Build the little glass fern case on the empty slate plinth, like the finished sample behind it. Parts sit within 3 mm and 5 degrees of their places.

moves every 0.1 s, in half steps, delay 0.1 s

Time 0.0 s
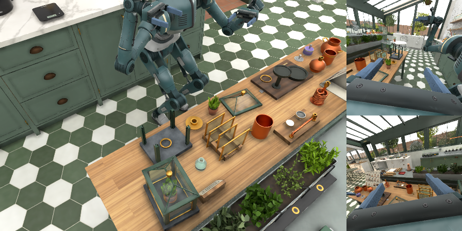C550 R496633492587506451451496413110e431701503 L584680566436507424425513565110e592735647

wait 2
B501497499
B502494497
B503490496
B503487494
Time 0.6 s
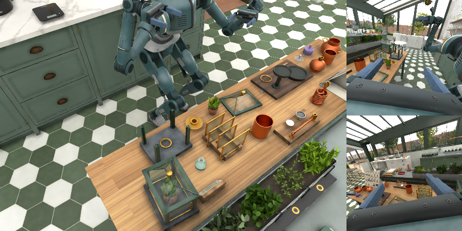C550 R494633490587506450450496413110e430701502 L583680564435507424425513565110e592735645

B504485493
B504482492
B505480491
B506477490
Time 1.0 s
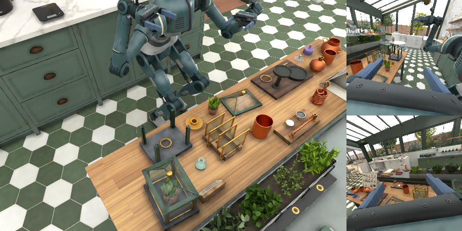C550 R488633484585506448449496414110e425701497 L578680555433507426427513567110e589735637

B507475489
B507472488
B508470487
B508468486
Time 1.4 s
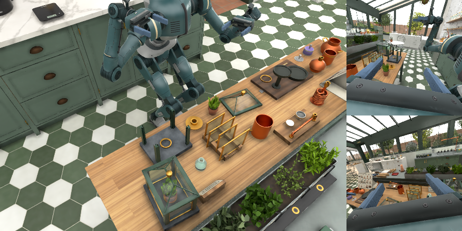C550 R478633473584506445446496416110e415701489 L571680542431507428429513569110e585735624

B509467485
B509466484
B509464484
B509462483
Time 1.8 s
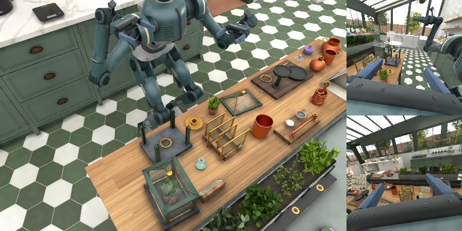C550 R465633461581506442442496419110e403701479 L560680524428507431432513573110e578735606

B510461483
B510461483
B510461482
B510461482
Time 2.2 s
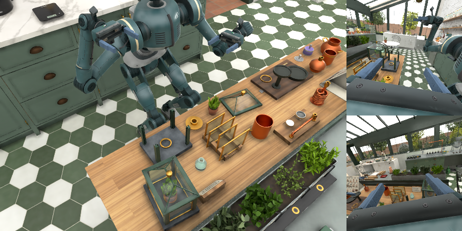C550 R448633446578506437438496422110e388701469 L547680505424507435436513576110e569735586

B510461483
B510461483
B510461483
B510462483
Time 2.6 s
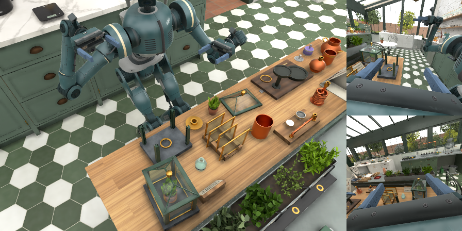C550 R431633433574506433433496425110e372701459 L533680487421507439440513579110e560735566

B509463484
B509465484
B508467485
B508468485
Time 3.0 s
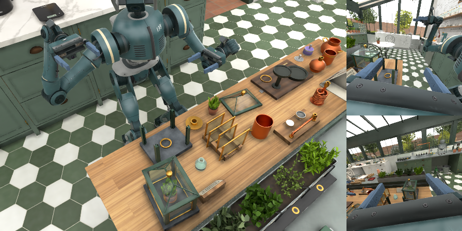C550 R414633422571506430430496429110e356701450 L519680470418507443444513582110e549735548

B508469487
B508471487
B507474488
B506477489
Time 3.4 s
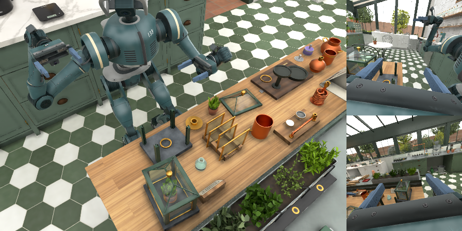C550 R400633413568506427427496432110e343701443 L506680457416507447448513584110e540735533

B505479491
B505481492
B504484493
B503487494
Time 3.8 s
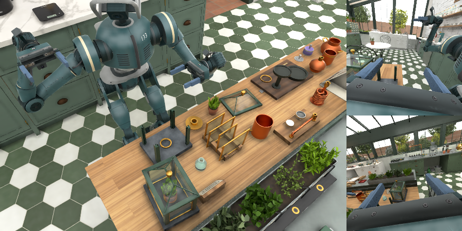C550 R390633407566506425425496434110e333701439 L498680448414507449450513586110e533735523

B503490496
B502493497
hold
hold
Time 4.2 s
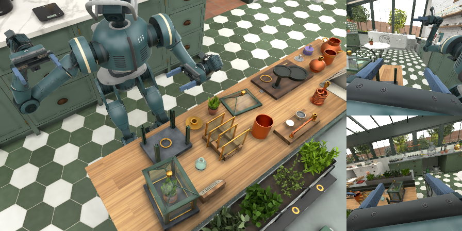C550 R386633405565506424424496435110e329701437 L494680445414507450451513586110e529735518

hold
hold
hold
hold
L515510509505496497470
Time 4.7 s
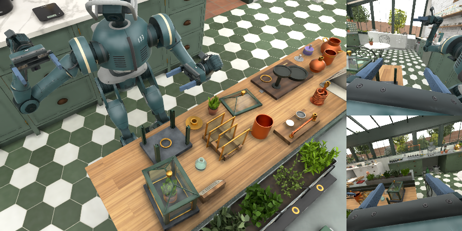C550 R386633405565506424424496435110e329701437 L494680445414507450451513586110e529735518

L532522521512490491500
L549532531517484487500
L561538538523482484500
L569544542527480483500
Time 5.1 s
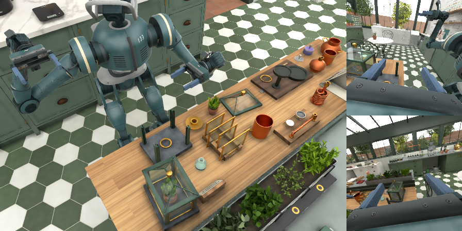C550 R386633405565506424424496435110e329701437 L500684449418516445446509584090e533734525

L571544544526478481500e529484567
L569546544526478481500
L569546544526480481500
L572546546526480481500
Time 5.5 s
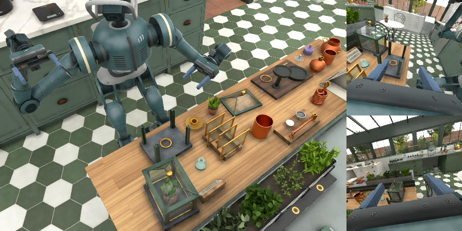C550 R386633405565506424424496435110e329701437 L516694458431538438433502575080e540730540

L572544546526478481500
L572544548526478481500e512478557
L572546548526478481500e507480552
L572546548527478483500e511464561
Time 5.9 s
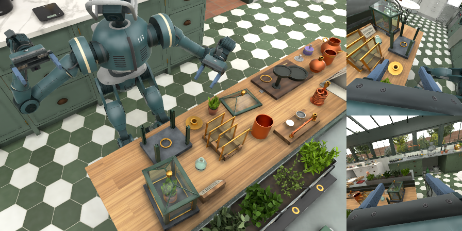C550 R386633405565506424424496435110e329701437 L531704469448559438422498563080e544725554

L572544548527478483500e513454569
L573546550526480481500e507462558
L565548545525482483500
L548550533517486487500
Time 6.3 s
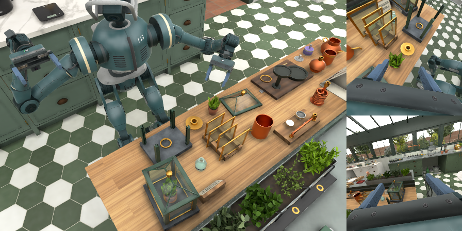C550 R386633405565506424424496435110e329701437 L547714479467576444413498549080e546718567

L526544520510492491500
L510526508
L502508501
hold
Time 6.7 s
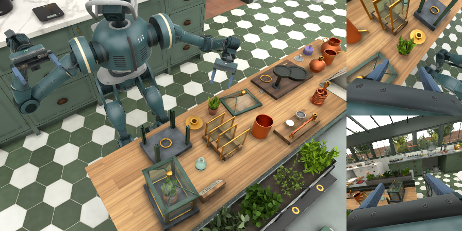C550 R386633405565506424424496435110e329701437 L554722484476583449409500542080e544718571

hold
L494518483
L485538467
L481550457
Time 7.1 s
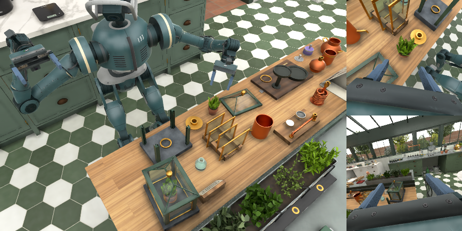C550 R386633405565506424424496435110e329701437 L553725482476583449409500543080e544718571

L480554454500498500500
L480554455
L481552459e489528474
L485546465
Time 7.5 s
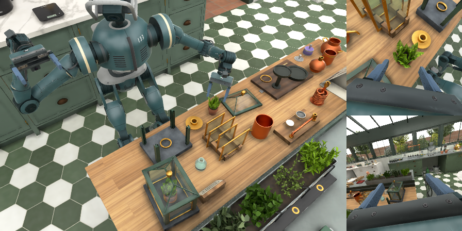C550 R386633405565506424424496435110e329701437 L549737472476583449409500542080e543722567

L486540470
L490534476
L491528482
L496516491
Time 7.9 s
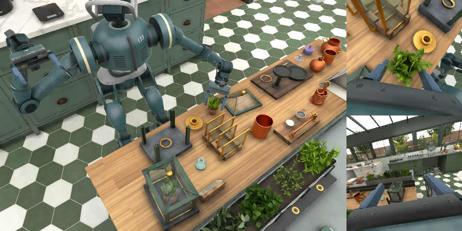C550 R386633405565506424424496435110e329701437 L546745466476583449409500542080e541727562

hold
hold
L500500500500500500472
hold
hold
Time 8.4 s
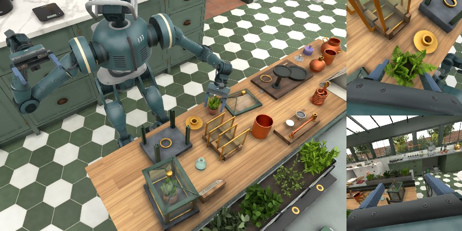C550 R386633405565506424424496435110e329701437 L546747465477583449409500542074e540728561

hold
hold
hold
L500494500
L498470500
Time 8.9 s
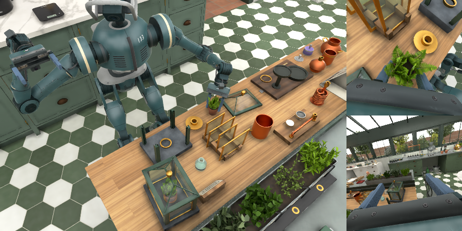C550 R386633405565506424424496435110e329701437 L546747465477583449409500542055e540728561

L498442499
L486422487500494500500
L473416474500488500500e521486453
L462414464500484500500e519490437
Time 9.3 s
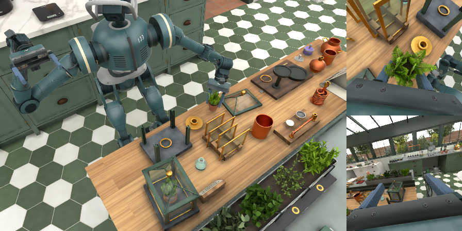C550 R386633405565506424424496435110e329701437 L545736464477583449408500540055e544724558

L456414458500480500500e520484425
L454416456500478500500e519476419
L449420453498478500500e524458424
L443428448498476500500e528440425
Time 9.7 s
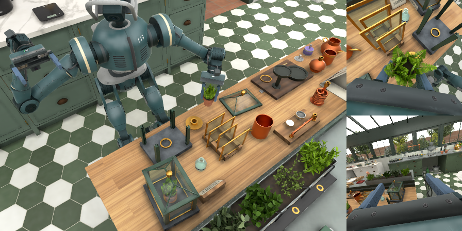C550 R386633405565506424424496435110e329701437 L536717456485583446404500526055e548720542

L441438445500474500500e520438416
L433448439500470500500e510434409
L428460436498468500500e499430407
L425474434498466500500e492432411
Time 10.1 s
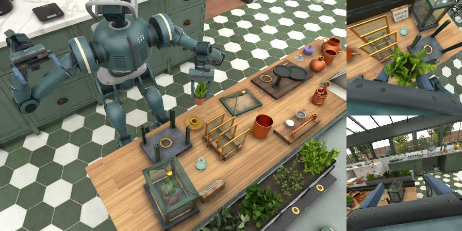C550 R386633405565506424424496435110e329701437 L522704444497583445400500507055e552707524

L425486432499466502500e476440407
L424492431500466502500e466438406
L425498432500466500500e453436407
L423504433498466500500e445438413
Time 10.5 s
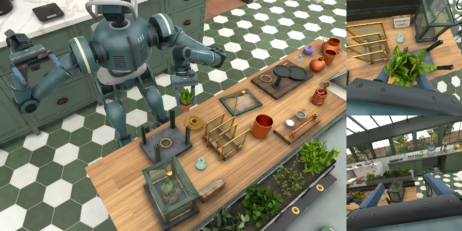C550 R386633405565506424424496435110e329701437 L506700429510583445402500481055e547693503

L426514436498468500500e439454423
L436534444498474500500
L447556456500478500500
L466574472500486502500
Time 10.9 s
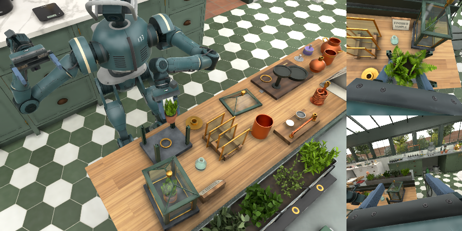C550 R386633405565506424424496435110e329701437 L490703415524583449409500459055e534683486

L484580486499494502500
L495568495
L498546500500500500500
L498524500
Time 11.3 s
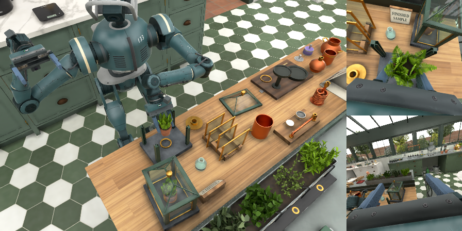C550 R386633405565506424424496435110e329701437 L486719411526583450412500452055e529691483

hold
hold
hold
L500524500
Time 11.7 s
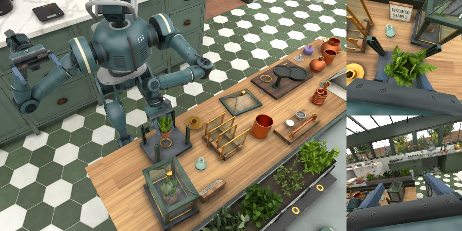C550 R386633405565506424424496435110e329701437 L485722411527583451412500453055e529692483

L500548500
L500560500
L498556500
L499544502
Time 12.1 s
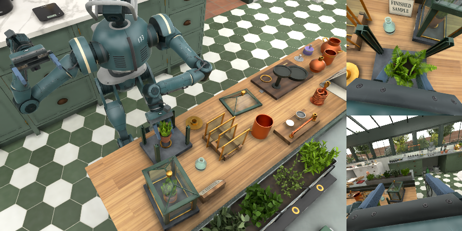C550 R386633405565506424424496435110e329701437 L485732411527583451412500452055e529696484

L500530502498498500500
L500524500
L500518500500500500500
L500510500
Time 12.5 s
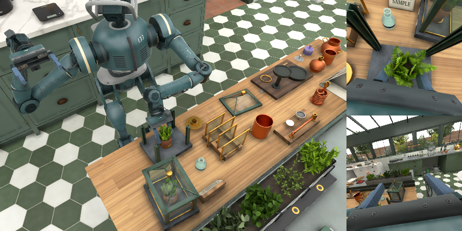C550 R386633405565506424424496435110e329701437 L485739411527582450412499452055e529701485

hold
hold
L500502500500500500523
hold
hold
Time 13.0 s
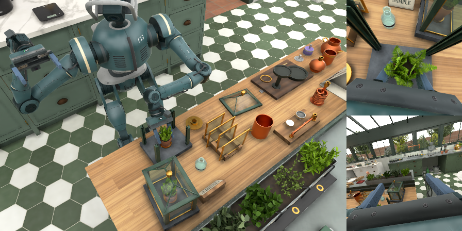C550 R386633405565506424424496435110e329701437 L485740411527583450412500452058e529701485

hold
hold
hold
L496486507
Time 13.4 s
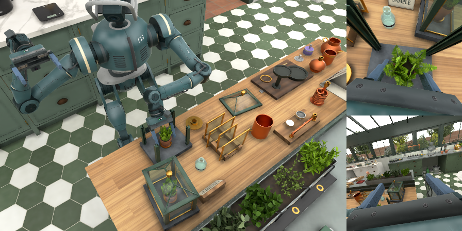C550 R386633405565506424424496435110e329701437 L485740411527583450412500452078e529701485

L489460521
L486432526
L489412521
L493402514e505438488
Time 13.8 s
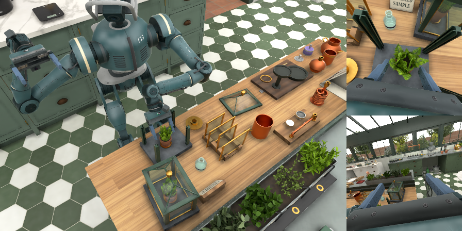C550 R386633405565506424424496435110e329701437 L483732415527582450412500452078e529698485

L499398504500502500500e505418488
L512406499502510500500
L534426495506522499500
L550452493506532499460
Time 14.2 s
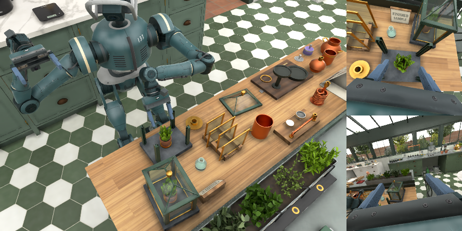C550 R386633405565506424424496435110e329701437 L483711416525583450411500455078e531684483

L552478493506536500460
L552496493506536500460
L554504492506536499460
L554504494506538499468
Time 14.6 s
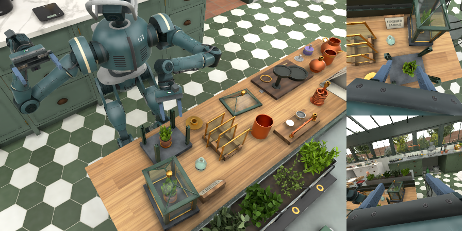C550 R386633405565506424424496435110e329701437 L494704415513585449402502479059e540681491

L552504495506538499500
L552504495506536499500
L554506494506536499500
L554506494506538499500
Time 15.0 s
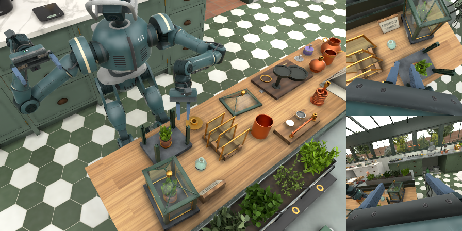C550 R386633405565506424424496435110e329701437 L506705414499587451400503507027e546682499

L554504494506538499500
L555504496506538499500
L555504496505538497500
L555504496505538497500
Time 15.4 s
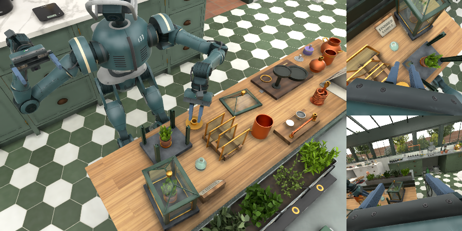C550 R386633405565506424424496435110e329701437 L518706413487589457406503535027e549683503

L555502496506538499500
L555504498508538498500
L555506498508538498500
L553512497505536497500
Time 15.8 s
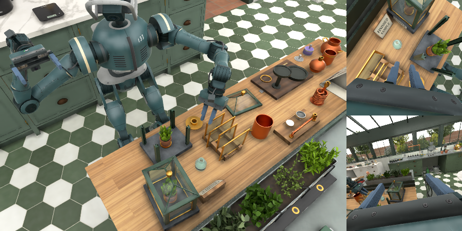C550 R386633405565506424424496435110e329701437 L530707412477592467420502560027e548681501

L553520497505536497500
L545528499504530499500
L531538498502520500500
L515534500501510498500
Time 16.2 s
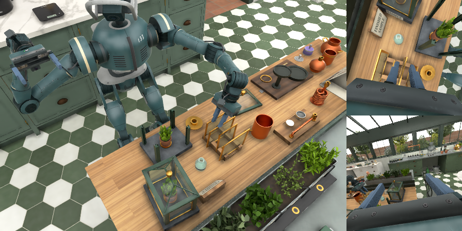C550 R386633405565506424424496435110e329701437 L541711412471593477438500579027e543679495

hold
hold
hold
L502500500
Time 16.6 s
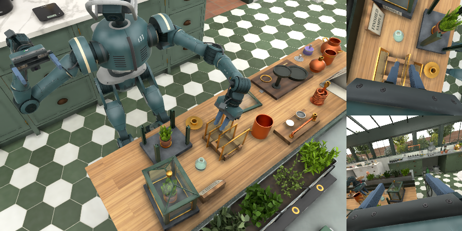C550 R386633405565506424424496435110e329701437 L543715412471593479442500581027e543681494

hold
hold
B504502500
B515508500
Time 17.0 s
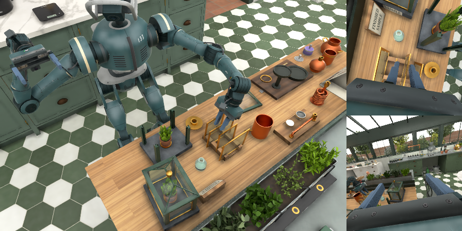C550 R386633405565506424424496435110e329701437 L543715412471593479442500581027e543681494

B528515500
B536520499
B536520499
B527515500
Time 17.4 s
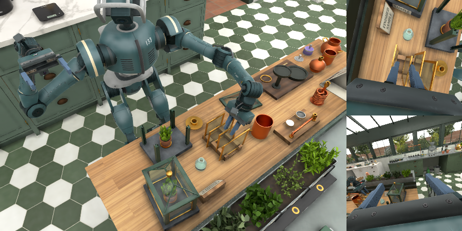C550 R398633398565506424424496435110e339701431 L555715404471593479442500581027e553681488

B513507500
hold
L496496501
hold
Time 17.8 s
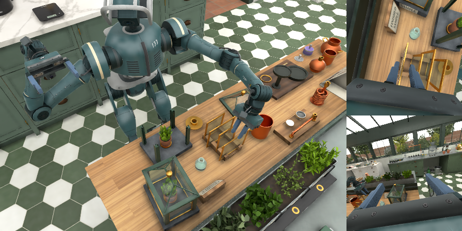C550 R403633395565506424424496435110e346701427 L560715401471593479442500582027e560681483

hold
hold
hold
L500516500
L498534500
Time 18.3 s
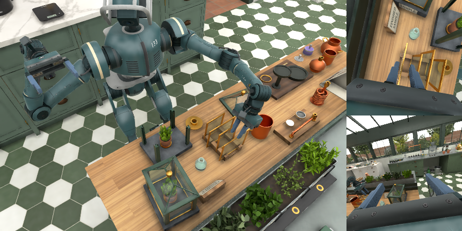C550 R403633395565506424424496435110e346701427 L560715401471593479442500581027e559681484

L500540500
L500538500
L500538500
L500536502
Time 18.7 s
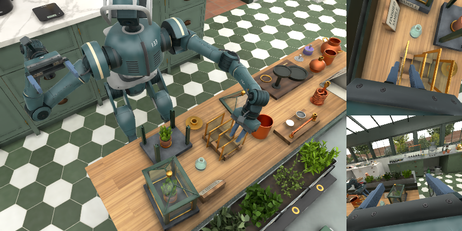C550 R403633395565506424424496435110e346701427 L560723401471593479442500581027e560685484

L500530500
L500522500
L500512500
L500504500
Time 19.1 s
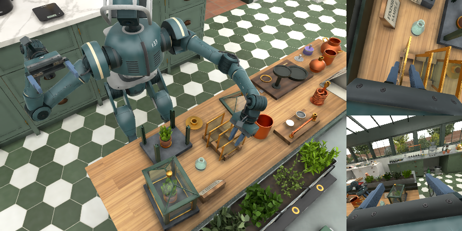C550 R403633395565506424424496435110e346701427 L560729401471593479442500581027e560688485

hold
hold
L500500500500500500473
hold
hold
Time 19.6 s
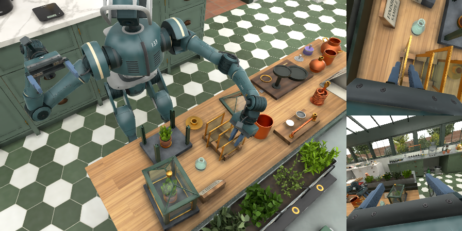C550 R403633395565506424424496435110e346701427 L560730401471593479442500581018e560688485

hold
hold
hold
L500484500
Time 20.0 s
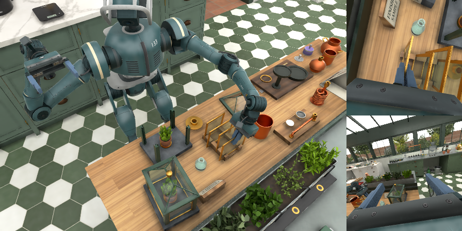C550 R403633395565506424424496435110e346701427 L560730401471593479442500581004e560688485

L500458500
L498434499
L494426500
L483418498
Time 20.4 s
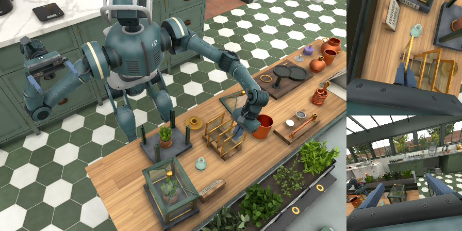C550 R403633395565506424424496435110e346701427 L560720401471593479442500581004e560684485

L468414498
L454412497
L446414497502500500500
L437418497
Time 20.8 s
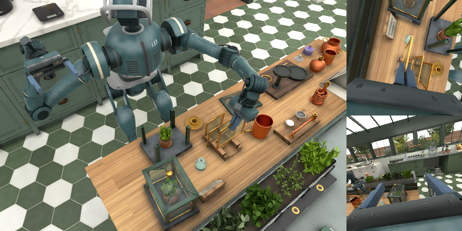C550 R403633395565506424424496435110e346701427 L552702400471594479442500581004e559676483

L429428497501500498500
L417444497
L408460495
L402476494500500500500
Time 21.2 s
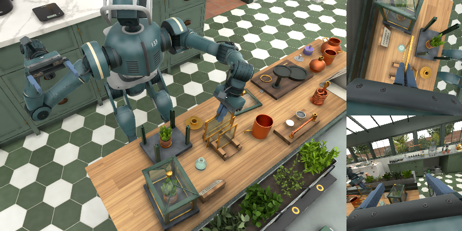C550 R403633395565506424424496435110e346701427 L535688400472594480442500581004e555668479

L400490495501500498500
L398496495
L398498495
L400500497502500500500
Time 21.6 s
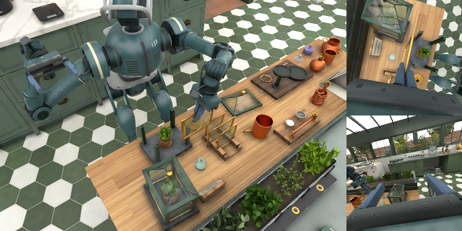C550 R403633395565506424424496435110e346701427 L513685399474595481442500581004e549667474

L402502496501500498500
L417506497
L442512498
L469512500
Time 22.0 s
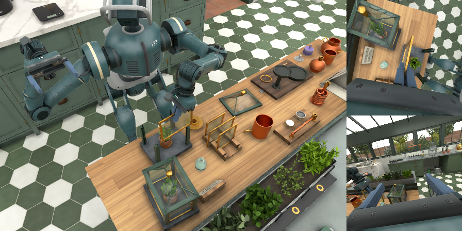C550 R403633395565506424424496435110e346701427 L493686398475595482442500581004e540666468

hold
L498500500
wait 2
L500512500
L498522500
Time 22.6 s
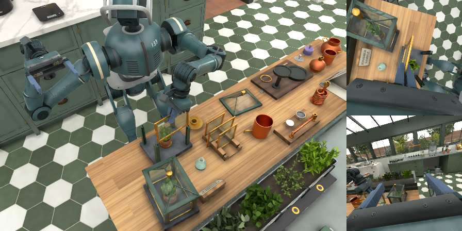C550 R403633395565506424424496435110e346701427 L491688398475595482442500581004e539666467

L498522500
L498516500
L498512499
L497508497
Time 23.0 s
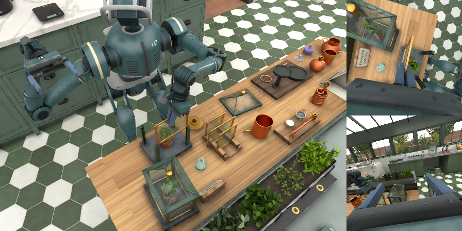C550 R403633395565506424424496435110e346701427 L490692398475595482442500581004e540669467

L498504499498500500500
L500504500
L502508501495500505500
L503514503496500507500
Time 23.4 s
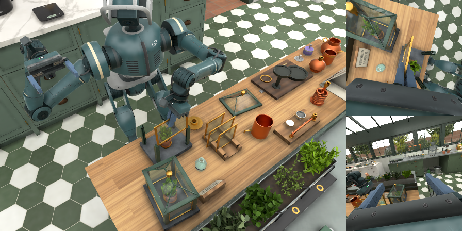C550 R403633395565506424424496435110e346701427 L490694398475595481442501581004e540670467

L503526503
L502538501499502502500
L500552500
L500562500
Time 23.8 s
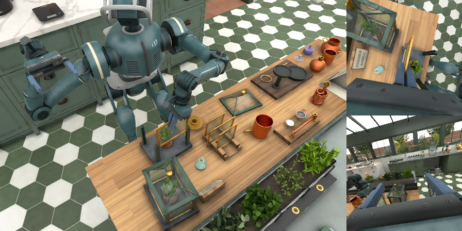C550 R403633395565506424424496435110e346701427 L491699398471594479442500581004e544675469

L500568500
L499570502
L500568500
L500562500
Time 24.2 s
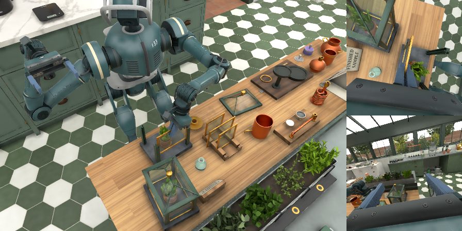C550 R403633395565506424424496435110e346701427 L491714398471593479442500582004e546683471

L500550500
L498532500
L498516500
hold
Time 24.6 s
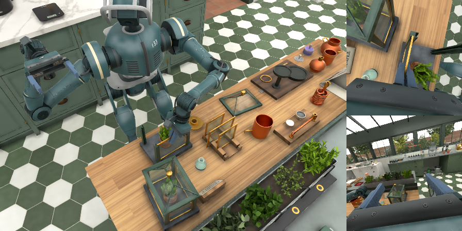C550 R403633395565506424424496435110e346701427 L491725398471593479442500582004e546688472

hold
L500502500500500500516
hold
hold
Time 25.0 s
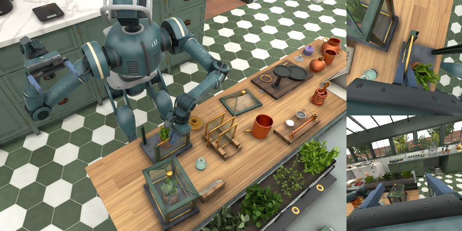C550 R403633395565506424424496435110e346701427 L491726398471593479442501582010e546689472

hold
L500494500
L500472500
L500446500
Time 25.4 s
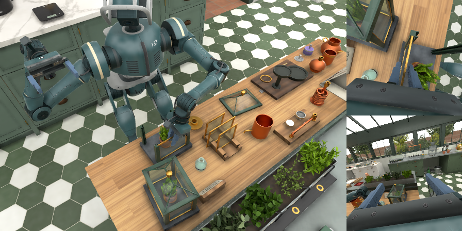C550 R403633395565506424424496435110e346701427 L491725398471593479442500582020e546689472

L504428501
L511422503500500500507
L538436513e518476512
L566460524
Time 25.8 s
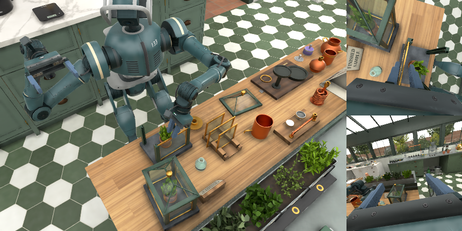C550 R403633395565506424424496435110e346701427 L493709399471593479442501582027e546681471

L586480532502500500500
L591492534
L594500536
L594500536
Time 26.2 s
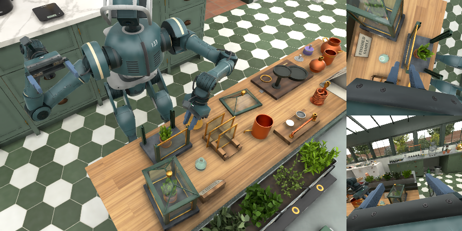C550 R403633395565506424424496435110e346701427 L512705406471594479442500582027e556680479

L593500534
L591500534502500500500
L592504536
L587512534501500498500
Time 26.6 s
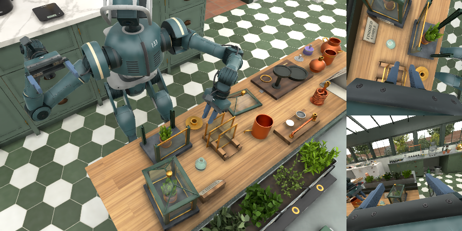C550 R403633395565506424424496435110e346701427 L532705414471594480442500582027e565681491

L573534527
L554556519
L532568511
L511568503
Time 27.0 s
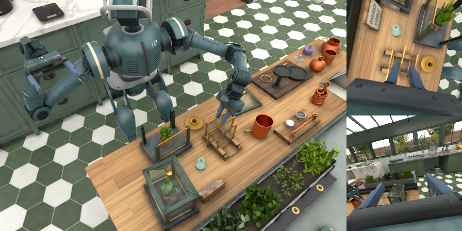C550 R403633395565506424424496435110e346701427 L547714419472594480442500582027e570685500

L500562502
L498554500
L500542500
L500532500
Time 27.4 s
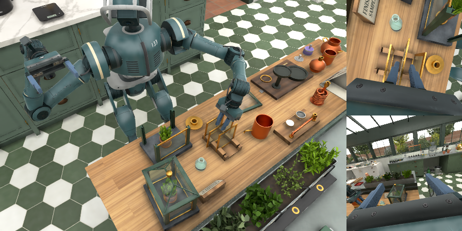C550 R403633395565506424424496435110e346701427 L547727419472594480442500582027e570691503

L500518500
hold
hold
L500498500500500500473
hold
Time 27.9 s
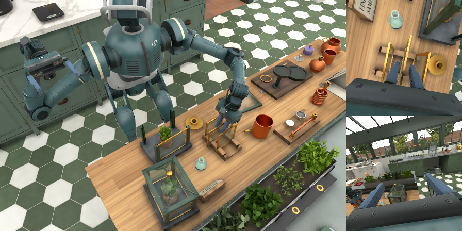C550 R403633395565506424424496435110e346701427 L547730419472594480442500582027e570693504

hold
hold
hold
hold
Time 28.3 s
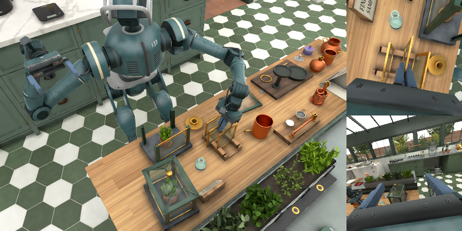C550 R403633395565506424424496435110e346701427 L547730419472594480442500582004e570693504

L500496500
L500474500
L500446500
L498428500
L494422500
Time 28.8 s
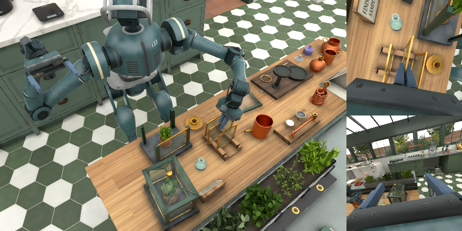C550 R403633395565506424424496435110e346701427 L547724419472594480442500582004e570690503

L487414499
L480408501
L471404501
L463406501
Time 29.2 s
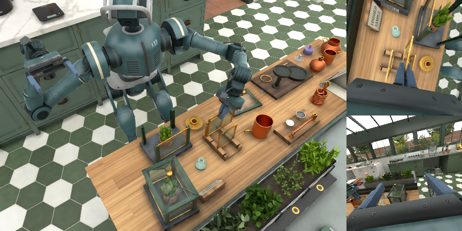C550 R403633395565506424424496435110e346701427 L544706420472594480442500582004e570682499

L447418503
L429434504501500498500
L412456504
L404478504
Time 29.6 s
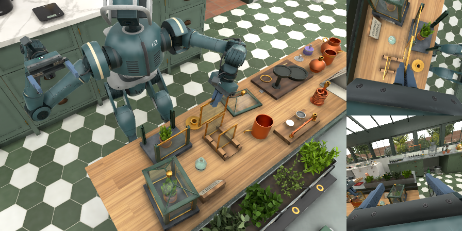C550 R403633395565506424424496435110e346701427 L533688420473594481442500582004e566673493

L400492505502500500500
L400498505
L398500505
L400500505500500498500
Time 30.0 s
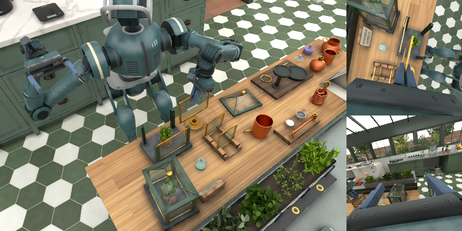C550 R403633395565506424424496435110e346701427 L511685421474595482442500582004e561671486

L398500505501500498500
L400500505
L402500504
L408502505500500500500
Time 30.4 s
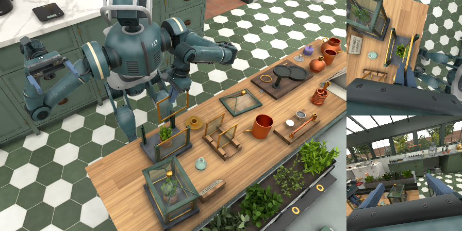C550 R403633395565506424424496435110e346701427 L489685422475595483442500581004e552668477

L431508503
L455514503500500500500
L480510501
hold
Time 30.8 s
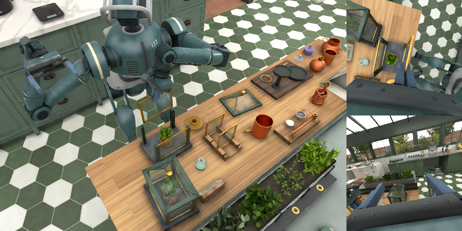C550 R403633395565506424424496435110e345701427 L473687423476595483442500581004e544666470

hold
hold
L500510502
L500522502500500498500
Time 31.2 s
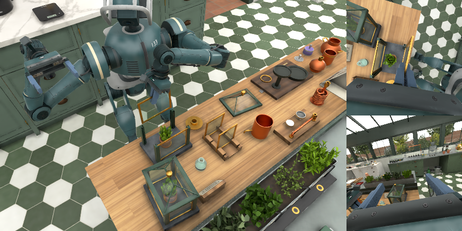C550 R403633395565506424424496435110e346701427 L473688423476595483442500581004e543666470

L500522500
L498516500
L498510499
L498506499
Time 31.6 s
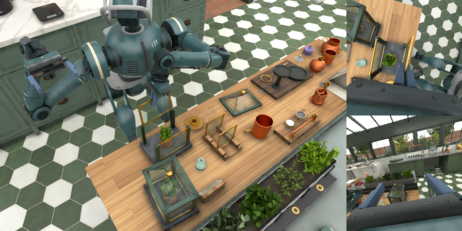C550 R403633395565506424424496435110e346701427 L472692423476596483442501581004e544669470

L498504499500500502500
L500506500499500502500
L502508501495500505500
L503514503496500507500
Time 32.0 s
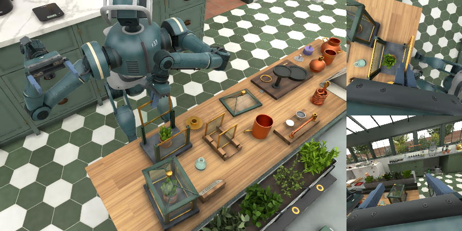C550 R403633395565506424424496435110e346701427 L472694423476595482442500581004e544670470

L503526503497500505500
L502538501499500502500
L500550500
L500562502
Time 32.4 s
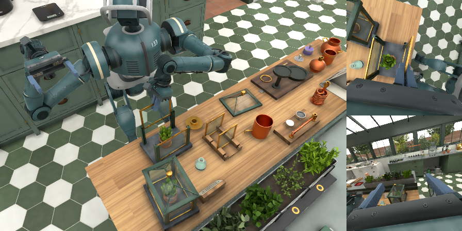C550 R403633395565506424424496435110e346701427 L473701424473594480442500581004e547674472

L500568500
L500570500
L500568500
L500564502
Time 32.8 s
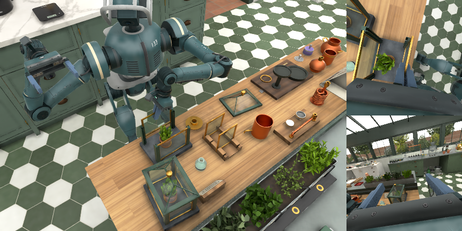C550 R403633395565506424424496435110e346701427 L473716424473594480442500581004e549682473

L500548502
L500532500
L500516500
hold
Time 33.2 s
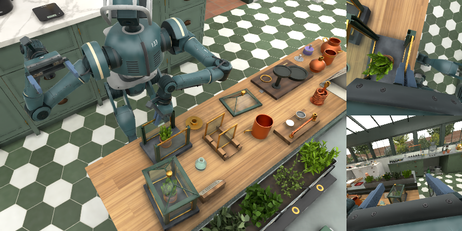C550 R403633395565506424424496435110e346701427 L473725424473594480442500581004e550688475

hold
L500502500500500500516
hold
hold
hold
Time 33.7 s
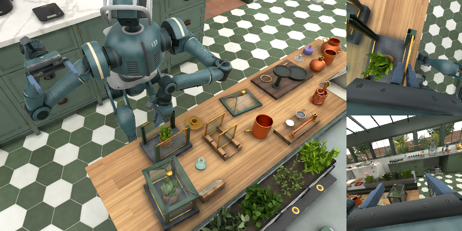C550 R403633395565506424424496435110e346701427 L473726424473594480442500581016e550689475

L500482500
L500454500
L504430499
L512416497
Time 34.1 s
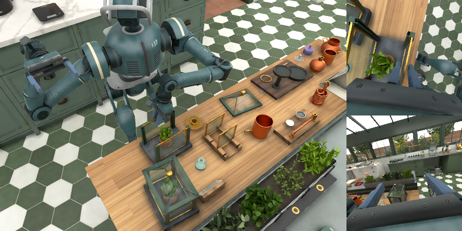C550 R403633395565506424424496435110e346701427 L473721424473594480442500581020e550686474

L535426493500500500507
L569454489
L595478484
L603492484
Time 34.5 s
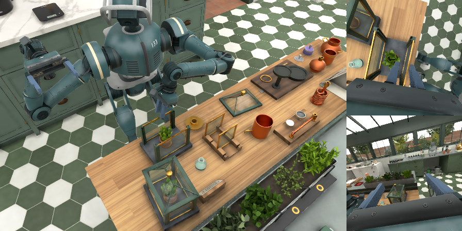C550 R403633395565506424424496435110e346701427 L481706422473594480442500581027e553679477

L605500483
L607500481
L607500481
L605500482500500500500
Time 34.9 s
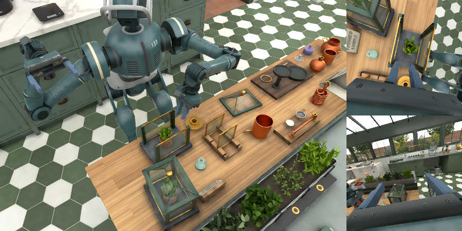C550 R403633395565506424424496435110e346701427 L504705418472594480442500581027e561680486

L605500483
L605500483
L605500482500500500500
L607500481
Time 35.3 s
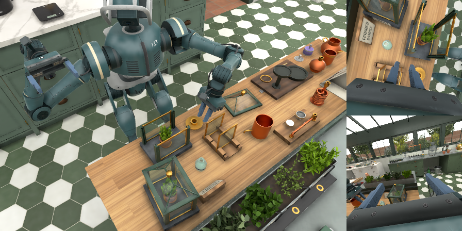C550 R403633395565506424424496435110e346701427 L528705415472594480442500581027e566680492

L601514483
L587536486
L562558490500500500500
L532572494
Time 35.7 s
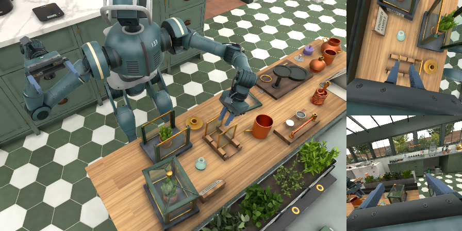C550 R403633395565506424424496435110e346701427 L549708411471594480442500582027e566680493

L512572497
L502564500
L500554500
L500542500
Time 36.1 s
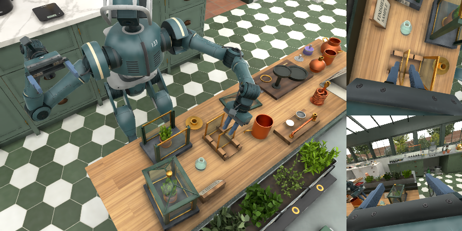C550 R403633395565506424424496435110e346701427 L554723410471594480442500582027e567687495

L500526500
L500512502
L500502500
hold
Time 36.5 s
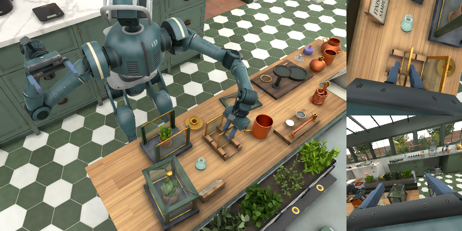C550 R403633395565506424424496435110e346701427 L554730410472594480442500581027e567690495

hold
hold
L500500500500500500473
hold
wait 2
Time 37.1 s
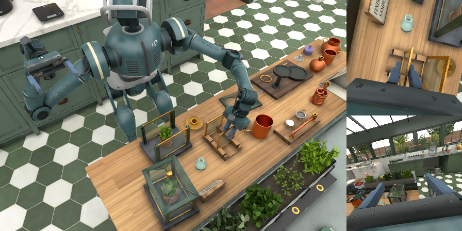C550 R403633395565506424424496435110e346701427 L554730410472594480442500581017e567690495

hold
hold
L500494500
L500472500
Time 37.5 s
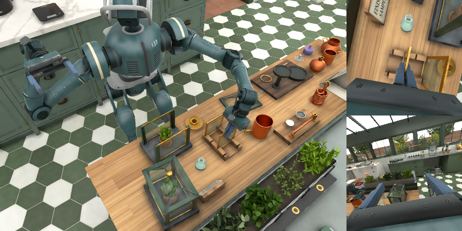C550 R403633395565506424424496435110e346701427 L554730410472594480442500581004e567690495

L498446500
L496430499500498500500
L489424497500494500500
L467422494500482500500
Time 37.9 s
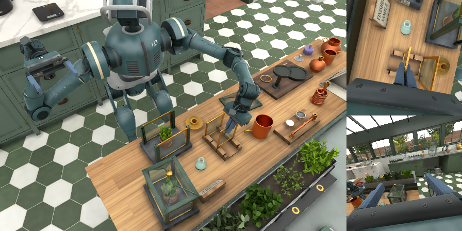C550 R403633395565506424424496435110e346701427 L553720410472594480442500581004e567686495

L446422491502472500500
L437424489502468500500
L435426488502466500500
L433434488502464500500
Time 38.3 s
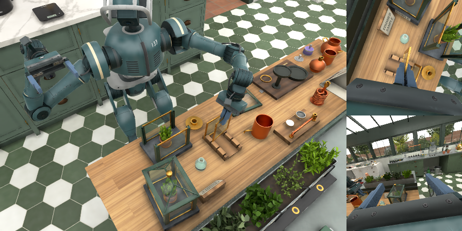C550 R403633395565506424424496435110e346701427 L543703409476594476428499569004e565678492

L431444487502462500500
L433456488502462500500
L433466488502464500500
L433474488500464500500
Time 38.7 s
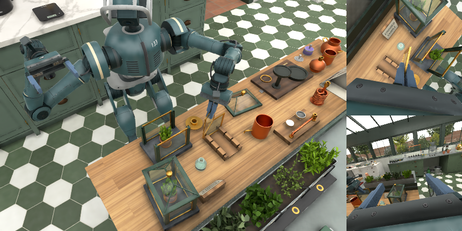C550 R403633395565506424424496435110e346701427 L528691406484595472412499547004e561671486

L433480490500464500500
L433484490502464500500
L433488490502464500500
L433494490502464500500
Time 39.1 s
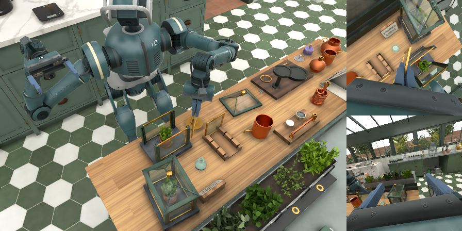C550 R403633395565506424424496435110e346701427 L514686404492595469402499521004e554665479

L433498490502464500500
L433498488502464500500
L433498490500464500500
L434500492500464500500
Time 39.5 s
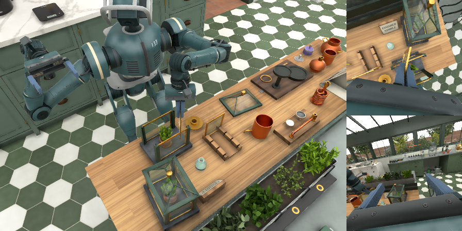C550 R403633395565506424424496435110e346701427 L499685401501595470400499494004e543661471

L434500492502464500500
L433500490502464500500
L432500491500464500500
L432502493500464500500e427472481
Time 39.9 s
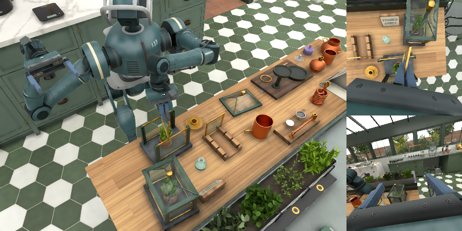C550 R403633395565506424424496435110e346701427 L484685399509596472406500467004e530657465

L438504493502468500500e429470489
L453508493500476500500e445476493
L468512496500482500500e462484497
L485508498e482490501
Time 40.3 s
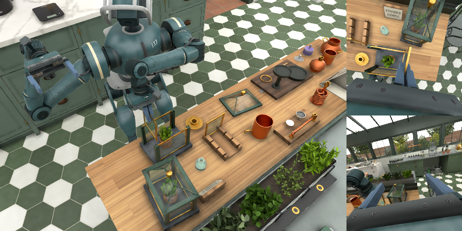C550 R403633395565506424424496435110e346701427 L471687398516596476416500446004e515652462

hold
hold
hold
L500510502500500502500
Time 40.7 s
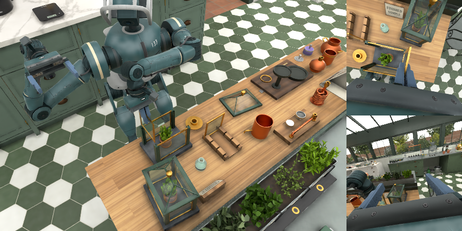C550 R403633395565506424424496435110e346701427 L469688397517596477418500442004e512651462

L500522502
L500522500
L500516500
L501512498
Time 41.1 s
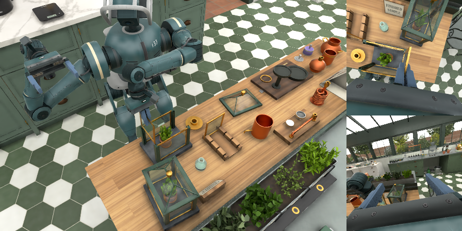C550 R403633395565506424424496435110e346701427 L469691397516596477418499442004e514652461

L505508497
L501504498498500499500
L500504500495500497500
L497508503493500496500
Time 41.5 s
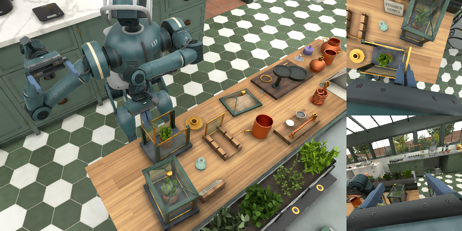C550 R403633395565506424424496435110e346701427 L469693397516596477418499442004e514653461

L497514505492500494500
L497526505493500496500
L499538504
L500552502
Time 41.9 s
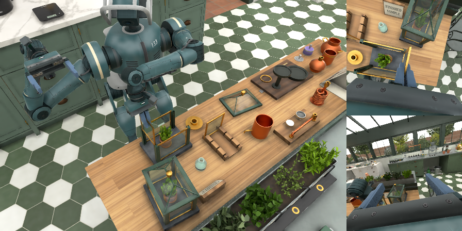C550 R403633395565506424424496435110e346701427 L469697398519594472418499442004e516654461

L498562500
L498570500
L500570500
L500568502
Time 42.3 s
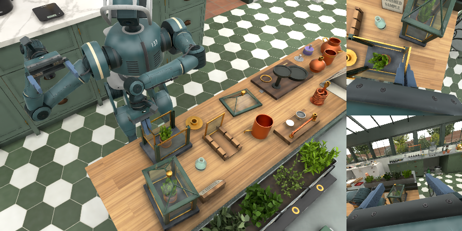C550 R403633395565506424424496435110e346701427 L469710398519594471418499442004e517660460

L500564502
L500548500
L500532502501500498500
L500516502
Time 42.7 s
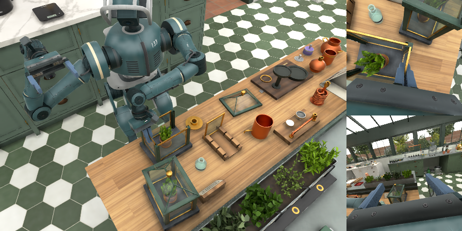C550 R403633395565506424424496435110e346701427 L469723398519594471419499442004e518667459

hold
hold
L500500500500500500516
hold
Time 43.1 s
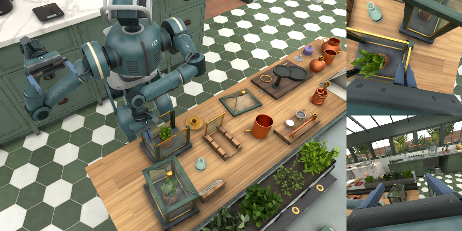C550 R403633395565506424424496435110e346701427 L468725398520594472419500442004e518668458

hold
L500500500
L500496500
L500470500
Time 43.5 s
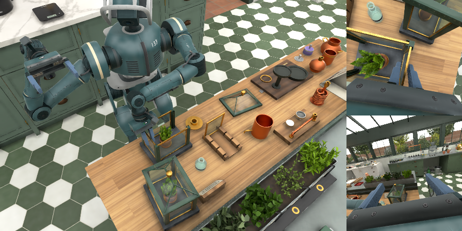C550 R403633395565506424424496435110e346701427 L469725398520594471419500442020e518668458

L500442500
L506424500500502500500
L514420505500508500507
L532440512500520500500
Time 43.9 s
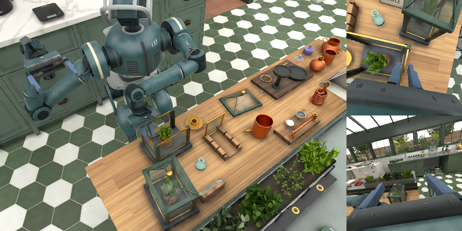C550 R403633395565506424424496435110e346701427 L469715399520594471418499443020e518662460

L551464520500532500500
L559484522502536500500
L557496523502536500500
L557500523502536501500
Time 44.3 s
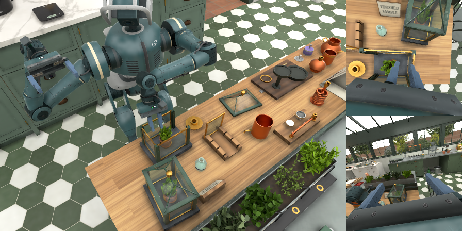C550 R403633395565506424424496435110e346701427 L479705402514594468408500461027e531658465

L560502524500536502500
L560500524500538500500
L557500523500538500500
L558500524502536500500
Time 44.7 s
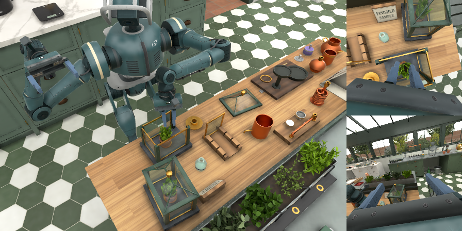C550 R403633395565506424424496435110e346701427 L491705407504594466401499488027e547661474

L558500524502536500500
L558500524500538500500
L558500524500538500500
L558500524502536500500
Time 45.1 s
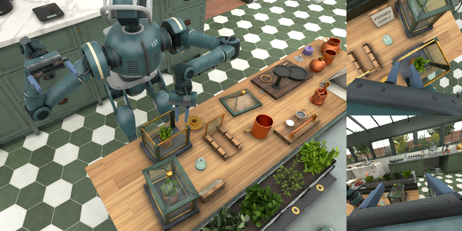C550 R403633395565506424424496435110e346701427 L504705413494594466401500516027e559665485

L556500525502536500500
L558500526500538500500
L560500526500538500500
L558500524500536500500
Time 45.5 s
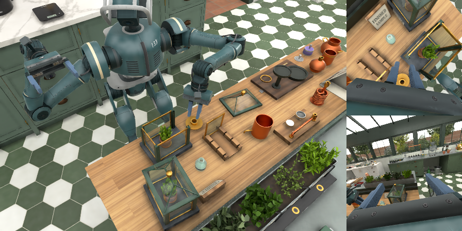C550 R403633395565506424424496435110e346701427 L517705418485594469410500543027e567669496

L558500524502536500500
L558502526502538500500
L558510526500538500500
L556528525500534500500
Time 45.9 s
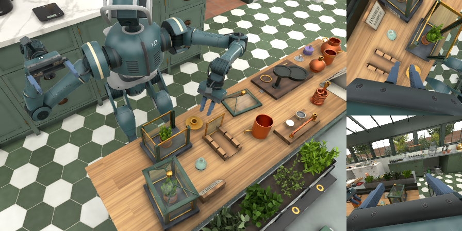C550 R403633395565506424424496435110e346701427 L530705424478594475425500566027e572672504

L551548522500530500500
L533564514500520500500
L514570507500510498500
L502566501
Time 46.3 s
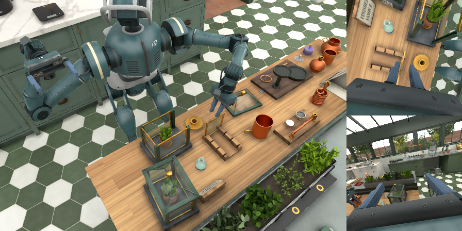C550 R403633395565506424424496435110e346701427 L540715429472594480441500581027e574678511

L498558500e501514506
L500548500
L500532500
L500518502
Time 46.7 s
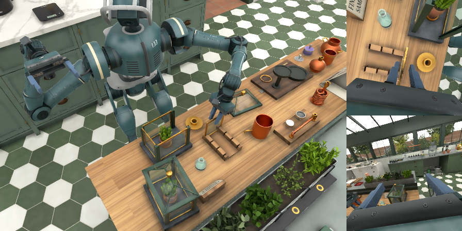C550 R403633395565506424424496435110e345701427 L541727429473594480442500581027e574682512

hold
hold
hold
L500500498500500500473
hold
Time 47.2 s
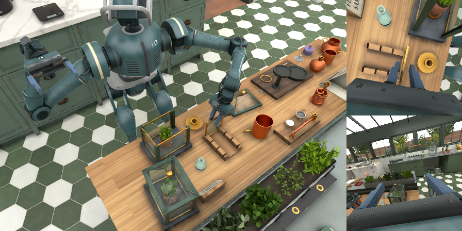C550 R403633395565506424424496435110e345701427 L541730429473594480442500581027e575683512

L500500500
hold
hold
hold
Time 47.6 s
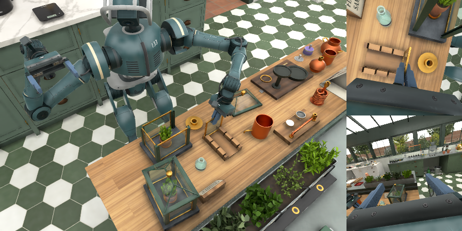C550 R403633395565506424424496435110e345701427 L541730429473594480442500581004e574683512

L500484500
L500456500
L498432499500498500500
L493420498502492500500
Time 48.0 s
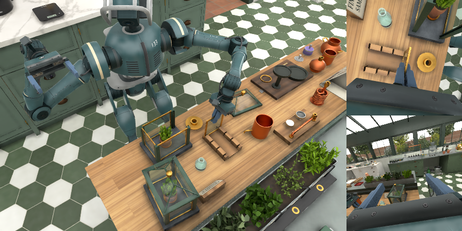C550 R403633395565506424424496435110e345701427 L541726429473594480442500581004e574681512

L486420495502484500500
L476424494502472500500
L469432493502464500500
L469436493502462500500
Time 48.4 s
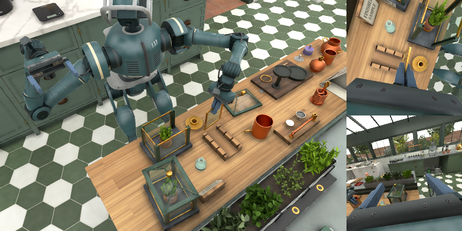C550 R403633395565506424424496435110e345701427 L537709428476595478432500573004e574674509

L469440493502462500500
L469446491500462500500
L469452493500462500500
L469460493502462500500
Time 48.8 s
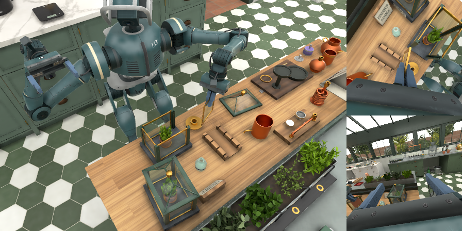C550 R403633395565506424424496435110e345701427 L531696426483595473414499551004e571667505

L467466494502462500500e482462478
L467474494502462500500
L470478495502462500500
L470484495502462500500
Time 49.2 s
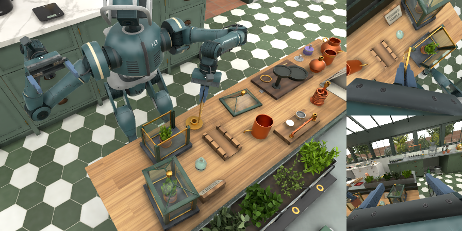C550 R403633395565506424424496435110e345701427 L524688425492595471403499524004e568659501

L469488493502460500500
L470492495502462500500
L470494495502462500500
L468498496502462500500
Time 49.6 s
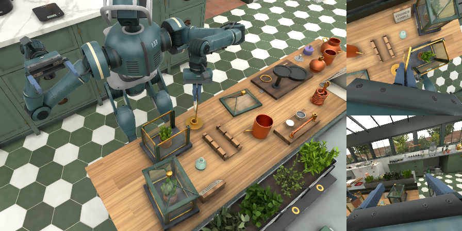C550 R403633395565506424424496435110e345701427 L517685424500596471400499495004e563654495

L468500496502462500500
L468500496502460500500
L468502496502462500500
L468504498502464500500
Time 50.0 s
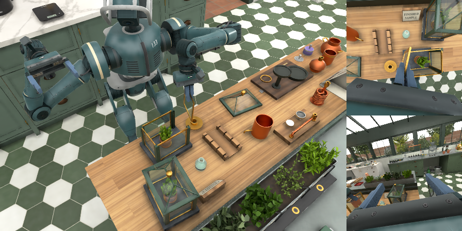C550 R403633395565506424424496435110e345701427 L510685423509596474406499466004e557649489

L475506498500468500500
L481510497500474500500
L487510499500484500500
hold
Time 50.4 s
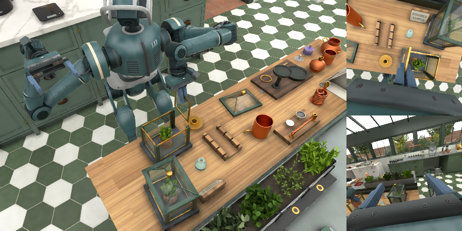C550 R403633395565506424424496435110e345701427 L504687422515596478417500444004e551647484

hold
hold
L500512498
L500524498500498500500
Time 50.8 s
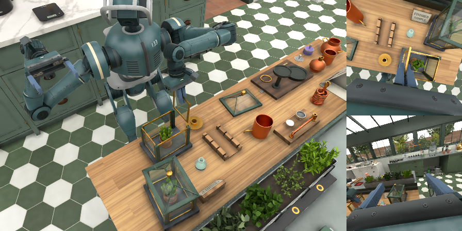C550 R403633395565506424424496435110e345701427 L504687422515596478418500442004e551647484

L500524498
L500516498
L501510498
L503508497
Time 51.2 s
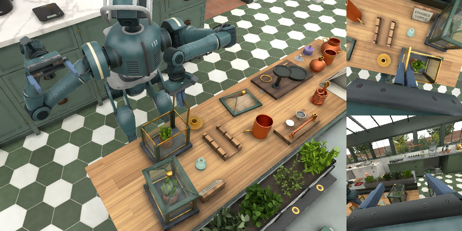C550 R403633395565506424424496435110e346701427 L504692422516596478419500441004e551649483

L501506498498500500500
L500504500496500499500
L497506505493500496500
L496514507492500494500
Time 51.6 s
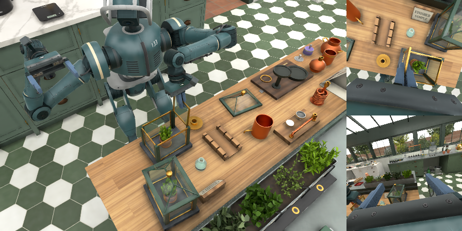C550 R403633395565506424424496435110e346701427 L504693422516596477419499441004e552650483

L497526505495500495500
L497538503
L499552502e505516497
L499564502
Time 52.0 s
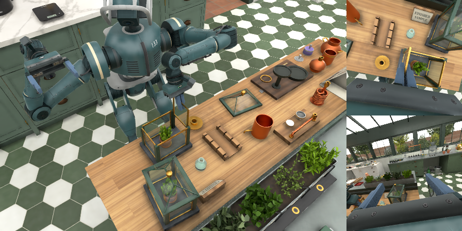C550 R403633395565506424424496435110e346701427 L503699423519594473419500442004e552651483

L500568500
L500570500
L499568502
L499564502
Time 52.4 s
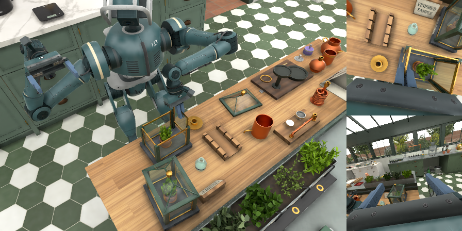C550 R403633395565506424424496435110e346701427 L503714423519594473419500441004e554657481

L499550502
L499532502
L498514500
hold
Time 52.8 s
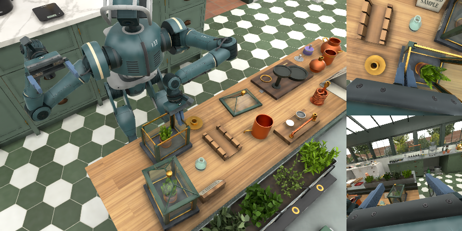C550 R403633395565506424424496435110e346701427 L503725423519594473419499441004e554663480

hold
L499502502500500500516
hold
hold
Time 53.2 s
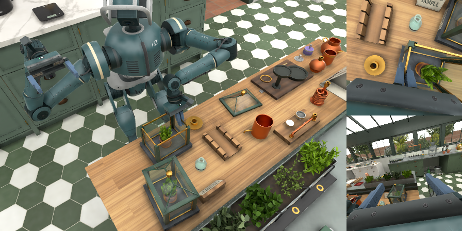C550 R403633395565506424424496435110e346701427 L503725423519594473419500442009e554663480

hold
hold
hold
L501482498
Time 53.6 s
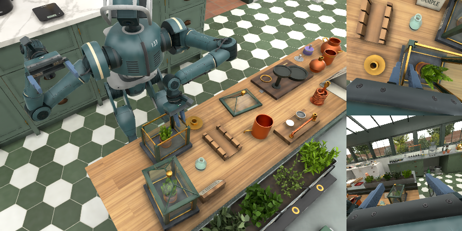C550 R403633395565506424424496435110e346701427 L503725423519594473419500442020e554663480

L501454498
L504430501
L510418508
L528428522500502502540
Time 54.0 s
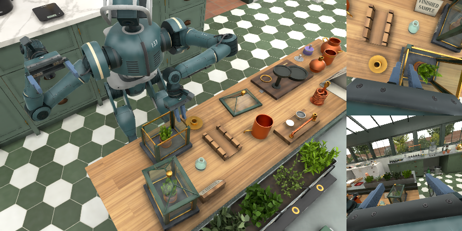C550 R403633395565506424424496435110e346701427 L503714423519594473419499442020e554659481

L556458543500504502500e543480563
L577484561502504500500
L583498568502504500500
L583504568502506500500
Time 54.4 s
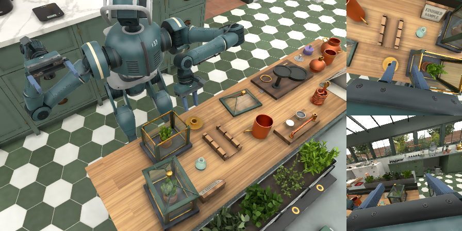C550 R403633395565506424424496435110e346701427 L516706434518594473417499444047e563655494

L583506568502506501500
L585506567502506501500
L585506567
L583506566502504500500
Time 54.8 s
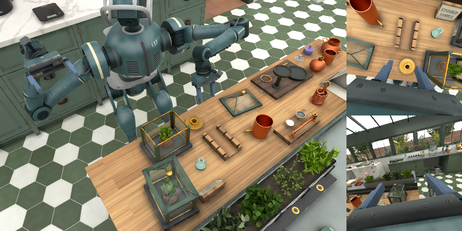C550 R403633395565506424424496435110e346701427 L535707448516595473415499448060e574661517

L583506566502506500500e508526613
L583506568502506500500
L583504568502504500500
L583506566502504500500
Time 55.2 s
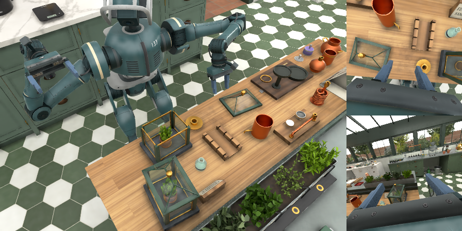C550 R403633395565506424424496435110e346701427 L553709463515595473413500451060e576667543

L585506567502506501500
L583506568502506501500
L583508566502504500500
L577522561500504500500
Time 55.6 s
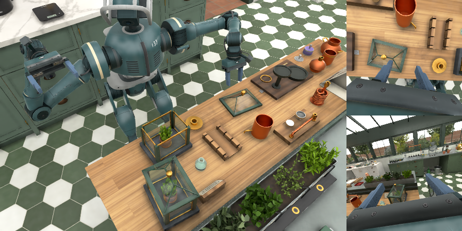C550 R403633395565506424424496435110e346701427 L572710478513595473411499454060e572675563

L570544554500504500500
L552556540502504500500
L526556522
L508538508
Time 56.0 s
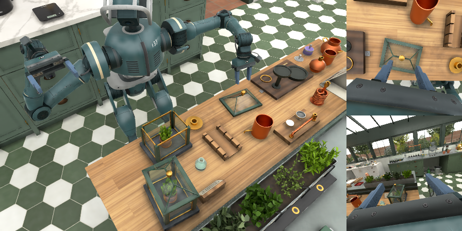C550 R403633395565506424424496435110e346701427 L585720488512596473410499457060e565680575

L502516501
hold
hold
hold
L503520495
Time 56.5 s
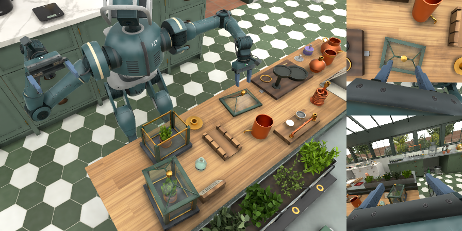C550 R403633395565506424424496435110e346701427 L586723489512596474410500457060e564680576

L508538490
L507544488
L505538488
L504534491
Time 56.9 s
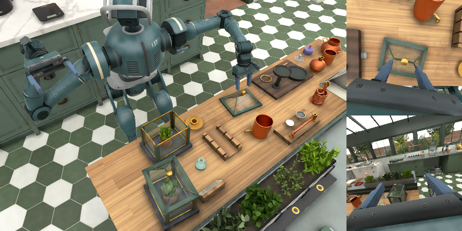C550 R403633395565506424424496435110e346701427 L587729487512596474410500457060e565680575

L506528492
L504524493
L502520493
L501512496
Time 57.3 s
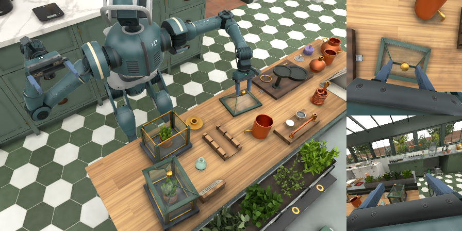C550 R403633395565506424424496435110e346701427 L588736485512596474410500457060e567679573

hold
hold
hold
L500500502500500498460
L500500502500500498460
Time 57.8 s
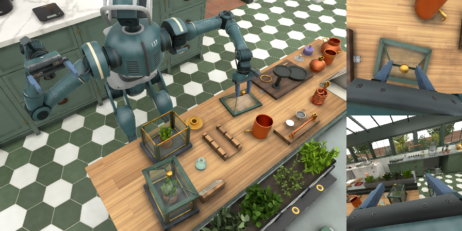C550 R403633395565506424424496435110e346701427 L588738484512596474410500457060e567679572

L500500500500500500460
L500500498500500502460
L500500500500500500462
hold
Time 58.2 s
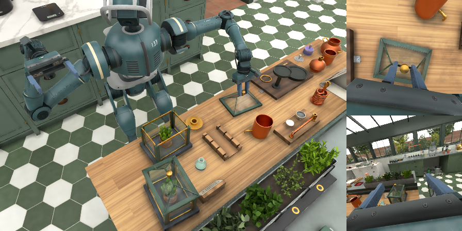C550 R403633395565506424424496435110e346701427 L588738485513596474410500457030e567679573

hold
hold
L500484500
L498456499
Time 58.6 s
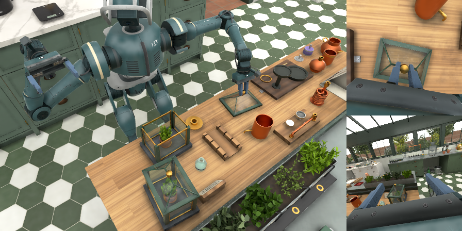C550 R403633395565506424424496435110e346701427 L588738485513596473410500457021e567679573

L490430492
L475414482
L462410471500498500500
L454412464
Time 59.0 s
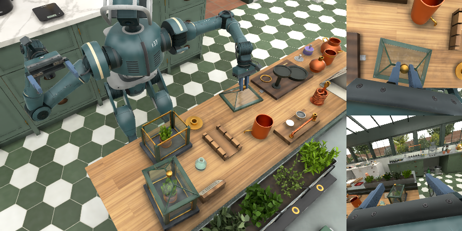C550 R403633395565506424424496435110e346701427 L586725483513596474410500457021e567679572

L449414461500498500500
Re500502500 L445416460498496500500e522470447
L440422458e518458442
L434430453500498500500e518454432
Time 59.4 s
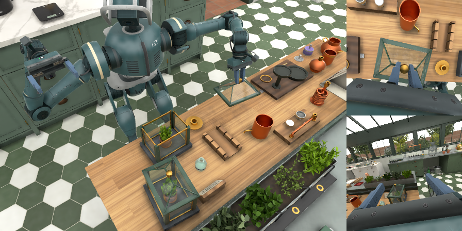C550 R403633395565506424424496435110e346701427 L574706475513596474411500455021e572674561

L426444447500498500500
L422456444500496500500
L417468441500496500500
L414480439500496500500
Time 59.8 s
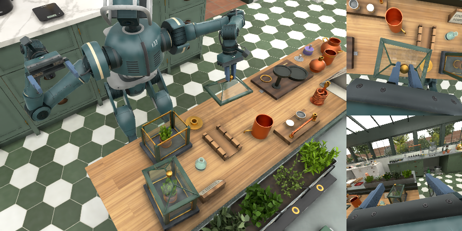C550 R403633395565506424424496435110e345701427 L559693464514596475412500452021e575664545

L412490440500496500500
L412496440498496500500
L414498437498496500500e476462405
L414498437500496500500e467462403
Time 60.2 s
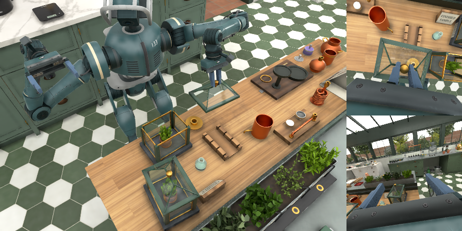C550 R403633395565506424424496435110e345701427 L540691451515596475414500449021e574656524

L412498438500496500500e459466403
L412500440e452470409
L412498440500496500500
L414498439
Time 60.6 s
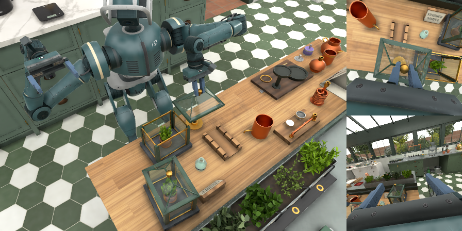C550 R403633395565506424424496435110e346701427 L520691437515596476415500447021e565648503

L412498438498496500500
L412498438498496500500
L414500439
L417502441500498500500
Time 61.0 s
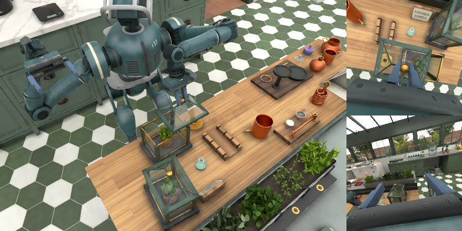C550 R403633395565506424424496435110e346701427 L501691423516596476417500444021e550644484

L432506451498496500500
L450516465
L475516482
L492508494
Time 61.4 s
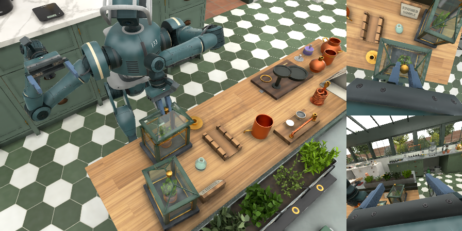C550 R403633395565506424424496435110e346701427 L486693413517596476418500442021e535645473

hold
L500498500
hold
L500504500
L500514502
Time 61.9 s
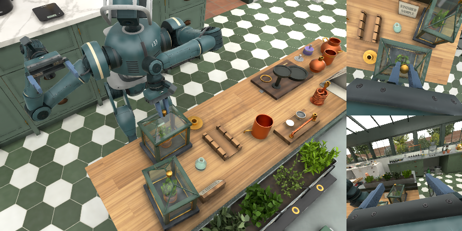C550 R403633395565506424424496435110e346701427 L485694412516596476418500442021e534645472

L500520502
L500518502
L500516502
L500514500
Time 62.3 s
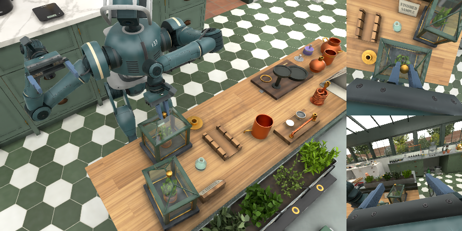C550 R403633395565506424424496435110e346701427 L485698412516596476418500442021e535647471

L500510500
hold
hold
L500502500500500500529
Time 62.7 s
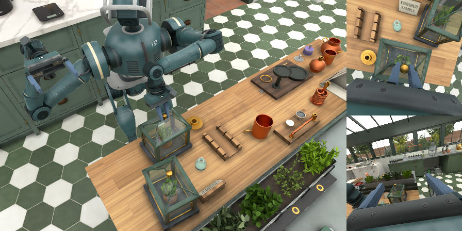C550 R403633395565506424424496435110e346701427 L485700412516596476418500442021e535648471

hold
hold
hold
hold
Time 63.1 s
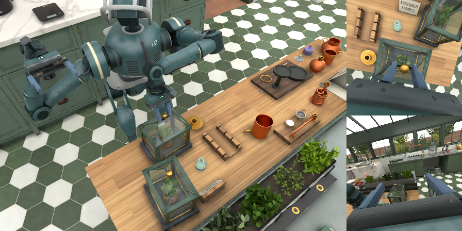C550 R403633395565506424424496435110e346701427 L485700412516596476418500442043e535648471

hold
L499494502
L496470507
L498444517
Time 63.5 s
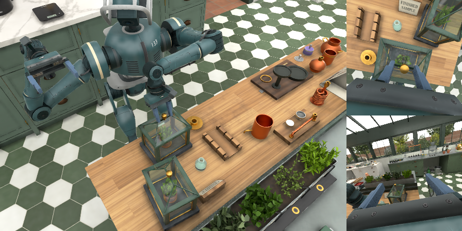C550 R403633395565506424424496435110e346701427 L485700412516596476418500442050e535648471

L520440530
L550448541498502499500
L575472545495504497500
L588492546495504497500e575496568
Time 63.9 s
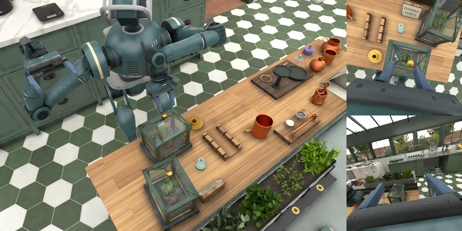C550 R403633395565506424424496435110e346701427 L489688418517595475418499443050e540642477

L595500548495502497500
L597500548495502495500
L595502548497504495500
L589502543497504497500
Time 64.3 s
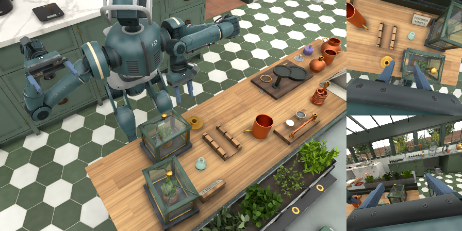C550 R403633395565506424424496435110e346701427 L509687429519594470416499445050e556643493

L571502536497502497500
L552500526
L531500515500502498500
L517500508
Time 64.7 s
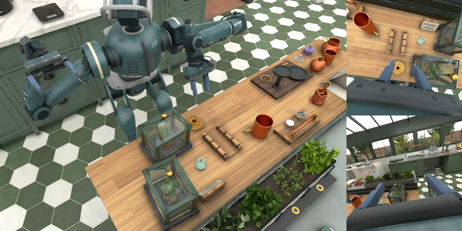C550 R403633395565506424424496435110e346701427 L525687437520592467415500447050e567648507

L507500502
hold
hold
hold
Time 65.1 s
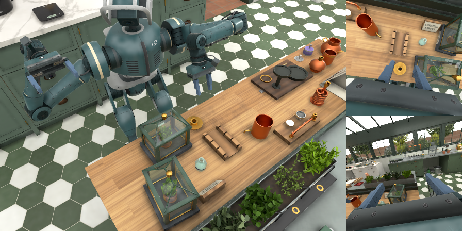C550 R403633395565506424424496435110e346701427 L528687438520592467415500447050e568649509

hold
hold
hold
hold
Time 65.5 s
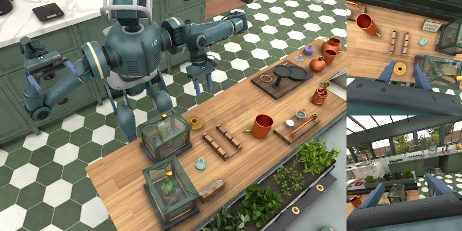C550 R403633395565506424424496435110e346701427 L528687437520592467415500447050e568649509

hold
hold
hold
hold
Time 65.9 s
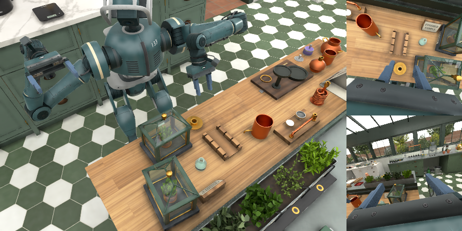C550 R403633395565506424424496435110e346701427 L528687437520592467415500447050e568649509

done
